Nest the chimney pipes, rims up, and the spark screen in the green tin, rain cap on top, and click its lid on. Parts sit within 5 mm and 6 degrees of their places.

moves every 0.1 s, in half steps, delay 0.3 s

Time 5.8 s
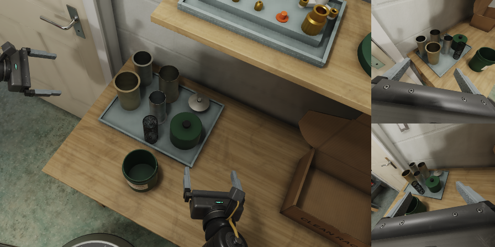C562 R531680310497545589599510498110e538672189 L419690387579553532523523405110e318663325

hold
B500500494
B500500479
R502500499 L502500499 B500500461
B500500449
R504502495 L506500499 B500500446
B500500453
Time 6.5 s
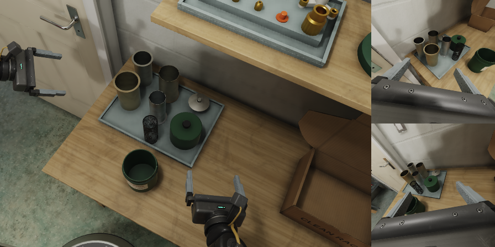C562 R534680306501545589599510494110e537672186 L425690387580553529519522404110e320663328

B500500467
R496498502 B500500486
R496498505 L492500502
hold
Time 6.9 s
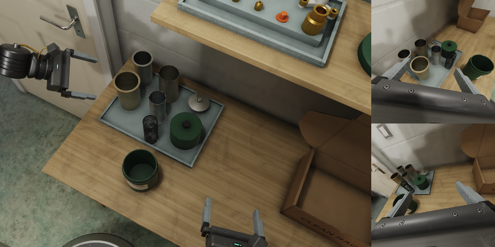C562 R544681287514545588597511479110e528671168 L450690384583553516505523403110e337663342

hold
hold
R502500499
hold
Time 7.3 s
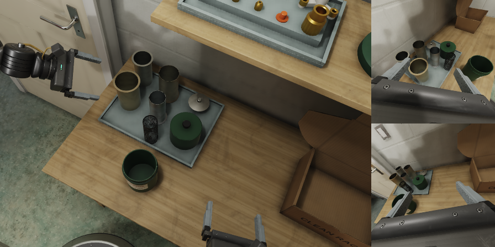C562 R544680286516545588597510477110e526672166 L450690384584553515504522403110e339663344

hold
hold
R500504500 L500504500
R500516500e500518500 L500516500e500518500
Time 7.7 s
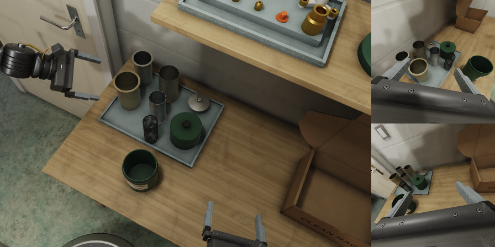C562 R545681286516545588597510478110e527672166 L451690384584553515504523403110e339663344

R500534500e500534500 L500534500e500536500
R500550500e496548500 L500550500e499546498
R500552500e489550501 L500552500e499546498
R500550500e491548500 L500550500e499546498
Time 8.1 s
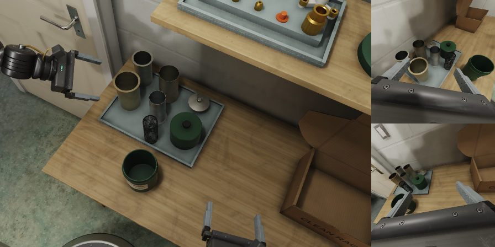C562 R544683286516545588597510478110e526673166 L451692384584553515504523403110e339664344

R500544500e500544500 L500544500e500544500
R499540498e506540499 L500538500e501542502
R500528500e517532498 L500528500e500536504
L500512500
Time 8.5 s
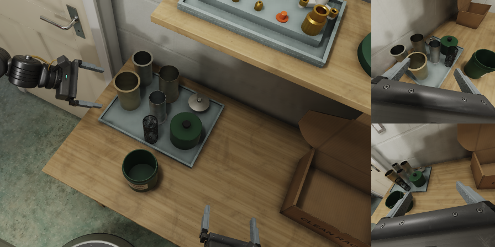C562 R545693286516545588597510478110e525683166 L451703384584553515504523403110e339673343

hold
hold
hold
hold
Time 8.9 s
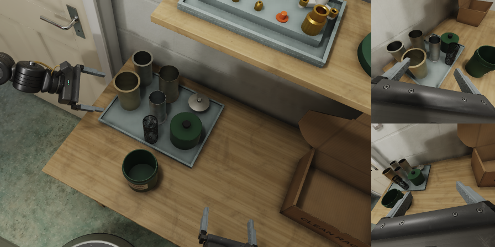C562 R545698286516545588597510478110e527689166 L451707384584553515504523403110e339680344

L503498505498496501500
L508494511495490503500
L514488522491484505500
L521486530488476507500
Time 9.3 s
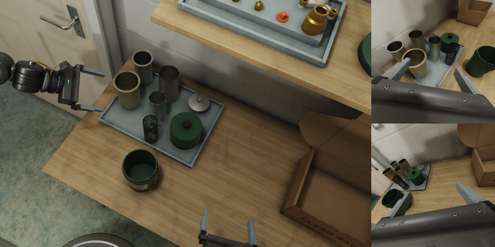C562 R544698286516545588597510478110e527689166 L451707384583553515504522403110e339680344

L525488537486470508500
L527492540484468509500
L528498542482468510500
L527504540482466510500
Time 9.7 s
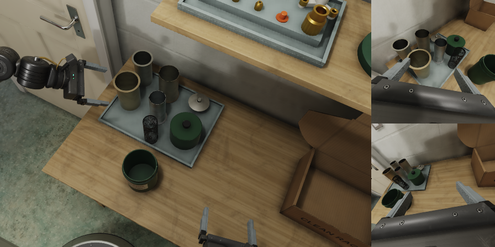C562 R544698286516545588597510478110e527689166 L454705389579557523516516403110e343679347

L526514538482466510500
L526522538483468511500
L525532537485472510500
L525536532488476507500
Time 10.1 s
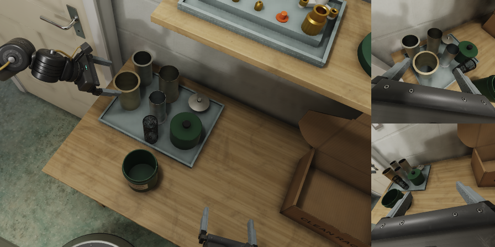C562 R545698286516545588597510478110e527689166 L459705397569565532538506408110e355677351

L519532522493486504500
L511518512
L505510504
hold
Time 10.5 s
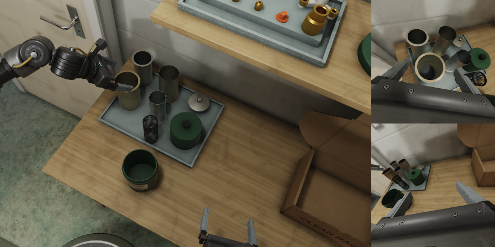C562 R545698286516545588597510478110e527689166 L465711404558573537554500416110e367675354

hold
L500500500
hold
hold
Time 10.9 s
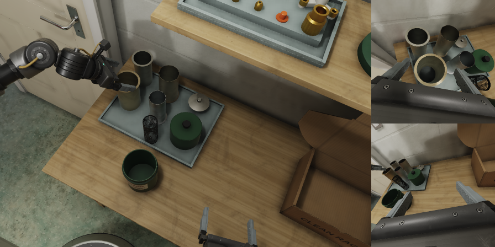C562 R545698286516545588597510478110e527689166 L466713405557573537555500416110e370675353

L504508503
L506518506
L507530505
L505536504
L503530501
L500520500
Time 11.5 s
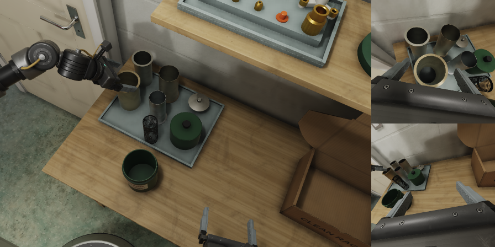C562 R544698286516545588597510478110e527689166 L467716406557573537555500416110e370676353

L500510500
hold
hold
hold
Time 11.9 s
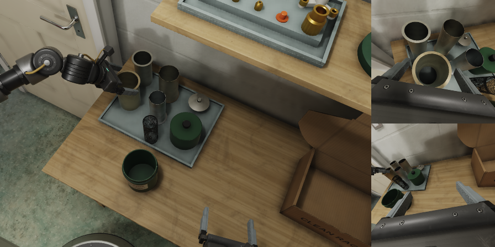C562 R545698286516545588597510478110e527689166 L467721406557573537555500416110e371678352

L500500500500500500474
hold
hold
hold
hold
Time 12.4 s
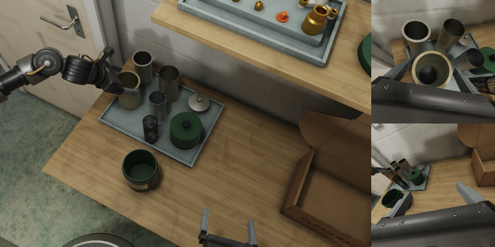C562 R545698286516545588597510478110e527689166 L467722406557573537555500416099e371678352

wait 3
L500488500
L499474498500502500500
L500448500500506500500e502482512
L501430497500510500500
L503412496500512500500
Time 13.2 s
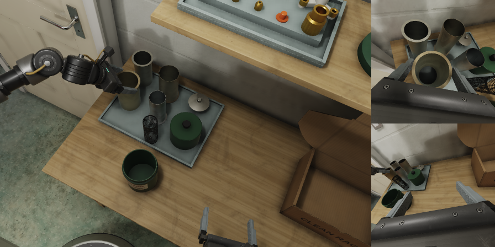C562 R545698286516545588597510478110e527689166 L467721406557573537555500416095e371678352

L502408495500512500500
L505404488500512500500
L508408477500514500500
L516412459500516500500
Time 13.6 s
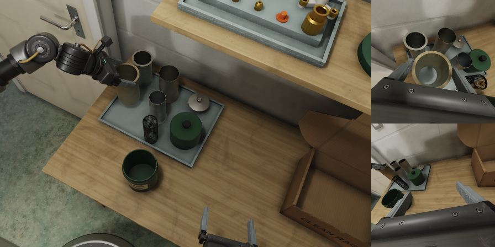C562 R545698286516545588597510478110e527689166 L467708406559573534550500413095e372672355

L522424440500518500500e500442525
L530446417500518500500e493440524
L534470399500518500500e493446520
R499500498 L537488388500518500500e504468511
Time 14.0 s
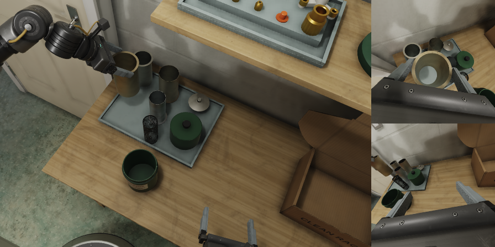C562 R544698286516545588597510478110e527689166 L469690401562573528541500409095e374662361

L537496388500516500500e517476506
L540502389498516501500e530482504
L540502389498514501500e538486502
L539502388499514498500e539480501
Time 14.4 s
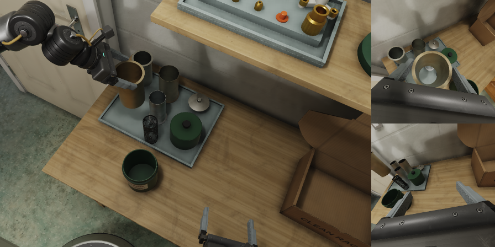C562 R544698286516545588597510478110e527689166 L476682382565573521530500405095e373652365

L536498391499514498500e545482498
L533498398500514500500
L531500407500514500500e552488494
L524500432500510500500e538480498
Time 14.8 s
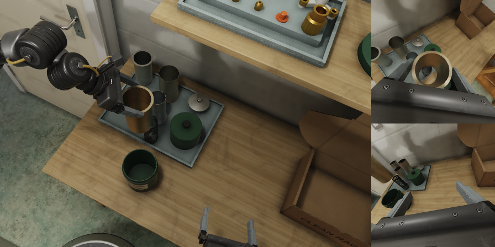C562 R545698286516545588597510478110e527689166 L483683360567573514520500402095e380649365

L514498458500506500500e524482498
L505498479e510488501
L500500491
L499498498
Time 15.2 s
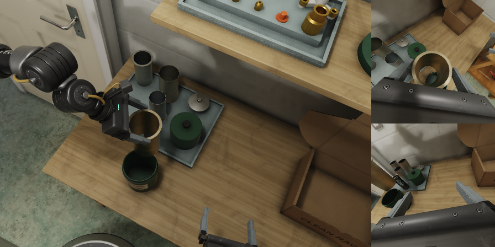C562 R545698286516545588597510478110e527689166 L490683342568573508512500401095e390645364

hold
hold
hold
hold
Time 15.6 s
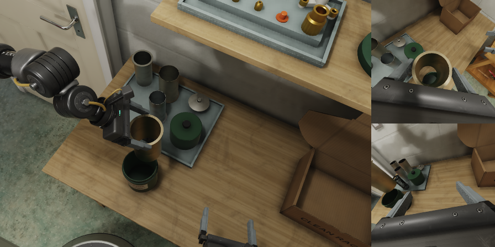C562 R544698286516545588597510478110e527689166 L490683339568573507510500401095e392644364

hold
L497502495
L494506489
L487510480
L483514473498502501500
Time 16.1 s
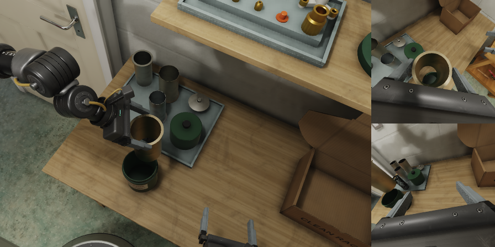C562 R545698286516545588597510478110e527689166 L490683339568573507511500401095e392644364

L479518466
L478520464
L482522471
L489520481
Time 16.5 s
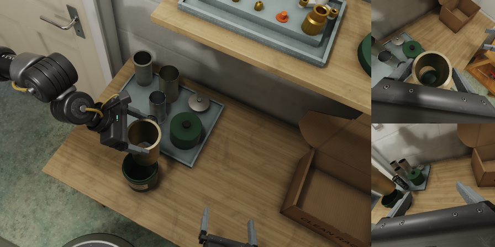C562 R545698286516545588597510478110e527689166 L488685335568573507510500401095e391645364

L494518489
L498514496
L498510501
L498504501
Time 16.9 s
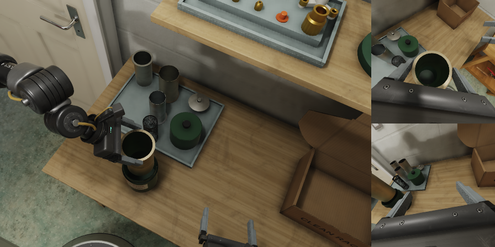C562 R545698286516545588597510478110e527689166 L485689330568573506510499400095e391649363

hold
hold
L500510500
L500522500
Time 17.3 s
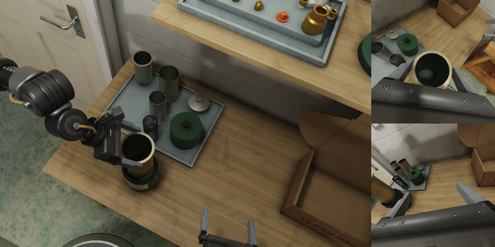C562 R545698286516545588597510478110e527689166 L485691329568573506510499400095e390651363

L500544500
L500560500
L498574501
L497580499
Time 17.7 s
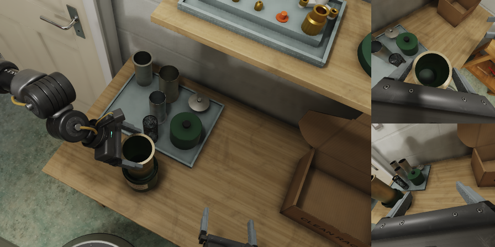C562 R545698286516545588597510478110e527689166 L485695329568573506510499400095e390653362

L497584499
L497580499
L498562501
L498540501
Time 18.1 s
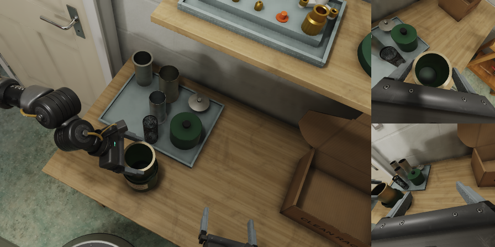C562 R545698286516545588597510478110e527689166 L485710329568573506510499400095e385666358

L500520500
L499510498
hold
L500500500
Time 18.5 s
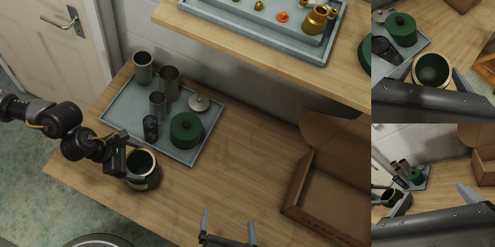C562 R544698286516545588597510478110e527689166 L484722329568573506510499400095e379676353

hold
hold
hold
L500500500500500500513
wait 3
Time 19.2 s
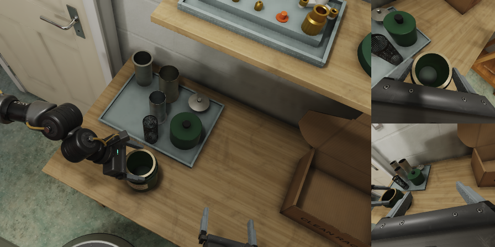C562 R545698286516545588597510478110e527689166 L485723329568573506510499400095e379677352

R497500506500500500484 L497494499
R494502519 L495484498
R486504542497498499500 L490466499
R479506566495498498500 L484448500
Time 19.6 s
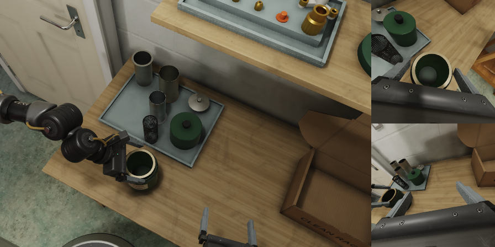C562 R544698286516545588597510478110e527689166 L485723329568573506510499400108e379677352

R472506586495496498500 L478434501
R467508598495496498500 L472426499
R464508604495496498500 L471432498
R462508605493496499500 L476450497
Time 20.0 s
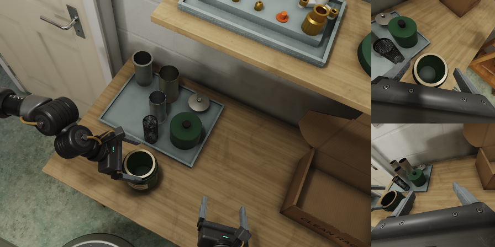C562 R541699296515546587597509478094e531693175 L482714329568573506510499400108e379673354

R464508604493496499500 L486474499
R465508606493496499500e491524633 L496488500
R463510607493496499500e475524628 L499494498
R464510604495496498500
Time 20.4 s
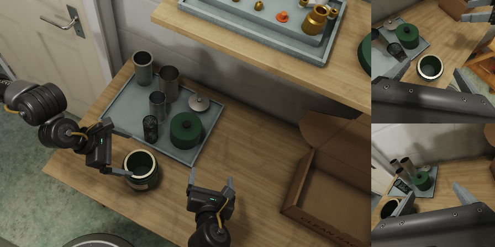C562 R534701317513550586598507481094e538701201 L477702329568573506510499401108e380662360

R463510603495496498500
R463508603495496498500
R465508603495496498500
R465510603493496499500
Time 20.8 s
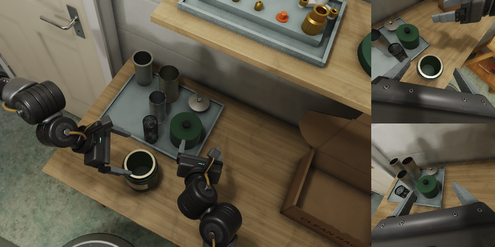C562 R527703339511554584598506483094e534705227 L477701329568573506510499400108e380660361

R465510603493496499500
R465508606495496498500
R466508605495496498500
R467508602495498498500e480462588
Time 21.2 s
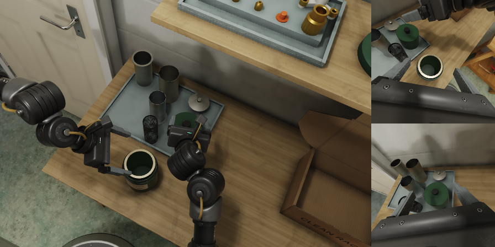C562 R520705361509558581599504486094e527705248 L477701328568573506510499400108e380660361

R465510603495498498500e474458590
R465510603495496498500e471450589 L498500501
R466510605495496498500e469442590
R466510605495496498500e461434592
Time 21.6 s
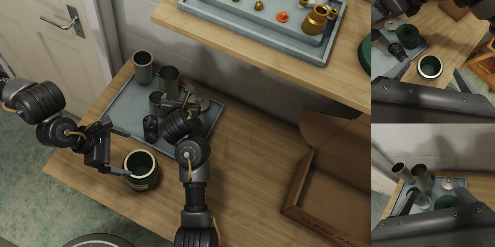C562 R513707383508561579599502488094e524698267 L477701328568573506510499400108e380660361

R471514596496498500500
R476520581497498499500
R486522558
R493518533500500500500
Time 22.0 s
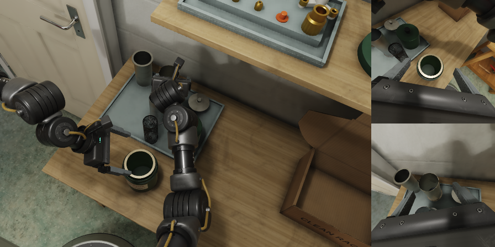C562 R506709405507565576600500491094e517686286 L476701329568573506510499400108e380661361

R501514513
R502510504
R501504502
hold
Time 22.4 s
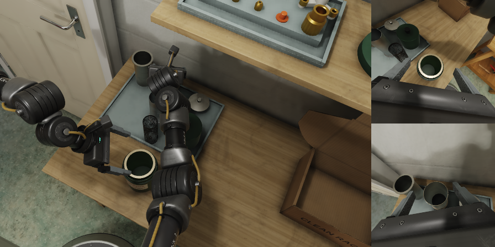C562 R503712415507566575600499492094e510675297 L476701329568573506510499400108e380660361

L500500500
hold
hold
R502506504
R502512508
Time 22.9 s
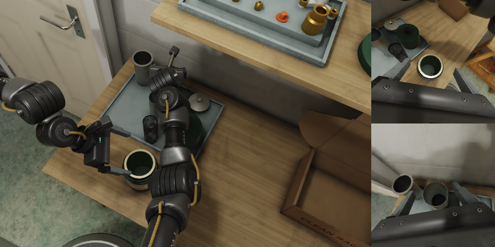C562 R503713416507565575600500492094e510674298 L476701329568573506510499400108e380660361

R500522509
R500530509
R501536506
R499532503
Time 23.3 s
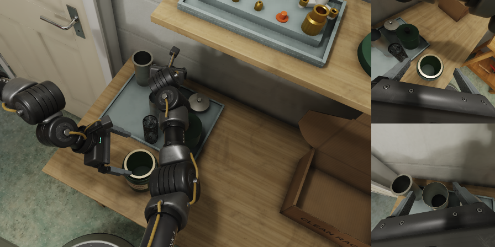C562 R503715417506565575600500492094e509673299 L477701329568573506510499400108e380661361

R500524500
R499516498
hold
hold
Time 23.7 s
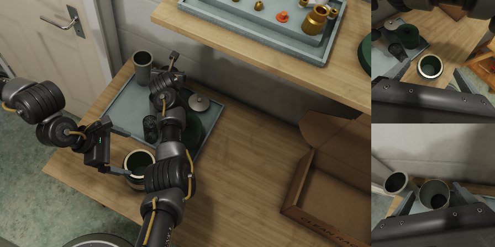C562 R503722418506565575600500492094e506672301 L477701329568573506510499400108e380661361

hold
R502500499500500500470
hold
hold
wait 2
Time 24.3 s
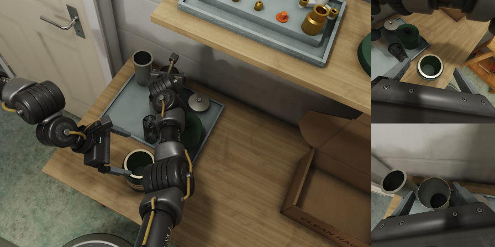C562 R503723418507565575600500492094e505672301 L477701329568573506510499400108e380661361

hold
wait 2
R500488500 L502496504496498497500
R500472500499500503500 L503494510491496496500
R508444498502502508500 L505488518483494494500
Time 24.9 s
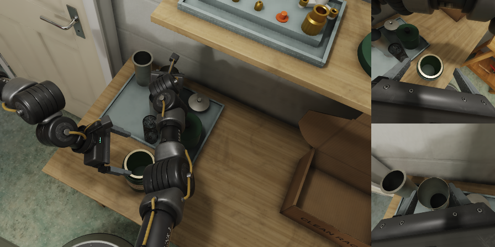C562 R504723418506565575600500492075e505672301 L477701329568573506510499400108e380661361

R518422495508504514500e532516483 L507484526475492488500
R531418490513508523500 L508480532472488486500
R544426485515512531500 L510478535469488485500
R548434478517514534500 L513478536466488484500
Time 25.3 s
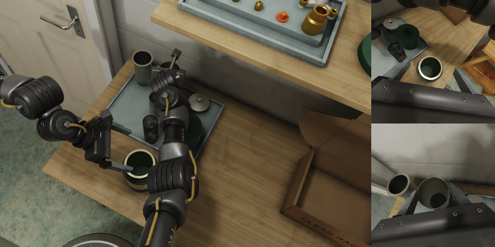C562 R504716418505565576600503491075e508672300 L477700331570571502513490401108e377661361

R546442472518514536500 L512480539465488483500
R541452466517512534500 L511480537468488483500
R536458462517512534500e507542462 L510480538468488483500
R532464455517512534500e497546458 L511484537466488484500
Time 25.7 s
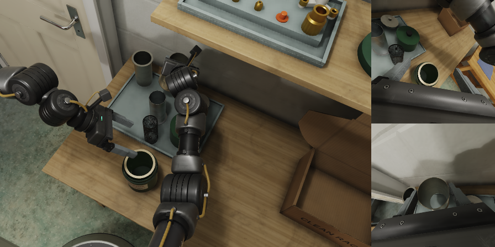C562 R513701414498557582595526484075e515677294 L480696338577563493519467408108e369665360

R528470451515514535500 L510486540466486484500
R526476443515514535500 L510488540468486483500
R522482436517512534500 L510488540468488483500
R516488430517512534500 L510490540468488483500
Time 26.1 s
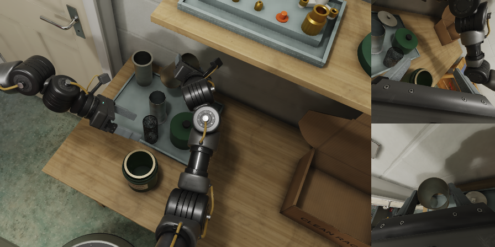C562 R520693405493546588584550480075e517686286 L482692347585552486521444420108e363668358

R513494424517514534500e468556438 L511490542466488484500
R510498422517514534500e460554435 L512494539466488484500
R509500420517512534500e459550434 L510494540468488483500
R508500418518512536500 L510496543468486483500
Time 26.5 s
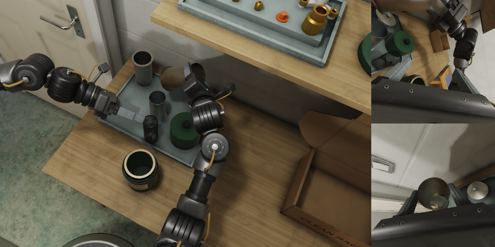C562 R525690392492534594567571480075e514696274 L484690355591538484520425438108e361673355

R508502418518512536500 L510498543466486484500
R508502418518512536500 L510500543466488484500
R509502417517512534500 L510502543466488484500
R509502417515512535500e450528434 L511504544468488483500
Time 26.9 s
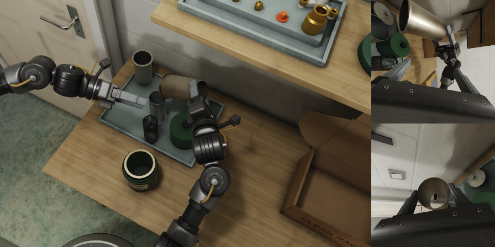C562 R527690375494522597546587484075e506707261 L487689364596523484515410459108e362678352

R509502417515512535500 L512506543468486483500
R510500422517512534500 L520506532469488485500
R507500430515512531500 L531506515473490488500
R505500447511510524500 L542504493482492492500
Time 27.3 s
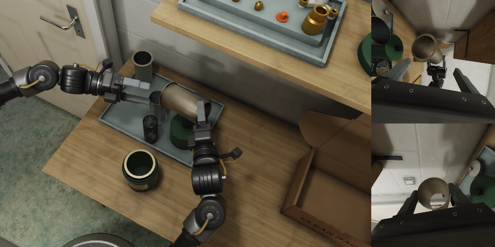C562 R529690358499510600522597491075e498714247 L489690373599509489507402483108e365682348

R504500466508506514500 L543500474491496496500
R503500485505502509500 L533500473497498499500
R501500493 L520502482
L507500492
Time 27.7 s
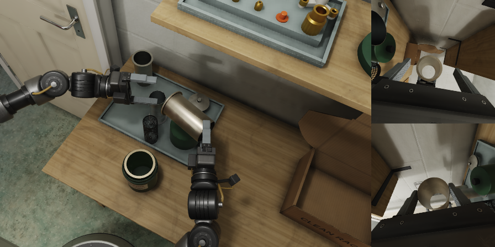C562 R530690345505502600503600498075e489717235 L496690374600500494500400500108e372687344

L502498495
L501498497
hold
hold
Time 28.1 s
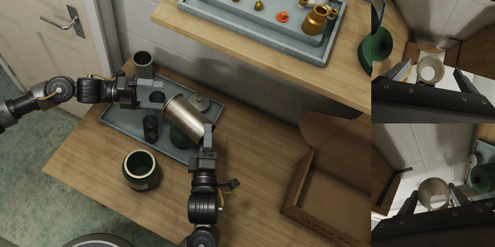C562 R531691343506501600500600499075e488717233 L499691371600500495500400500108e375689342

R500500500503500501500
hold
hold
R500498500
hold
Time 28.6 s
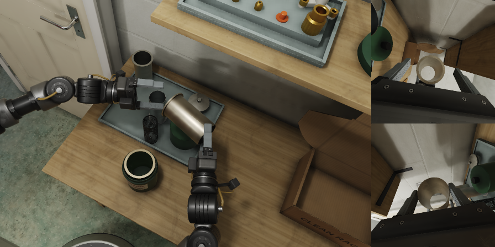C562 R531691343506500600500600500075e488717233 L500691371600500495500400500108e376689342

hold
L505500497
L512500493
L522500486
L529500482500498500500
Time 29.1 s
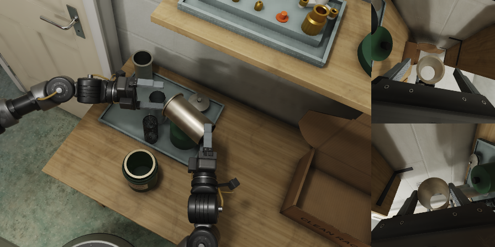C562 R531691344506500600500600500075e488717233 L500691371600500495500400500108e376689342

L528502480
L523500480
L516500487
L510500490
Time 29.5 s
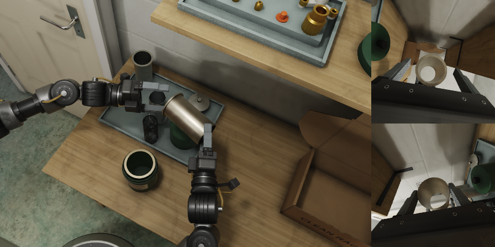C562 R531691344506500600500600500075e488717233 L504691368600500495500400500108e379690341

hold
hold
hold
L500498500500500500468
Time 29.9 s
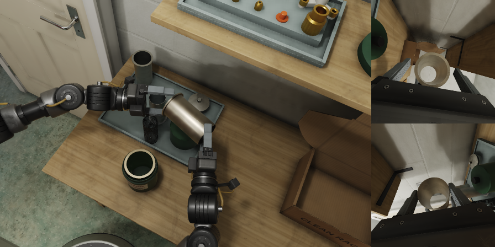C562 R531691344506500600500600500075e488717233 L507691366600500495500400500108e381690340

hold
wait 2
L499500498
hold
hold
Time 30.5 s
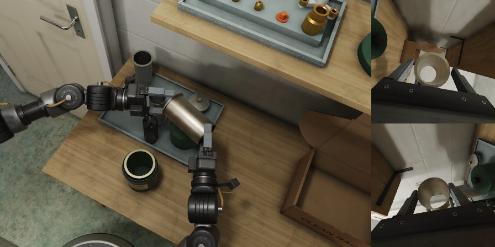C562 R531691344506500600500600500075e488717233 L507691366600500495500400500088e382690340

hold
R500498500500500500525
hold
hold
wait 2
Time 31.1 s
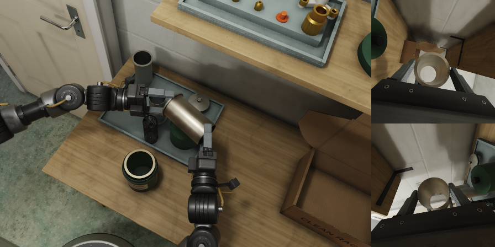C562 R531691343505500600500600500075e488717233 L507691365600500496500400500087e382691339

hold
R502500495 L496498505
R507500487 L490498510
R513500474 L477492517504502503500
R521500459 L464480522508502507500
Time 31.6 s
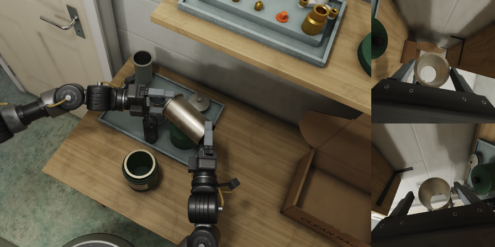C562 R531690344505500600500600500100e488717233 L507691365600500495500400500087e382691340

R515500439 L463464516517504511500
R497498424e492502436 L474450494525506516500
R487498427 L486440478529506520500
R485498447 L489438472531506524500
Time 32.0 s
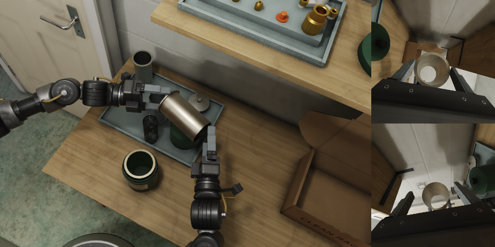C562 R533691339506500600500600500100e491717229 L503689369600503495503400497087e378688343

R488500470 L489442472531508524500
R493500488 L490446474531508524500
R498502496 L489450476530508522500
R499500498 L490456474530508522500
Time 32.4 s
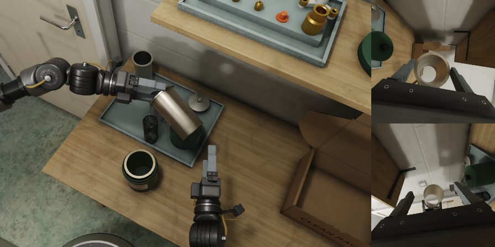C562 R532690325506500600500600500100e489717217 L499679366598518493516404477087e373679351

L488460470532508521500
L488468470530508522500
L488476470531508524500
L489482472531508524500
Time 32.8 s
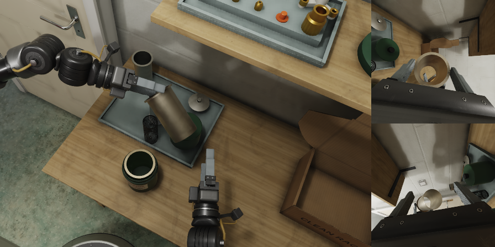C562 R531691324505500600500600500100e488717215 L497668361593536494530416455087e374665359

L487490473531508524500
L486496471530506522500
L485504469530508522500
L484510467530508522500e537442505
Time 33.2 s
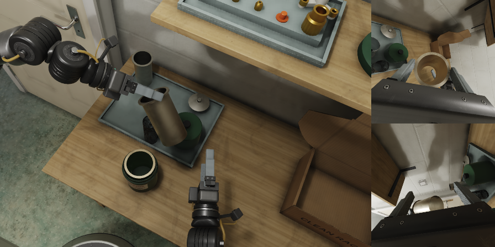C562 R531691323505500600500600500100e488717215 L494663355586552500539434436087e379651364

L484518467531508524500e539426504
L485526469531506524500e541412500
L484536467531506524500e545408496
L483546466531508524500e556418490
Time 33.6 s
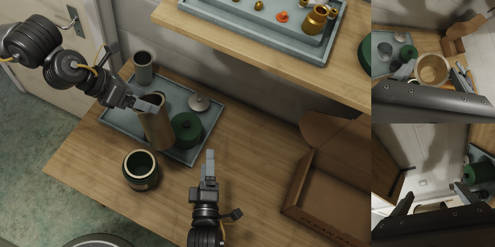C562 R531691323505500600500600500100e488717215 L491664349576564508544458421087e386639366

L484554467528508521500e561430482
L487560475523506517500e556456481
L491552484516504512500e543474483
L495534491e525490491
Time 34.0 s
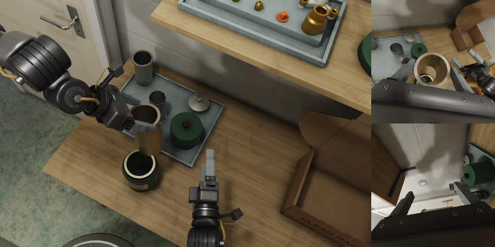C562 R531691323505500600500600500100e487717215 L488671342565573521545484412087e395622366

L496518497e510494497
L497508499500500500500
hold
hold
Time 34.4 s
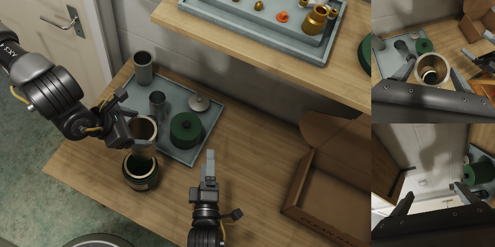C562 R531691323505500600500600500100e488717215 L487682339559575528543499410087e404615362

hold
hold
hold
hold
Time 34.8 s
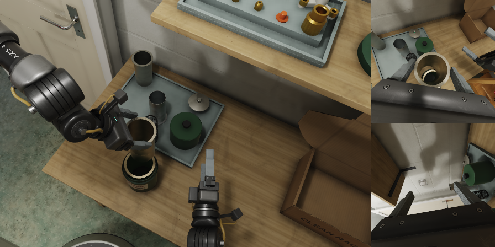C562 R531691323505500600500600500100e488717215 L486683338559575528543499410087e404615362

L499500494
L497502486
L494504473
L491508464
L490512462e536482482
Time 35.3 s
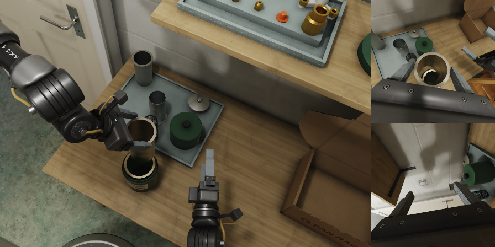C562 R531691323505500600500600500100e488717215 L486683338559575528543499410087e404615362

L492516468e533474482
L495516482e521484488
L497514495
L500510500
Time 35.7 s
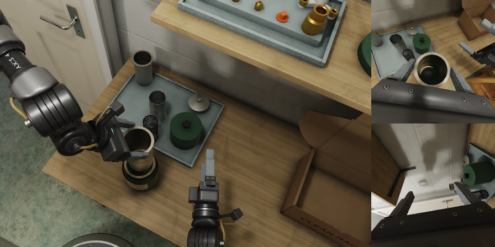C562 R531691323505500600500600500100e488717215 L485685331560575528544499410087e409614360

L498506501
hold
L499500498
hold
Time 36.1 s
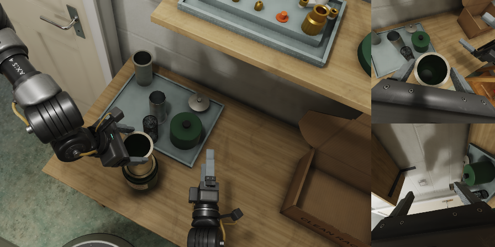C562 R531691323505500600500600500100e488717215 L484688330559575528543499410087e412613358

hold
hold
L500510500
L500522500
L499544498
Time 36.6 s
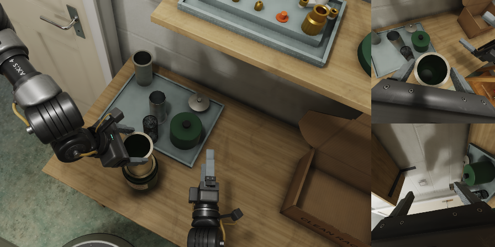C562 R531691323505500600500600500100e488717215 L484688330559575528543499410087e412613358

L497560499
L498576501
L498582501
L497586499e480580502
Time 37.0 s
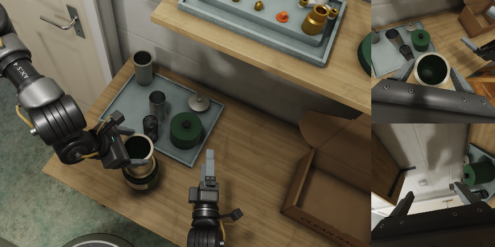C562 R531691323505500600500600500100e488717215 L484693330559575528543500410087e412618359

L497582499
L499562498
L499542498
L499520498
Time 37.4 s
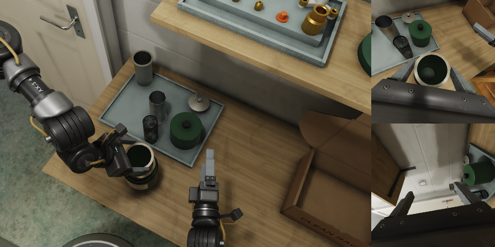C562 R531691323505500600500600500100e488717215 L484709330559575528544499410087e409634360

L499512498
hold
hold
hold
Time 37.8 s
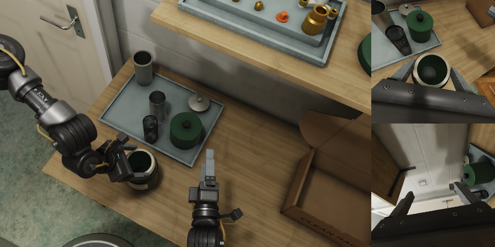C562 R531691323505500600500600500100e488717215 L484719330559575528543499410087e406643359

hold
hold
L500500500500500500513
hold
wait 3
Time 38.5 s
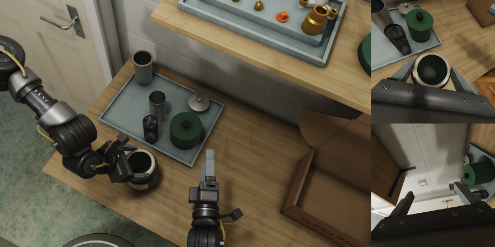C562 R531691323505500600500600500100e488717215 L484720330559575528543499410087e406644359

hold
L497494499
L495484498
L492466502500500500497
L488448507500498500500
L486446533502494499500
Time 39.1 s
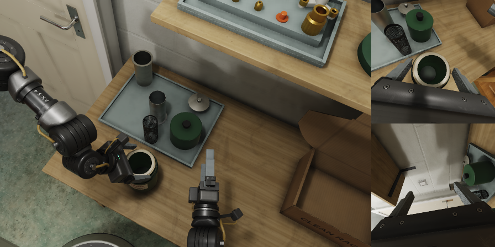C562 R531691323505500600500600500100e488717215 L484720330559575528543499410100e406644359

L487464571502488499500
L490484602502484499500
L492496614502484499500e441490521
L493500616502484499500e446492518
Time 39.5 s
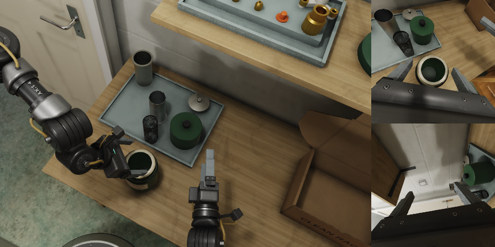C562 R531691323505500600500600500100e488717215 L482711332559575529545499411097e405636361

L495500615502484499500e454496512
L495500612503484496500e459498509
L494500610503484496500
L492502614503482496500
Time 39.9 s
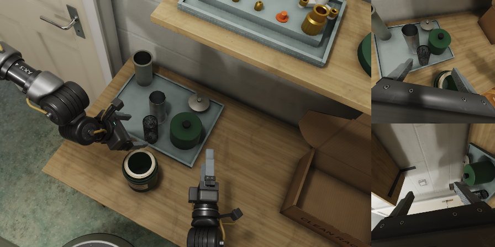C562 R531691324505500600500600500100e488718215 L480709354556574537555500416097e394634365

L492502614502482499500
L493502611502484499500
L494500613504484498500
L494500613504484498500
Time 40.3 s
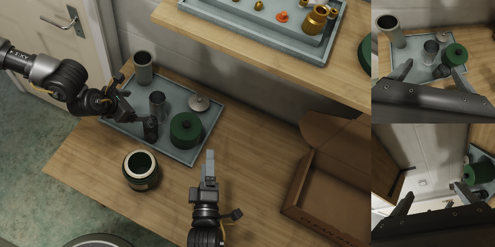C562 R531691323505500600500600500100e488718215 L479709377553573544564500423097e387634367

L494500610501484497500
L494500610501484497500e527502494
L493500611504482498500
L497504602504484498500
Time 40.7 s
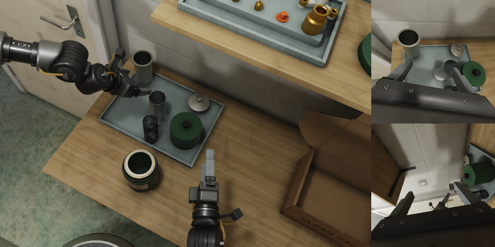C562 R531691323505500600500600500100e488718215 L478710400548572551573501431097e386635367

L501514584502488499500
L506516561502492499500
L505516534
L505512513
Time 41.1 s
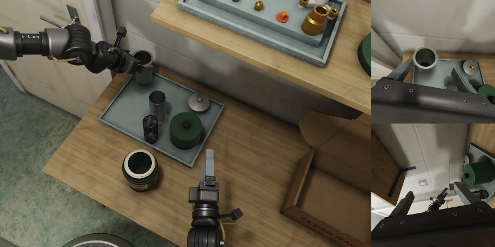C562 R531691323505500600500600500100e488717215 L477710423542571557580500440097e392636365

L502508504
hold
hold
hold
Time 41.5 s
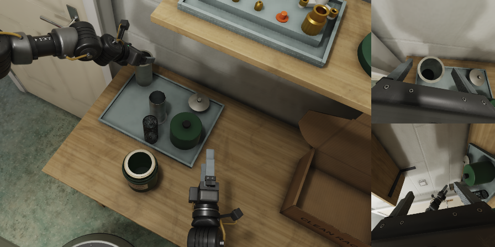C562 R531691323505500600500600500100e488717215 L478713432541570559582500443097e399640363

hold
L504506503
L506516506
L507526508
L504530507
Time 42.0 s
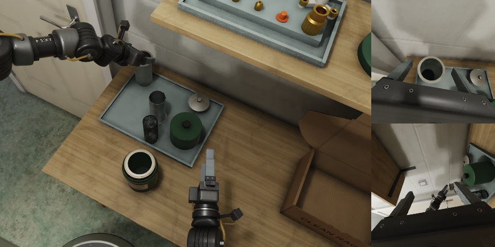C562 R531691323505500600500600500100e488717215 L478714432541570559582500443097e399640363

L502528504
L501518502
L500508500
hold
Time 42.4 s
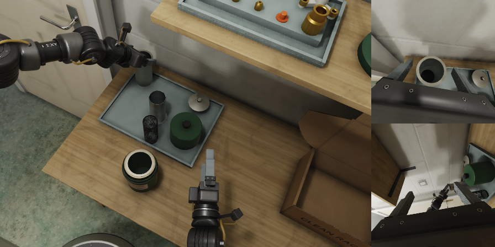C562 R531691323505500600500600500100e488717215 L479718433541570559582500443097e403644360

hold
hold
L500500500500500500471
hold
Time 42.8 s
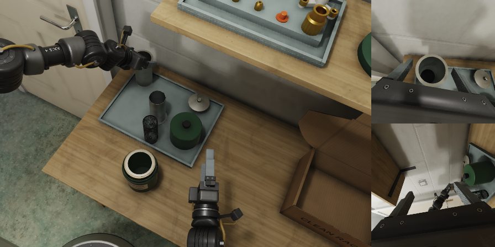C562 R531691323505500600500600500100e488717215 L479721434541570559582500443097e404646359

hold
hold
hold
hold
hold
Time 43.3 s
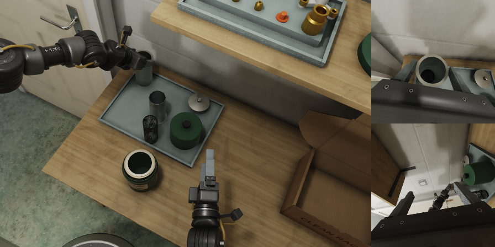C562 R531691323505500600500600500100e488717215 L479721434541570559582500443079e404646359

hold
L500490500500502500500
L500476500500504500500
L500450500500506500500
L501432497500510500500
L502416492500514500500
L502412483500516500500
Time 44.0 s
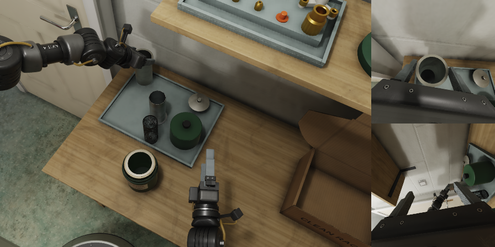C562 R531691323505500600500600500100e488717215 L479718434542570558581500441078e403645360

L503410473500516500500
L506414460499518498500
L508418441499520498500
L509428420500520500500
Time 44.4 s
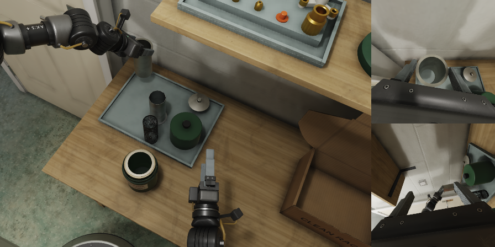C562 R531691323505500600500600500100e488717215 L480701431547570554575500434078e396633365

L510442406500520500500e460448506
L511456396500520500500
L511470391500518500500
L510478390500518500500
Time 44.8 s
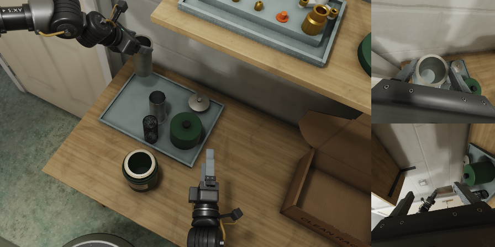C562 R531691323505500600500600500100e488717215 L481686418554570547566500425078e387622368

L510484390498518501500
L511488387498518501500
L513492386500518500500
L513496386499518498500e512490498
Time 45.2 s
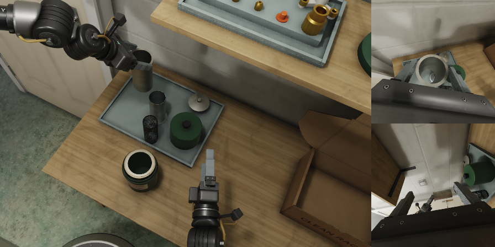C562 R531691323505500600500600500100e488717215 L483680396559570540556500417078e381615368

L513500386499518498500e519492497
L511504387500518500500e527490494
L509508388500518500500
L509510388498518501500
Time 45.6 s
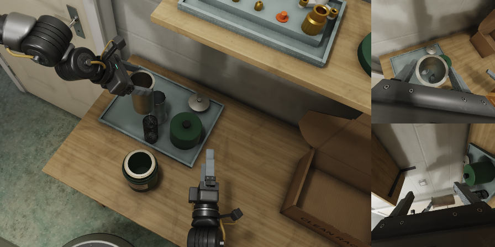C562 R531691323505500600500600500100e488717215 L485678374564570532545500411078e382613368

L510512394498516501500
L508510407500514500500
L505508434500510500500
L502504458500508500500
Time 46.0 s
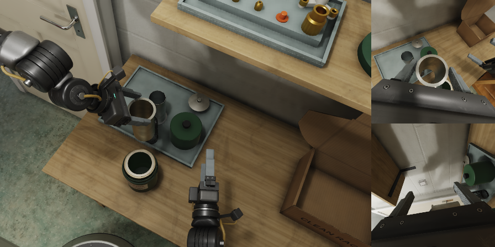C562 R531691323505500600500600500100e488718215 L487680351567570524534500406078e388612367

L500502479
L500500491
L501500497
hold
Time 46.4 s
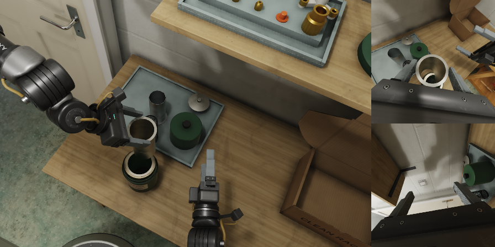C562 R531691323505500600500600500100e488718215 L488682338569570519527500404078e395612365

hold
hold
hold
L496500493
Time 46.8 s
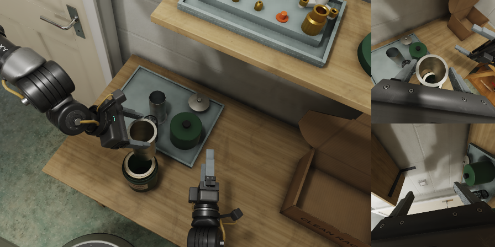C562 R531691323505500600500600500100e488718215 L488682338569570519527500404078e396612365

L492502486
L490504474
L488508466
L488512466498500501500e517496493
L489516472e515500494
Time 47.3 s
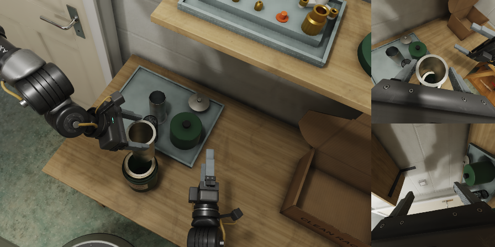C562 R531691323505500600500600500100e488718215 L487682336569570519527500404078e396612365

L493516483
L496516493
L499510498
L500506500
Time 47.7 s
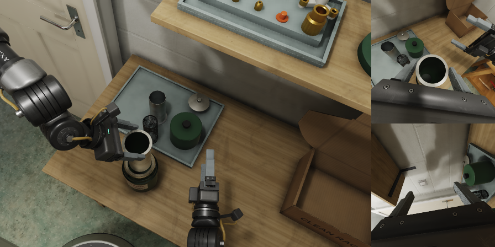C562 R531691323505500600500600500100e488717215 L485685330568570519527500404078e400612363

hold
hold
hold
L498510501
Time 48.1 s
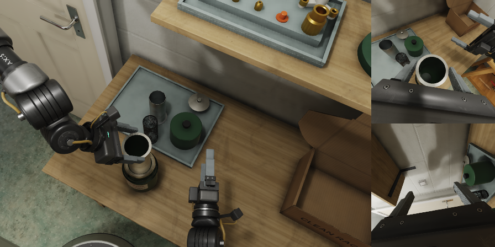C562 R531691323505500600500600500100e488718215 L485687329568571519527500404078e401614363

L498522501
L497544499
L497560499
L497576499
L500582500e479588503
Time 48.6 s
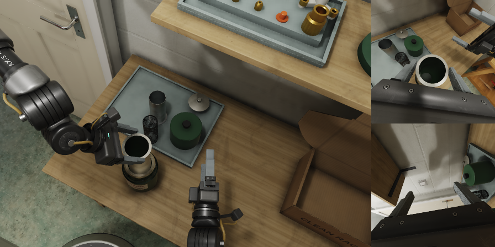C562 R531691323505500600500600500100e488718215 L485689329568571519527500404078e400617364

L498586501e475590496
L497582499e474582494
L497564499e478562494
L499540498
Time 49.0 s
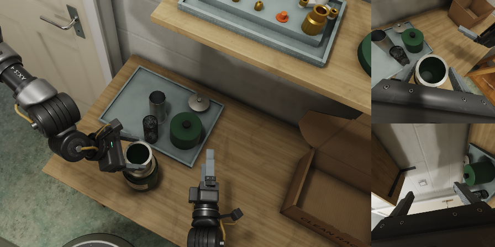C562 R531691323505500600500600500100e488718215 L484704329568571519527500404078e398633364

L500522500
L499510498
L500504500
hold
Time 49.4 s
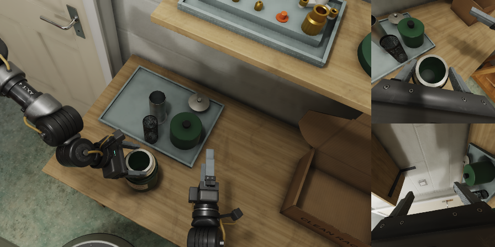C562 R531691323505500600500600500100e488717215 L484717329568570519527500404078e394646363

hold
hold
hold
L500498500500500500513
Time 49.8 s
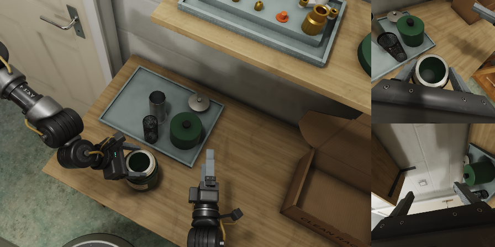C562 R531691323505500600500600500100e488717215 L484719329568571519527500404078e393648363

hold
hold
L499500498
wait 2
R497496504499500498478 L498494501
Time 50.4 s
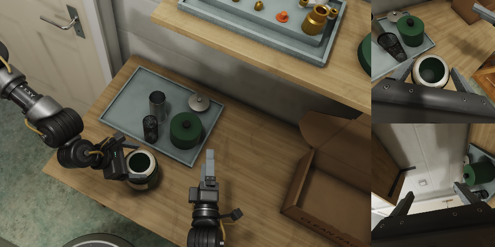C562 R531691323505500600500600500100e488717215 L484719329568571519527500404091e393647363

R492490511496498493500 L496484500
R486482524494494485500 L490466499
R476472539490490478500 L485446494
R470466549487488473500 L478432494
R465464553484488467500 L473424492e511418512
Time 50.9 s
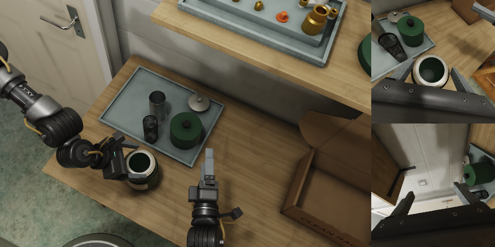C562 R531690324505501600502600499090e488717216 L484718329568571519527500404091e393646363

R465466556485486465500 L472432495e511418508
R465472556485486465500 L479454495
R465478556483486466500 L487474498
R465486556483486466500e553474576 L495486498
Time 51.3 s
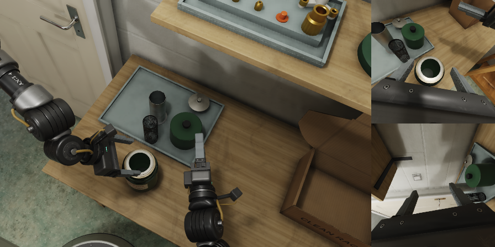C562 R525684333498509600521597492078e498717225 L480705328569570519527499404091e394635365

R466492555483486466500e546470575
R467496552484484467500e539468572
R467502552483484466500e534468570
R468510550485486465500e525468566
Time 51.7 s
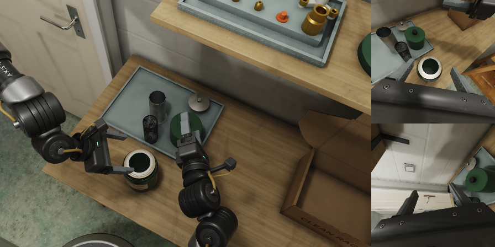C562 R518679345492521597545588485078e510713240 L477698327568570519527500404091e395626366

R468516550485486465500e516470562
R468520550483486466500e507472558
R469526551483486466500e500472555
R470532549484486467500e494478547
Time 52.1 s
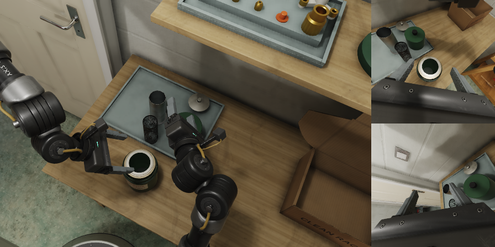C562 R511679356489534593567572482078e517707254 L477698327568571519527500404091e395626366

R471540548483486466500
R471546548485486465500
R471550548486486467500
R472556545486486467500
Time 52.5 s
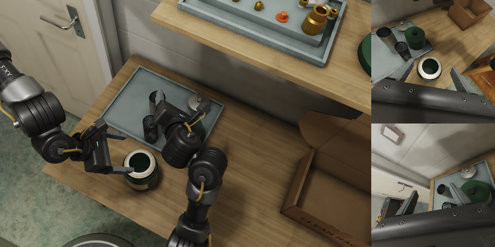C562 R505685366490547588584552482078e517701265 L477698327568571519527500404091e395626365

R473560547485486465500
R475566546483486466500
R477564545485486469500
R480564543488488474500
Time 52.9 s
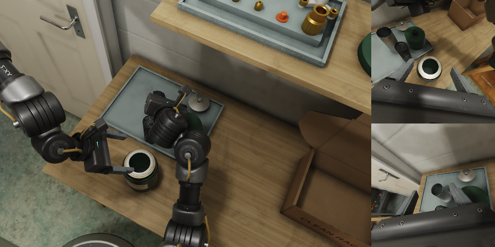C562 R499695376494558581595528487078e517698271 L477698327568571519527500404091e395626366

R487552535494492481500
R494532522497496490500
R500516512
R498508505
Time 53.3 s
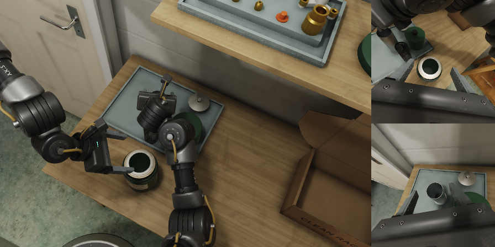C562 R495708386501567574600505495078e521691278 L477698327568571519527500404091e395626366

hold
hold
hold
hold
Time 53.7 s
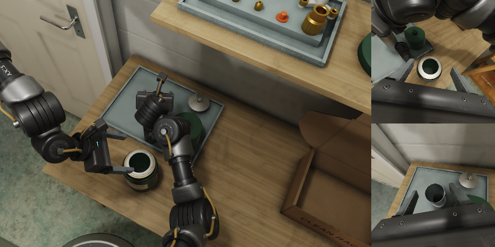C562 R494713389503568573600500496078e522689280 L477698327568571519527500404091e395626365

R499506503
R499514507
R499522510
R499530510e496502500
R499534507e495506496
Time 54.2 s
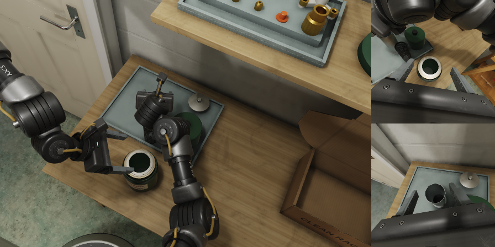C562 R494714389503568573600500496078e522689280 L477698327568571519527500404091e395626366

R499534503
R500524500
R501516497
hold
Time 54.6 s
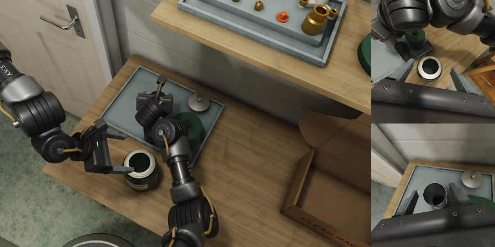C562 R494720391503568573600500496078e521689281 L477698327568571519527500404091e395626366

hold
hold
R500500500500500500470
hold
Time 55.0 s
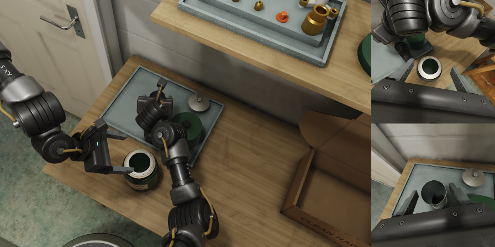C562 R494723391502568573600500496078e521689280 L477698327568571519527500404091e395626366

hold
hold
hold
hold
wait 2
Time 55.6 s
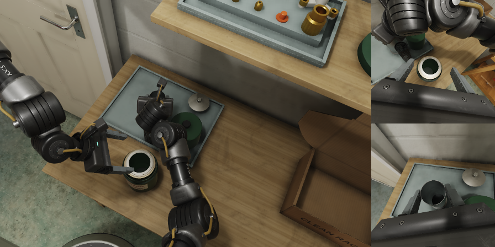C562 R494723391502568573600500496059e521689280 L477698327568571519527500404091e395626365

R500488500 L500496500496498497500
R500472500 L500492504492496493500
R505448502502502504500 L500484509486494487500
R515430503504502511500 L501478513480490484500
R531424506505504522500 L500474516475488479500
R546430504507506533500e499500498 L501472518473486476500
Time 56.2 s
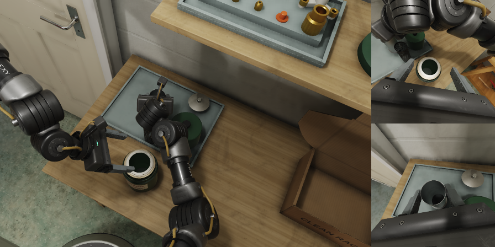C562 R494720391502568573600501496059e521689280 L477697328570569517529495404091e393627366

R551440502509508536500e500504496 L502472520470486475500
R549446498510508538500 L502474520470486475500
R546452493509508536500 L502476520471484477500
R542458486509508536500 L502478520471484477500
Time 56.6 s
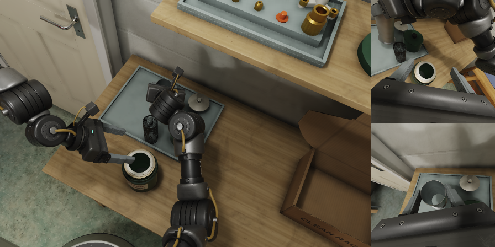C562 R501706392493565576598519493059e522688281 L477691331578561512535474410091e378635368

R538464477510508538500 L502482520472486474500
R536468469510508538500 L500486521472486474500e447548483
R531474460509506536500 L500488521471486477500e458544482
R529480452509506536500 L500488521471486477500e462546480
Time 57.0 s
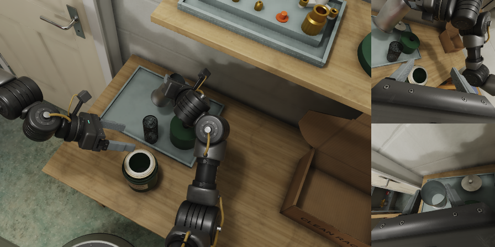C562 R510696390482556581589544490059e524689279 L477687336586550510538450422091e365644367

R526484444508508539500 L500492521470484475500e465550478
R522488440508508539500 L500496521470484475500e473548476
R518494433510508538500 L501498522470484475500e475550475
R517498427510506538500 L499500523473486476500
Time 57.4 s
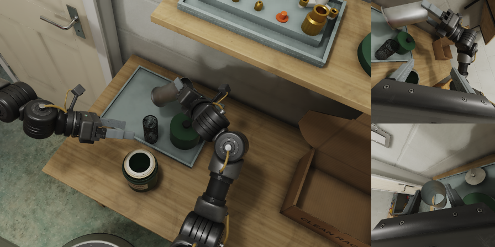C562 R516691382472545585574566489059e526693272 L477684340592537510535430438091e356653363

R515500423510506538500 L498504522473486476500
R515500423510508538500e477540428 L499506523471484477500
R515500423509508536500e470538430 L499510523471484477500
R515500423510508538500e469534430 L497512524471486477500
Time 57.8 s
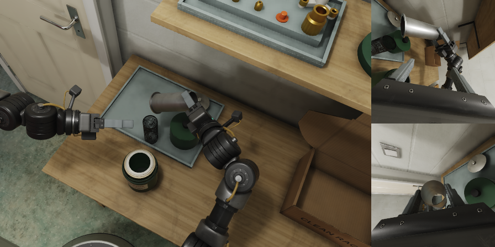C562 R520690367466531589552585490059e525701260 L477684345596524513527414458091e351663359

R515500423510506538500e468530429 L497516524470486475500
R515502423510506538500e466528430 L501518522471486477500
R515502428508506535500e466524434 L512520518474484478500
R514500435508506532500 L527516508475486479500
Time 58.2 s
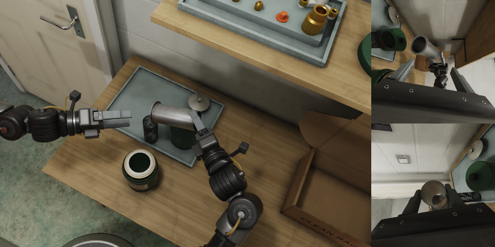C562 R523690351465516592528596494059e520709245 L477687350597511520516403479091e348672353

R511500453506504524500 L542512493483492486500
R507500471503504514500 L549506485492496493500
R505500488501502506500 L540502485
R502500495 L526500490
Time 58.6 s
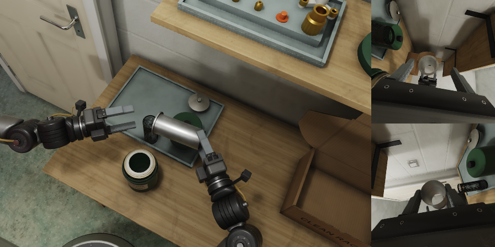C562 R526691337467503594504600499059e513713232 L481690352596501528502400499091e351682347

R499500498501500502500 L511498494
L504500498
R498498501501500502500 L501500497
R500500500
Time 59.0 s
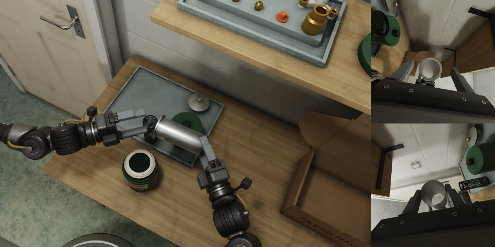C562 R527691334468501595500600499059e511714228 L488691350596500529500400500091e359687344

hold
hold
hold
L504500500
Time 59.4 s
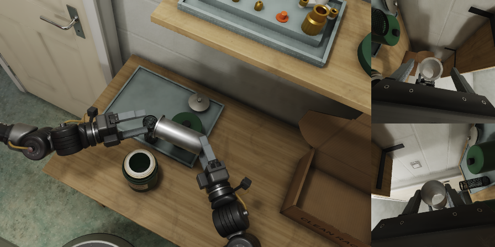C562 R527691335468500595499600500059e511714228 L488691350596500529500400500091e360687344

L513500499
L526500497
L534500495
L535500492
L527500492
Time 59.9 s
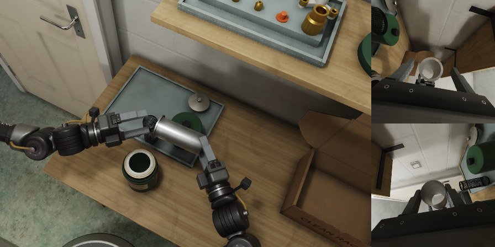C562 R527691335468500595499600500059e511714228 L490691349596500529500400500091e361687344

L518498492
L511500494
hold
hold
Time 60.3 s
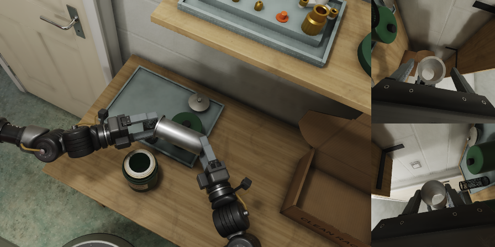C562 R527691335468500595499600500059e511714228 L496691348596500529500400500091e368688343

hold
L500498500500500500468
hold
hold
hold
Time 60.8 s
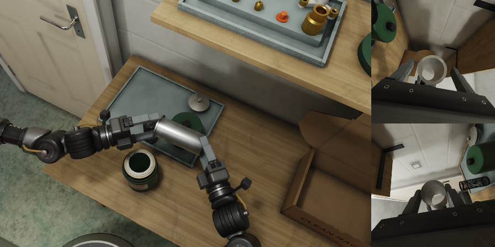C562 R527691335468500595499600500059e511714228 L497691347596500529500400500091e369689343

hold
hold
hold
hold
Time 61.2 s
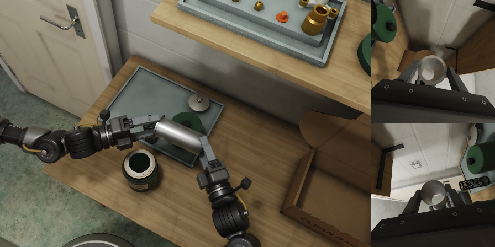C562 R527691335468500595499600500059e511714228 L498691348596500529500400500071e369689343

R500498500500500500525
hold
hold
R499500498
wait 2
R504500498 L494500501
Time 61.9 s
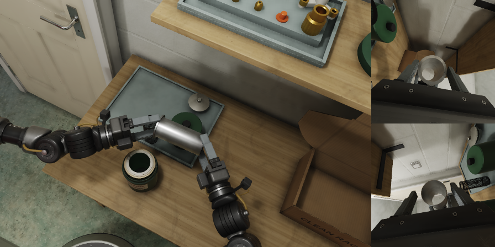C562 R527690335468500595499600500084e511714228 L498691348596501529501400500071e369689343

R510500492 L487500505e488492507
R521500484 L474496510504502503500
R535500476500500496500e542490468 L460490515508504507500
R537498489500496488500e563482474 L458486511516508512500
R527494520498490476500e571474509 L476478502521512518500
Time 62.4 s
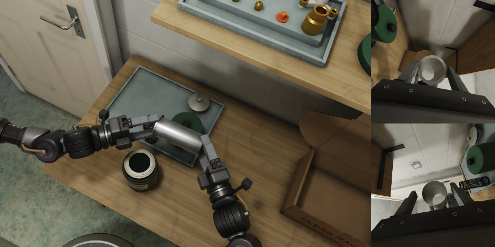C562 R528691334468500595499600500084e512714228 L496691348596501529501400500071e368688343

R512492546496488468500 L494474494526516522500
R504496562496488463500 L501474493527516524500
R498498563498488462500 L501474493527516524500
R497500561498486462500 L500474491527516524500
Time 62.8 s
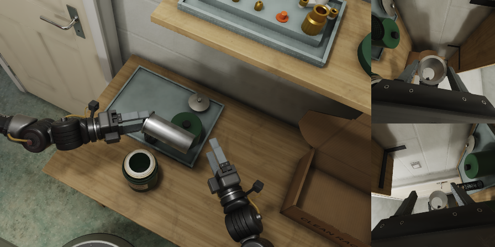C562 R534690333465503594507600500084e522711225 L489688350597506524509401490071e361681349

R497504557496486463500 L499472489529516523500
R500508555496488463500 L499474489527516524500
R499512556496488463500 L501474490527516524500
R501514556496488463500 L500474491527516524500
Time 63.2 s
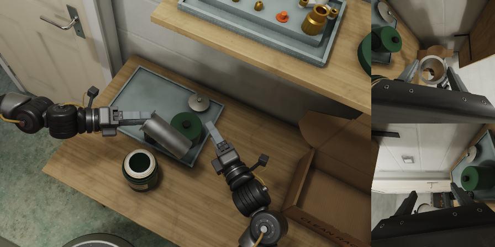C562 R534690345459515590533594499084e534704236 L490683348597519516523408469071e361667358

R500518555496488463500 L499476489527516524500e527412528
R499520553498486462500 L497478490527516524500
R498524551498486462500 L497480490527516524500
R499528553496488463500e508464555 L499482489527518524500
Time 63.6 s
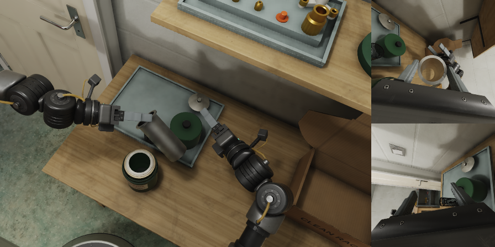C562 R534692357456528585556583501084e541696247 L490678346594533510533421449071e365652365

R501532552496488463500e502466554 L499484489527516524500
R501534552496488463500 L497488490527516524500
R502538549496488463500 L497490490529516523500
R503540546498488462500 L498492488530516525500
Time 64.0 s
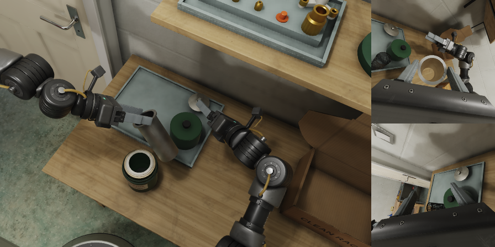C562 R534697368458542580575566506084e545689258 L489674344588547507538439430071e371635369

R504544545498488462500 L498496488528516526500
R502546545496488463500 L498500488527516524500
R503548546496488463500 L498506488527516524500
R503548546498488462500 L497512486527516524500
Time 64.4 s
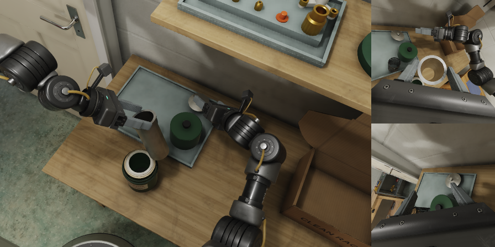C562 R535705378463554576589544512084e545681269 L488672342580560509538462416071e380620369

R502548545499488464500 L497520486526514522500e559458479
R502544540498488467500 L497532486522512520500e549474482
R502534533497492474500 L497534490514508513500
R503522521498494480500 L497528495508504507500
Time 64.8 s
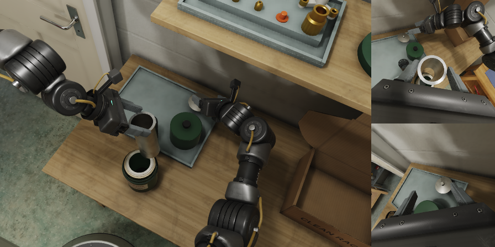C562 R535715388472564571596520520084e542675278 L488673340569571513532485407071e390608366

R501512513 L499516498
R498506505500500496500 L499508498500500500500
R498502501499500498500
hold
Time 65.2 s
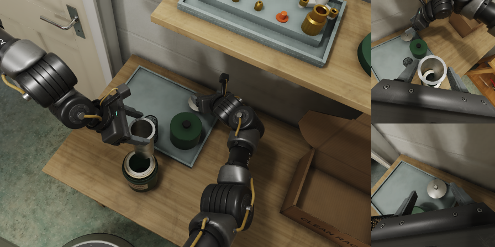C562 R536722395479570568596502527084e538670286 L488680338563576518527500404071e398606363

R500498500 L500500500
hold
hold
hold
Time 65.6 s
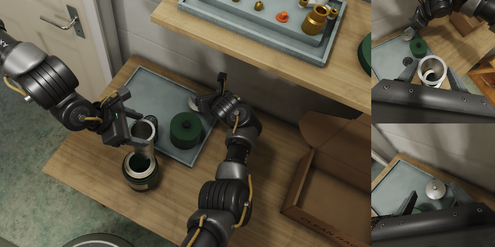C562 R536723396481571568596500527084e537669288 L488681337563576518527500404071e399607363

hold
L496500493
L495502487
L489504476
L486506467
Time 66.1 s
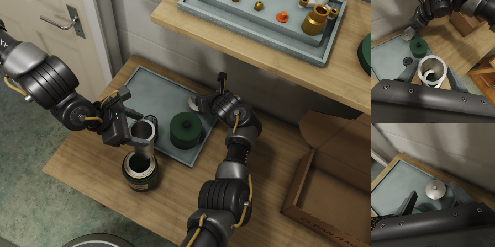C562 R536723396481571568596500527084e537669288 L488681338563576518527500404071e399607363

L485510465
L489516472
L493516483
L498514492
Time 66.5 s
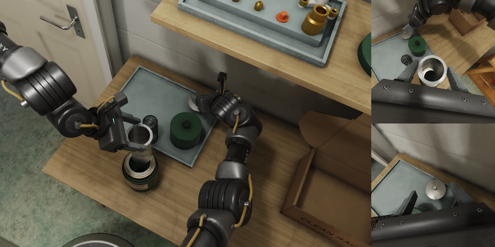C562 R536723396481571568596500527084e537669288 L486682334563576518527500404071e400607362

L500510500
L500508500
hold
hold
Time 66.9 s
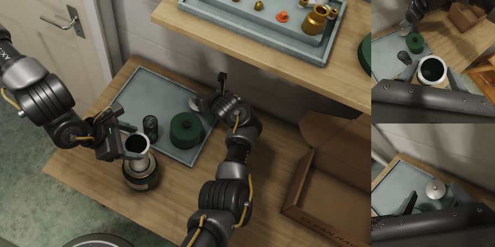C562 R536723396481571568596500527084e537669288 L484685330563576518527500404071e403609362

hold
L500508500
L500522500
L497544499
L497562499e499558507
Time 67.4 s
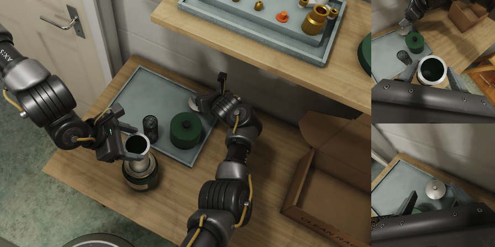C562 R536723396481571568596500527084e537669288 L484686330563576518527500404071e403610362

L499576498e496574505
L500584500e492580502
L497586499
L497584499
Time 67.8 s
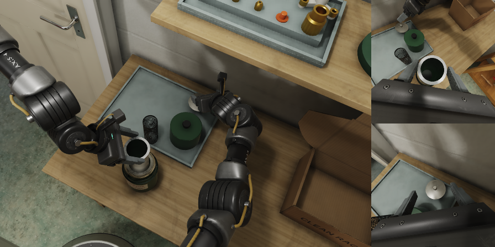C562 R536723396481571568596500527084e537669288 L484694329563576518527500404071e403618363

L497562499
L499540498
L499522498
L499512498
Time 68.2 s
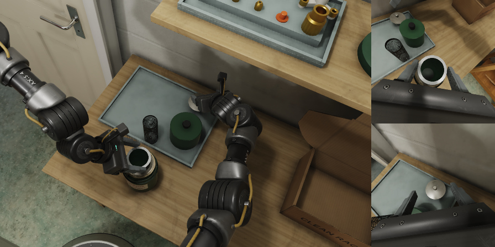C562 R536723396481571568596500527084e537669288 L484712329563576518527500404071e401635363

hold
L500500500
hold
hold
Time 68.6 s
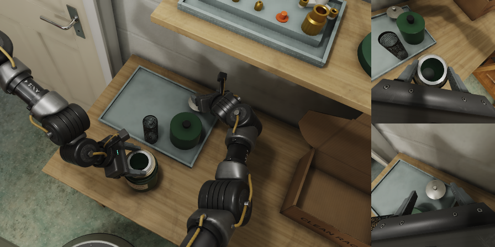C562 R536723396481571568596500527084e537669288 L484718329563576518527500404071e399641362

hold
L499498498500500500513
hold
L500500500
hold
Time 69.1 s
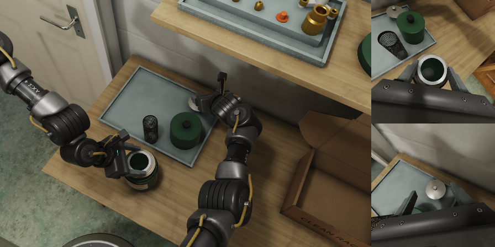C562 R536723396481571568596500527084e537669288 L484718329563576518527500404071e399641362

L499494498
L496484497
L492466502500498500460
L485450510500496500460
L484454538500486500460
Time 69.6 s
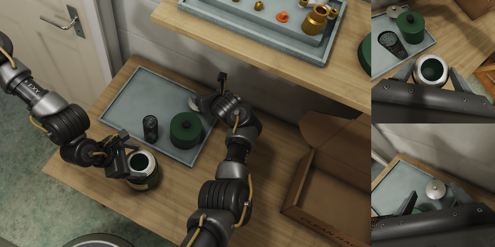C562 R536723396481571568596500527084e537669288 L484718329563576518527500404084e399641362

L490478576500474500460e488464507
L496502605500464500460
L500516616500462500470
L503522605500466500500
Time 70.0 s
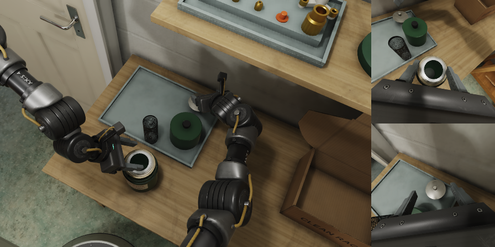C562 R536723395481571568596500527084e537669288 L482709332562576520531500405060e398633364

L504528587501472502500
L508526560503482501500
L507520533502490499500
L505512513
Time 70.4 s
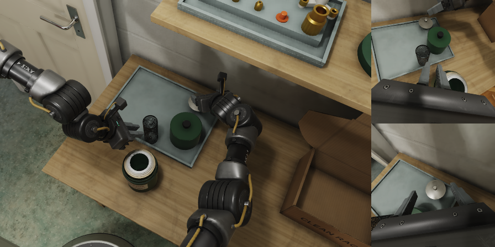C562 R536723396481571568596500527084e537669288 L482712354555576534554499416015e395633365

L503506505
hold
hold
hold
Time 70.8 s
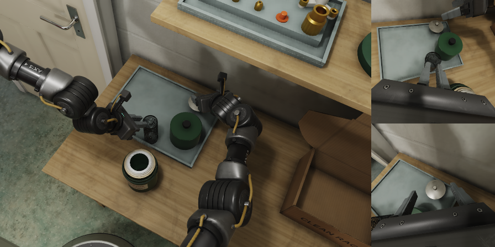C562 R536723396481571568596500527084e537669288 L483716363552576540561500421015e396636364

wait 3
L506502503
L515506510
L527512520
L534518525
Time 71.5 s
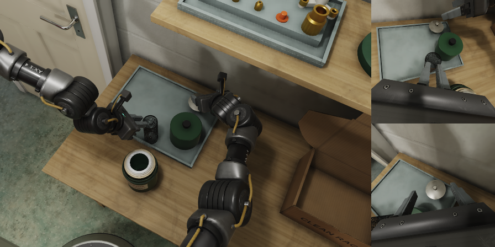C562 R536723396481571568596500527084e537669288 L483716363552575540561500421015e396636364

L527522520
L513522511
L504518503
L499512498e505502497
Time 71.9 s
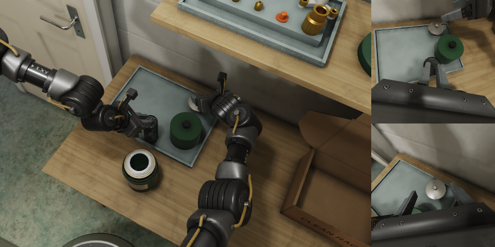C562 R536723396481571568596500527084e537669288 L488718366552576540561500421015e399638363

hold
L500500500
hold
hold
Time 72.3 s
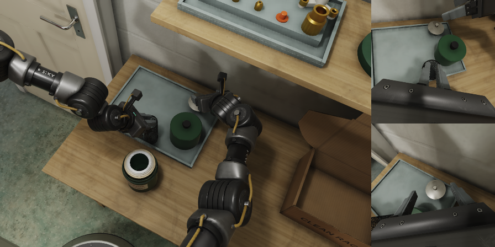C562 R536723396481571568596500527084e537669288 L490722367552576540561500421015e401640362

hold
L500502500500500500519
L500504500
hold
hold
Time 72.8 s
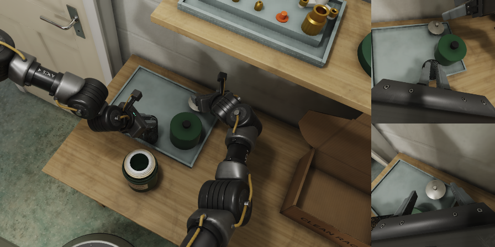C562 R536723396481571568596500527084e537668288 L490723367552575540561500421015e401640362

hold
hold
hold
hold
hold
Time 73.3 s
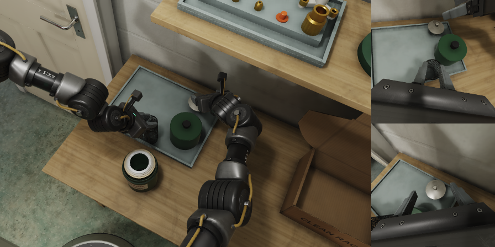C562 R536723396481571568596500527084e537668288 L490723367552575540561500421029e401640362

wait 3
L499490498500502500500
L499476498500506500500
L496452497500512500500
L492434493500516500500
L482416487500520500500
L470406482500524500500
L462402480500526500500
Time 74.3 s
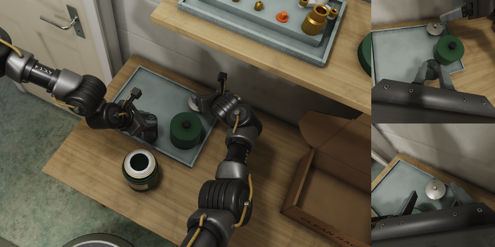C562 R536723396481571568596500527084e537668288 L490718367554576538557500418029e399637363

L458404477500526500500e436424512
L460412476498524501500e442426507
L463420479498522501500
L473442485500518500500
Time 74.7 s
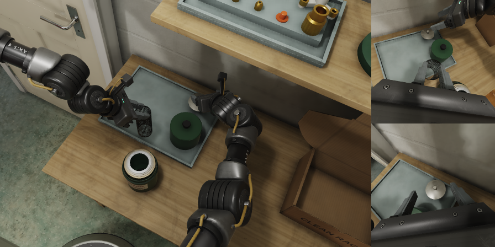C562 R536723396480571568596500527084e537668288 L484700364559575529544500410029e389623367

L484464491500510500500
L492482498500506500500
L497492499
hold
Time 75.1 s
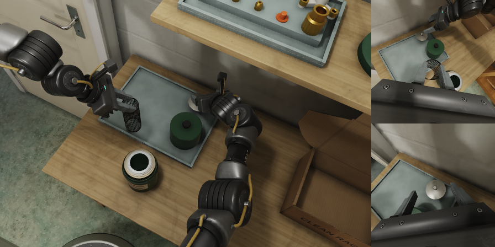C562 R536723395481571568596500527084e537669288 L477685360563576519530500404029e378611368

hold
hold
hold
hold
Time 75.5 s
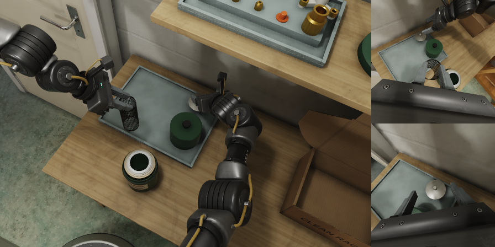C562 R536723396481571568596500527084e537669288 L476682360563576518527500404029e376609368

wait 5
L501498490
L506500478
L512502459
L515504444
L519504430
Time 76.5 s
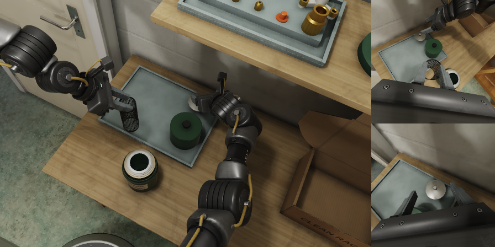C562 R536723396481571568596500527084e537669288 L476682358563576517527500404029e377609368

L521504427
L523504421e570482482
L522504424
L520508432
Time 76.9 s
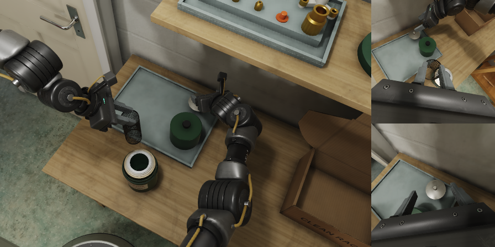C562 R536723396481571568596500527084e537669288 L479683347563576518527500404029e384609367

L516510446
L508514468
L502514487
L497512499
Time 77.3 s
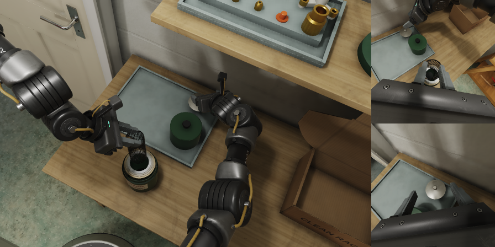C562 R536723395481571568596500527084e537669288 L484684332563575518527500404029e399606363

L498508501
hold
hold
hold
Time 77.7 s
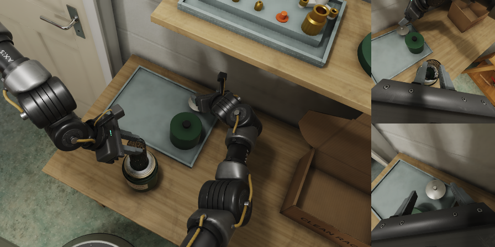C562 R536723396481571568596500527084e537669288 L484687329563576518527500404029e404608361

hold
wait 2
L500500500
L500510500
L498524501
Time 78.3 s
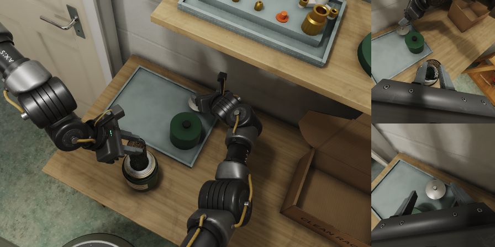C562 R536723396481571568596500527084e537669288 L484687329563576518527500404029e404608361

L498546501
L497566499
L497580499e495576503
L497584499
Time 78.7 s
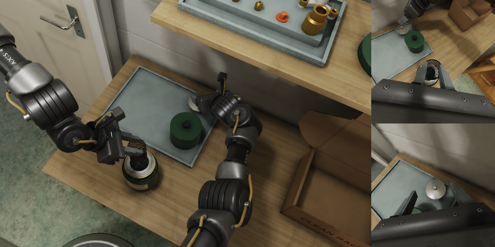C562 R536723395481571568596500527084e537669288 L484690330563575518527500404029e404611362

L497586499
L497584499
L498566501
L496546502
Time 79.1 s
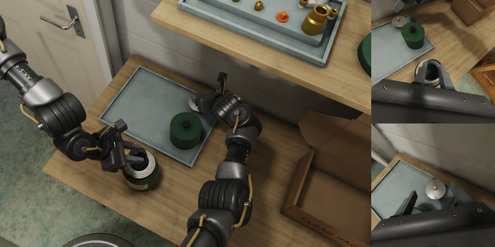C562 R536723396481571568596500527084e537669288 L484707330563576518527500404029e403625363

L499526498
L499512498
hold
L500502500
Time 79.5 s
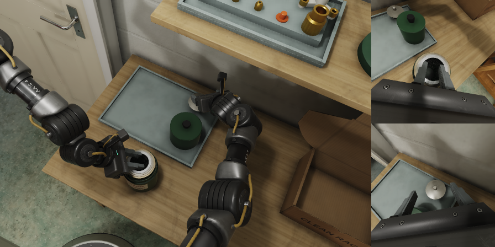C562 R536723396481571568596500527084e537669288 L484719330563576518527500404029e400639363

hold
hold
hold
hold
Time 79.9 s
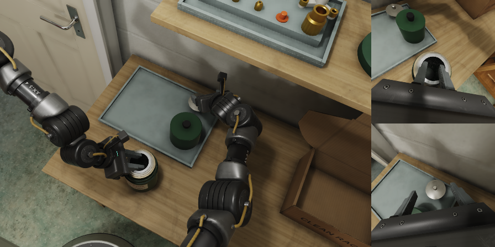C562 R536723396481571568596500527084e537669288 L484720330563576518527500404029e399641362

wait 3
L500498500500500500490
L500498500500500500490
L499500498500500500490
L499500498500500500496
R500500500500502500460 L499498498
R497502499500506500460 L497490499
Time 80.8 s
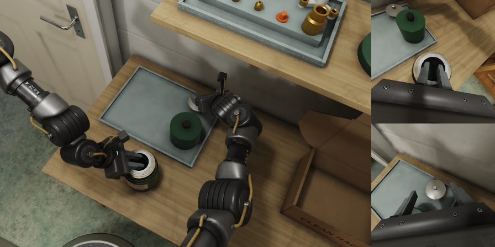C562 R536723396481571568596500527084e537669288 L484720330563576518527500404019e399641362

R496506500500512500460 L496478500
R493510499500522500473 L493460499e504458507
R491510500500530500500 L482448505500498500500
R488512500500534500500 L460450527501492497500
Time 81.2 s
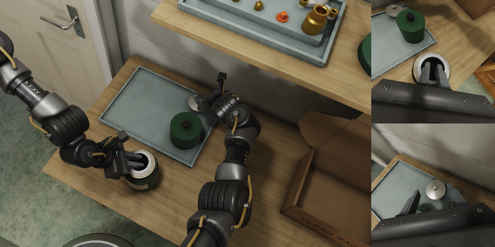C562 R536723396482571568597500525060e537670287 L483719330563576518527500404017e399641363

R488516500499538498500e470544482 L438460553503484496500
R487516501499540498500e465542487 L422472570503480496500
R484516500498540501500 L417478577503480496500
R486516499498540501500 L416480580503480496500
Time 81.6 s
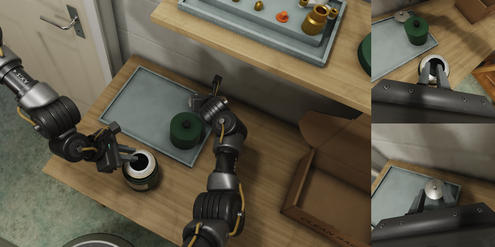C562 R534726395497571570600501503040e535677283 L478710333563575520531500405017e397632365

R490518499500540500500 L418480579503478496500e393484509
R492522502499536498500 L419480577503478496500e394486501
R496528505499528498500 L418480575503480496500e390488494
R499524510500516500500 L417480577503478496500
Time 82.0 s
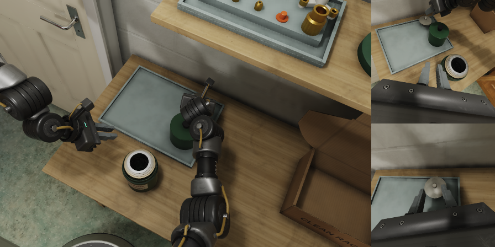C562 R531729396517572567597501475040e528684282 L461705349562573531544500410017e377628369

R502516508500508500500 L415480578503478496500
R503506505 L417480577504478495500
R501504502 L418480575504480495500e398492472
L424482569503480496500e414492472
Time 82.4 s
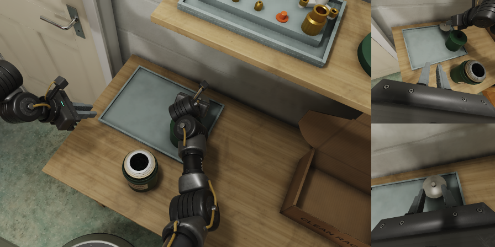C562 R531734397528572563591500459040e521685285 L444701365558570541557500418017e355626368

R500500500 L435484561503484496500e429490475
L453490544501488497500e451494481
L473494526502492499500e474500489
L489496513
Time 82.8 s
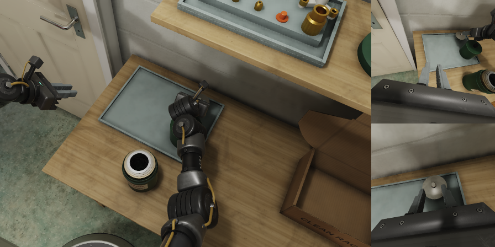C562 R531735397528572563591500459040e520684286 L428697379554568550568500427017e334624363

L496498505
L498498501
hold
hold
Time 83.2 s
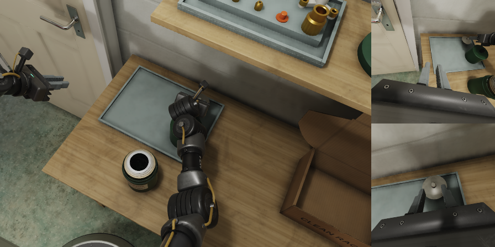C562 R531735397528572563591500459040e520684286 L423696385552567553572500430017e327624360

hold
R503504505
R505508513
R510514526
R513522532
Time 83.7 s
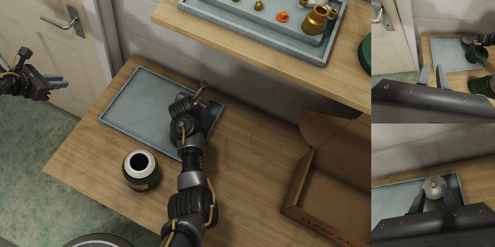C562 R531735397528572563591500459040e520684286 L423695385552567553572500430017e327624360

R511528528
R508530518
R505522509
R502514504
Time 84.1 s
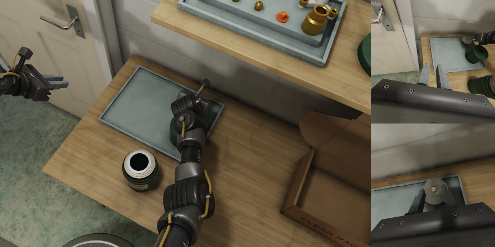C562 R533738402528572563591500459040e517679292 L423695385552567553572500430017e327624360

hold
hold
hold
R500502500500500500467
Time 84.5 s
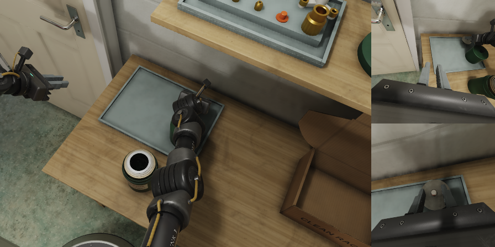C562 R534743405528572563591500459040e510672299 L423696385552567553572500430017e327624360

hold
R500500500
hold
hold
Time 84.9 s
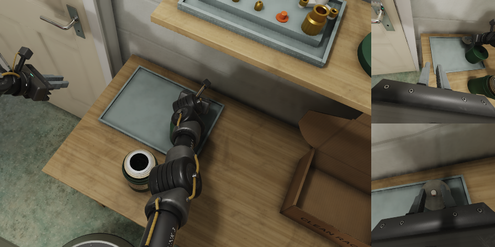C562 R534743405528572563591500459030e509671300 L423695385552567553572500430017e327624360

hold
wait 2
R500490500500496500500
R500476500500492500500
R497454499502486499500
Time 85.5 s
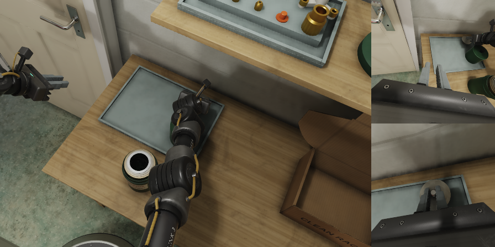C562 R534743405528572563591500459015e509671300 L423696385552567553572500430017e327624360

R495434496500480500500
R491422484501472502500
R485416472501468502500e567520452
R478424451500466500500e559528445
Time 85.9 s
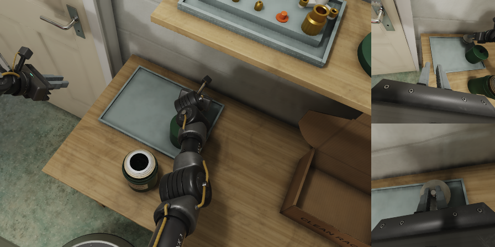C562 R534737405524572565594500465015e515674296 L423696385552567553572500430017e327624360

R471430434500464500500
R465442416500462500500
R463450408500464500500
R461456405498464501500
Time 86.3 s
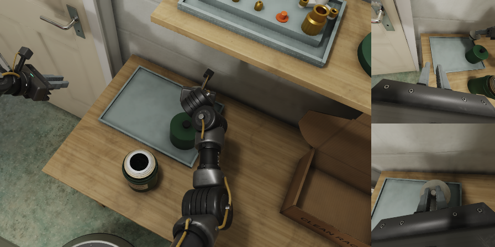C562 R530722397510572569599500486015e528679286 L423696385552567553572500430017e327624360

R460460406498464501500
R455462406499464503500
R452464405499464503500e544490460
R452466403498464501500e564470458
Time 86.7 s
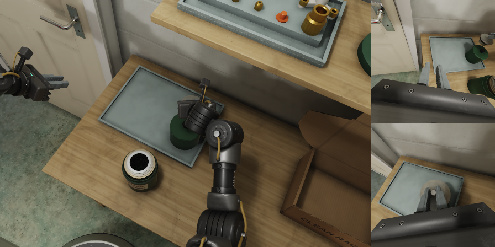C562 R522711379493572569599499511015e537684274 L423695385552567553572500430017e327624360

R449472403498464501500e574456457
R447480408498466501500e568454458
R449486420496470502500e556458465
R462492443497478504500e538468477
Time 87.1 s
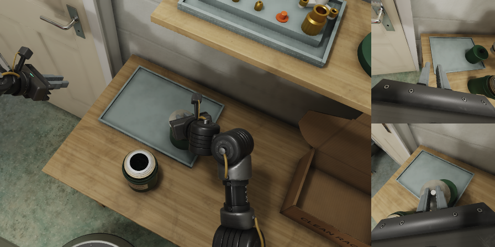C562 R513704360477572565594499535015e547683265 L423696385552567553572500430017e327624360

R474496464499484503500e524480485
R486498483e514486492
R493498492e510486497
hold
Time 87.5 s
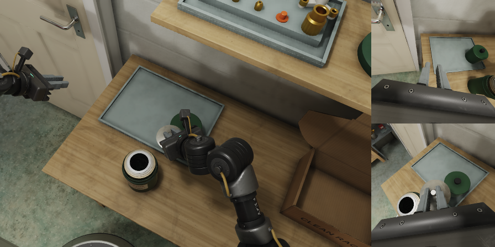C562 R504702345465572559586500551015e558675258 L423696385552567553572500430017e327624360

hold
hold
hold
hold
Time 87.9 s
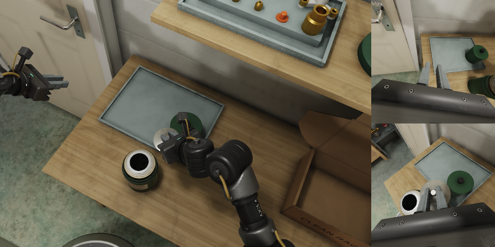C562 R503702344463572558585500553015e560672256 L423695385552567553572500430017e327624360

R493500495
R482502487
R465504478
R453504469e497502504
R442506461e499496507
R436508458500498500500e494500510
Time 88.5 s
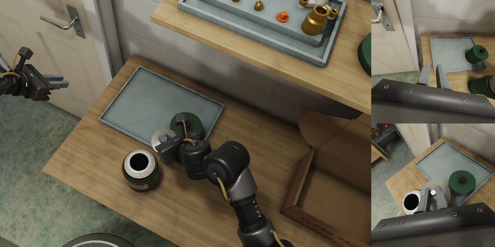C562 R500702342463572559585500553015e560673256 L423696385552567553572500430017e327624360

R436510458e484512513
R442512461e484510513
R463518475498500501500e494504506
R485522490e500502496
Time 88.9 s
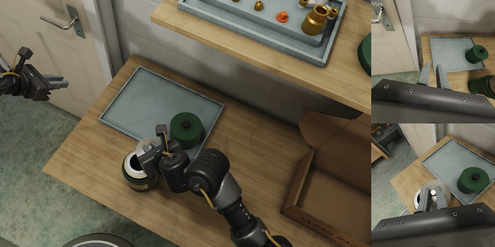C562 R488704335463572558584500554015e559673257 L423695385552567553572500430017e327624360

R498524496e499510487
R502522499e497514486
R502516499e496512489
R500508500e498506492
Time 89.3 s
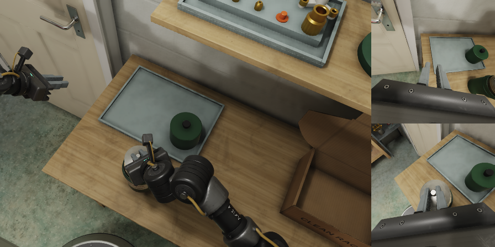C562 R482707330463573558584500554015e557675259 L423696385552567553572500430017e327624360

hold
hold
hold
hold
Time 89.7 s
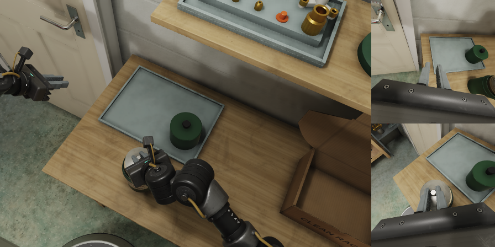C562 R482710330463572558584501554015e557677256 L423695385552567553572500430017e327624360

R500500500500500500519
hold
hold
hold
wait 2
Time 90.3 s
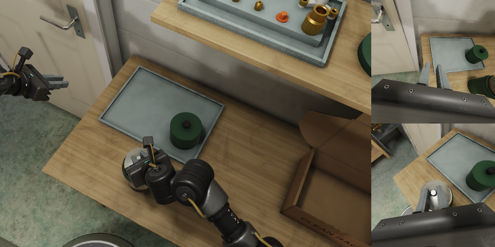C562 R482710330463572558584501554026e557677256 L423696385552567553572500430017e327624360

R501494497 L508502498500500500537
R503484496 L520506496500502500500
R510468492 L544512492498506501500
R519450489500502500500 L570518487498510501500
R543448488502508499500 L592522481498512501500
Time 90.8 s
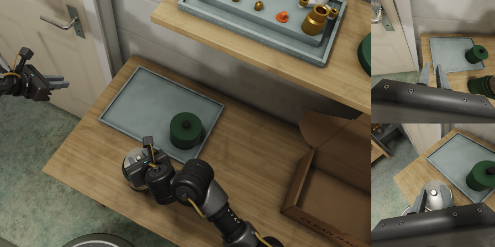C562 R482710330463572558584501554034e557677256 L424696384552567553572500430018e327624360

R577460490503518501500 L608526477499514503500e607516533
R603476492503526501500 L615528476499514503500e614516529
R613486495503528501500 L615528473498516501500e611514519
R616492496503528501500 L614528474498516501500
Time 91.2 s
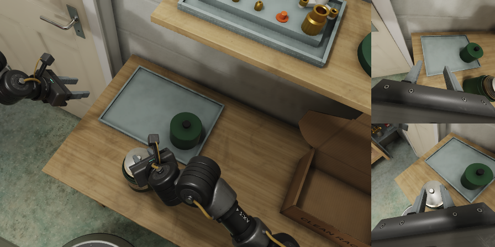C562 R488701328465572560586500550034e561670258 L438700382555568549567500425054e340626365

R614494496504530500500 L610528476500516500500
R612494496504530500500 L608528477501514502500
R614494496504530500500 L613530477499514503500
R614494496503528501500 L613526477498516501500e601522485
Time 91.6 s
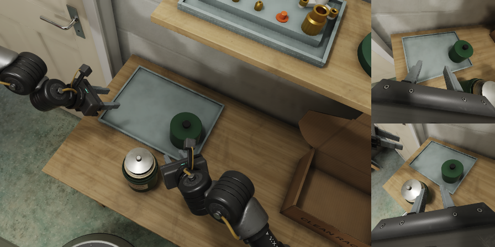C562 R511698327477571567595500532034e570664243 L462706377559569542558500418054e363629369

R616494496504528503500 L614528474498516501500e601518481
R610494497505528502500 L610528476498516501500
R602494494504526500500 L610530476498514501500
R582494496502522499500 L601530481500514500500
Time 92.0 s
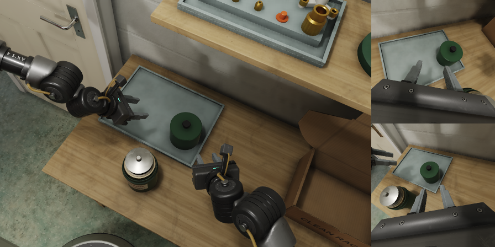C562 R534697326491569572599500512034e575659227 L485712372562570535549500413054e384635367

R555496497502514499500 L586532487500510500500
R530498500502508499500 L559530495500506500500
R513500499500504500500 L534522500500504500500
R504498500 L513514502
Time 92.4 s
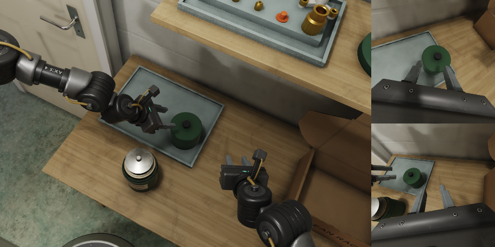C562 R553696325503567574600500495034e577654217 L507718367565571528540500408054e404640361

R500498500 L502506504
L499502503
hold
hold
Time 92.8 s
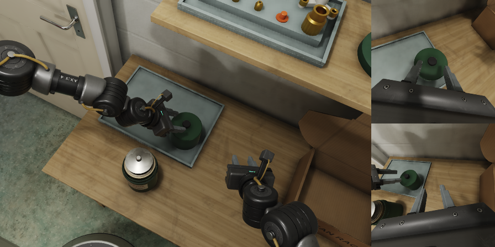C562 R556695325505567574600500493034e577654216 L514722367565571526538500407054e412644356

hold
hold
hold
hold
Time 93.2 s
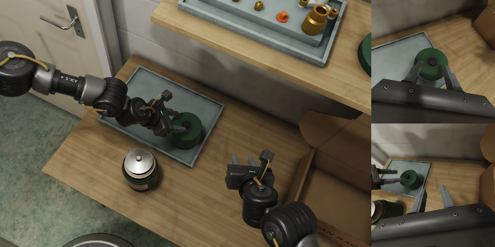C562 R556696325505567574600500493034e577654216 L514723367565571526538500407054e412644356

L506504503
L516508507
L526518511
L533526514
L528534510
L517534506
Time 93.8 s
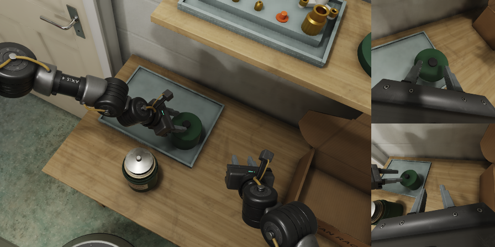C562 R556695325505567574600500493034e577654216 L515723368565571526538500407054e413645355

L508528502
L504518503
hold
L498504501
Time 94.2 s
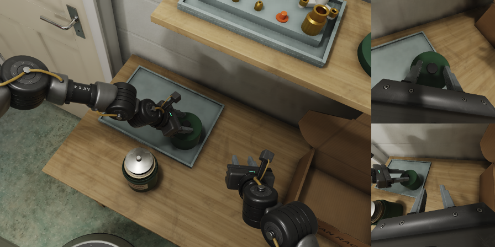C562 R556696325505567574600500493034e577654216 L521730370565571526537500407054e420650350

hold
hold
hold
L500498500500500500464
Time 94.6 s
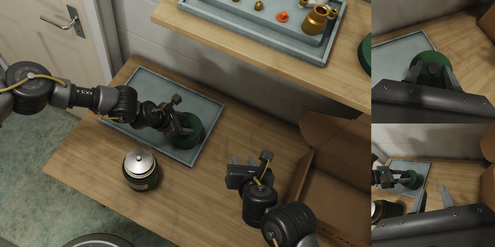C562 R556695325505567574600500493034e577654216 L521732370565571526538500407054e421652348

hold
hold
hold
hold
hold
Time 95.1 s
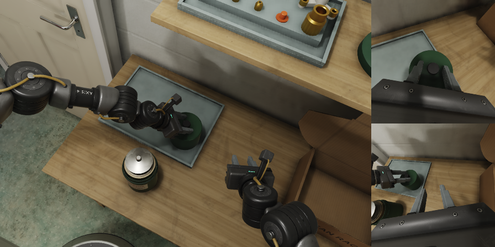C562 R556696325505567574600500493034e577654216 L521732370565571526538500407041e421652348

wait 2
L500488500
L497474499
L490452499500502500500
L477434496500504500500
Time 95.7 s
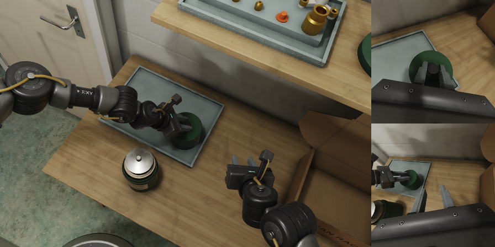C562 R556696325505567574600500493034e577654216 L521732370565571526538500407028e421652348

L457420492500506500500
L434420488500506500500e430432552
L420422487500506500500e422432550
L416426484
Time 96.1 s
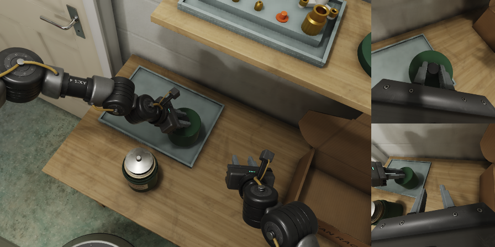C562 R556696325505567574600500493034e577654216 L518722370565571525536500407028e417646353

L415428483499506498500
L413428484499506498500
L413428484498506501500
L413428484498506501500
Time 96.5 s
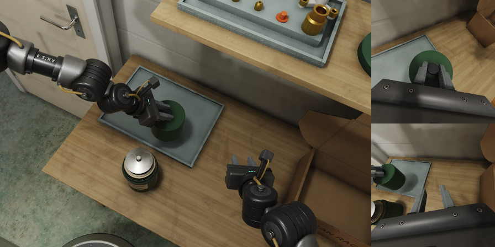C562 R556696325505567574600500493034e577654216 L502706367566571523533500406028e402633363

L419430485
L429440487500504500500e428450505
L450456491500504500500e451462502
L469474494e468474499
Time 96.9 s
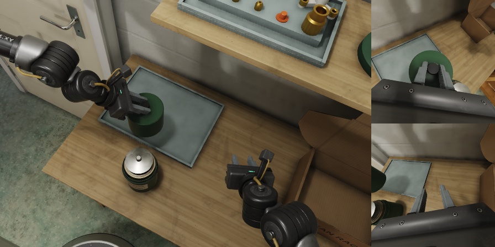C562 R556696325505567574600500493034e577654216 L485692364567571520529500404028e384622368

L485488497
L493494499
L497496499
hold
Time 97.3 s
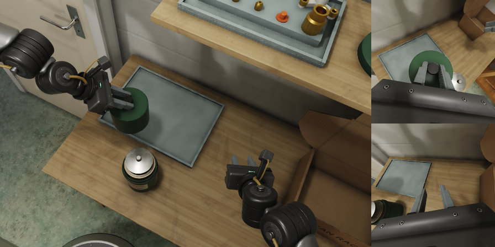C562 R556696325505567574600500493034e577653216 L476684362568571519527500404028e373614369

hold
hold
hold
L501500490
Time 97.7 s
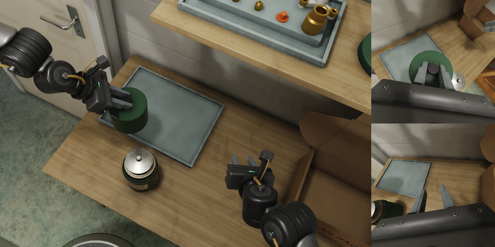C562 R556695325505567574600500493034e577654216 L475683362568571519527500404028e372613369

L505500477
L513500454
L518500433
L522500419
L525500413
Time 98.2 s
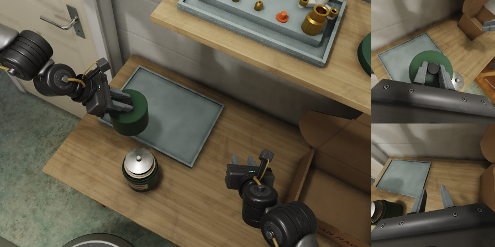C562 R556696325505567574600500493034e577654216 L476684359568571519527499404028e373613369

L526500410
L524504411e589478476
L520518428
L514536451
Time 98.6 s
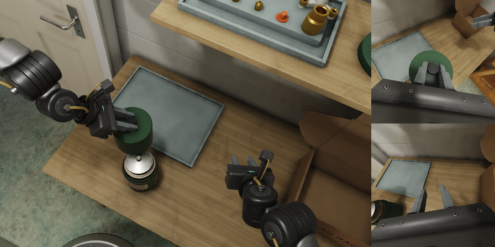C562 R556696325505567574600500493034e577654216 L481684343568571519527500404028e385611367

L504552475
L499556494
L496554502
L498546501
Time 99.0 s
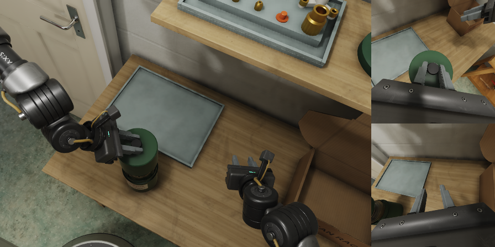C562 R557696325505567574600500493034e577653216 L485689329567571519527500404028e401611363

L499532498
L499520498
L499512498
hold
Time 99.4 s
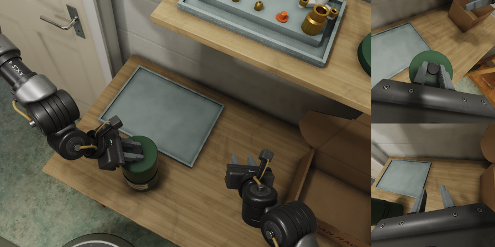C562 R556696325505567574600500493034e577653216 L484700329568571519527500404028e401623364

L500502500
L500500500
hold
hold
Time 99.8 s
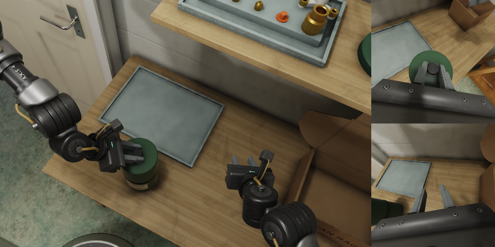C562 R556696325505567574600500493034e577653216 L484702329568571519527500404028e400627364

L499502498
L500508500
L498512501
L498512501
L500512500
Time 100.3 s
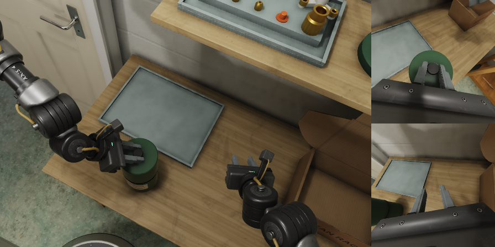C562 R556696325505567574600500493034e577653216 L484703329567571519527500404028e400627364

L500514500
L499516498
L500520500
L500526500
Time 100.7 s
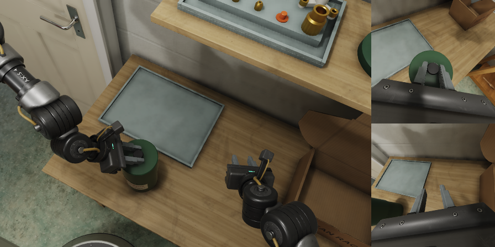C562 R556695325505567574600500493034e577653216 L484705329568571519527500404028e399630364

L500530500
L500532500
L500534500
hold
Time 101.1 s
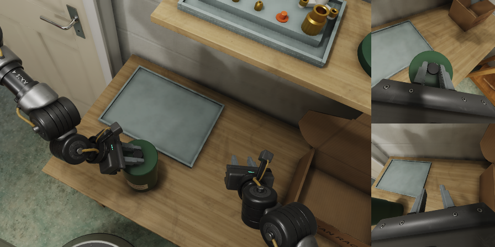C562 R556695324505567574600500493034e577653216 L484705329569570520527500404028e398632364

L500536500
hold
L500536500
hold
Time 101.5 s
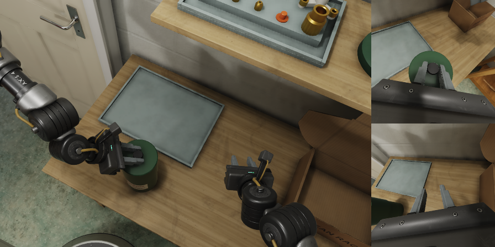C562 R556695324505567574600500493034e577653216 L484705329570569520528500404028e397633364

hold
L500518500
L500502500
L500488500
L500478500
L499476498
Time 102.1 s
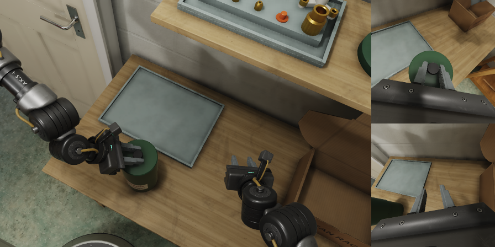C562 R556695325505567574600500493034e577654216 L484705329569569520528500404028e397633364

hold
L498490496
hold
hold
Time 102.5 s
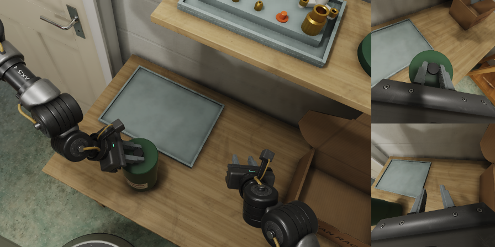C562 R557696325505567574600500493034e577653216 L484703330567572519527500404028e400628364

hold
hold
hold
L497498499500500500500
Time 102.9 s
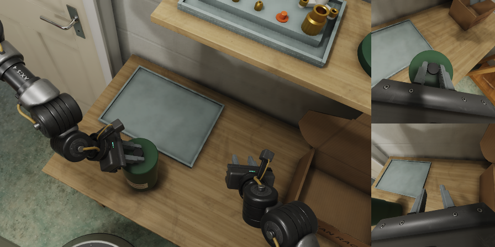C562 R557696325505567574600500493034e577653216 L485703330567572519527500404028e400628364

hold
L499496498
hold
hold
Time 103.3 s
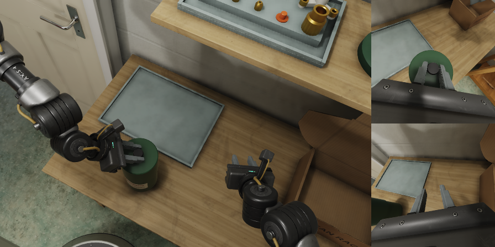C562 R556695325505567574600500493034e577653216 L485703330567572518527499404028e400628364

hold
hold
L497496499502500499528
hold
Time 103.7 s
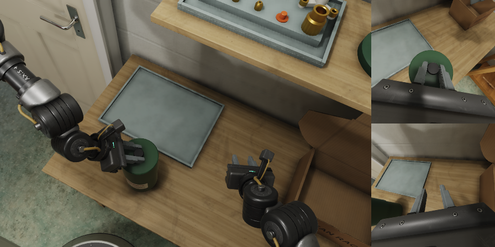C562 R556696325505567574600500493034e577653216 L485703329567572518527499404028e400628364

hold
hold
hold
hold
L497498499
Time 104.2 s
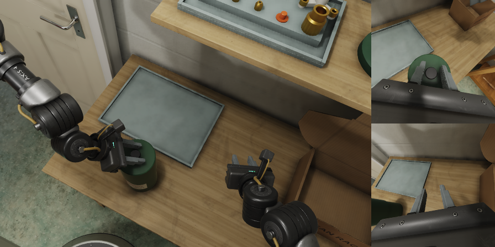C562 R556696325505567574600500493034e577653216 L485703329567572519527500404045e400628364

L492486498499500498500
L484470495
L473452492
L462440489
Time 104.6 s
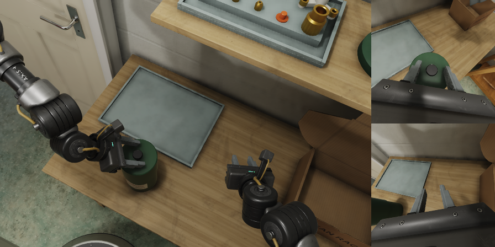C562 R556696325505567574600500493034e577653216 L484703329567572519527500404056e400628364

L448438485
L444446485
L455462488
L473478492
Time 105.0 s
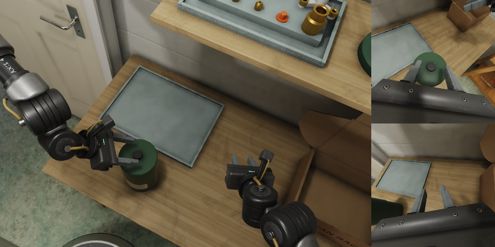C562 R556696325505567574600500493034e577653216 L479694328568571519527499404056e398619364

L486490496
hold
hold
hold
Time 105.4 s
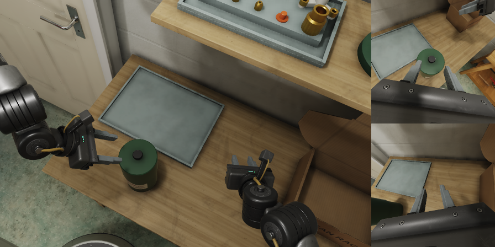C562 R556695325505567574600500493034e577653216 L470686325568571519527499404056e397608364

hold
hold
hold
hold
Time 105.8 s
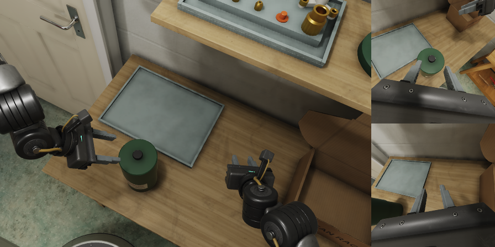C562 R556696325505567574600500493034e577653216 L470685325568571519527499404056e397607364

hold
hold
hold
hold
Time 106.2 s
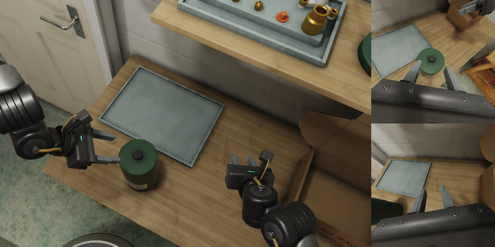C562 R556696325505567574600500493034e577653216 L470685325568571519527500404056e397607364

hold
hold
hold
hold
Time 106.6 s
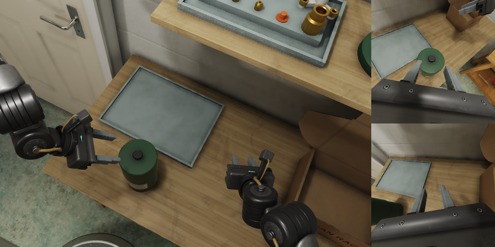C562 R556696325505567574600500493034e577653216 L470685325568571519527500404056e397607364

done
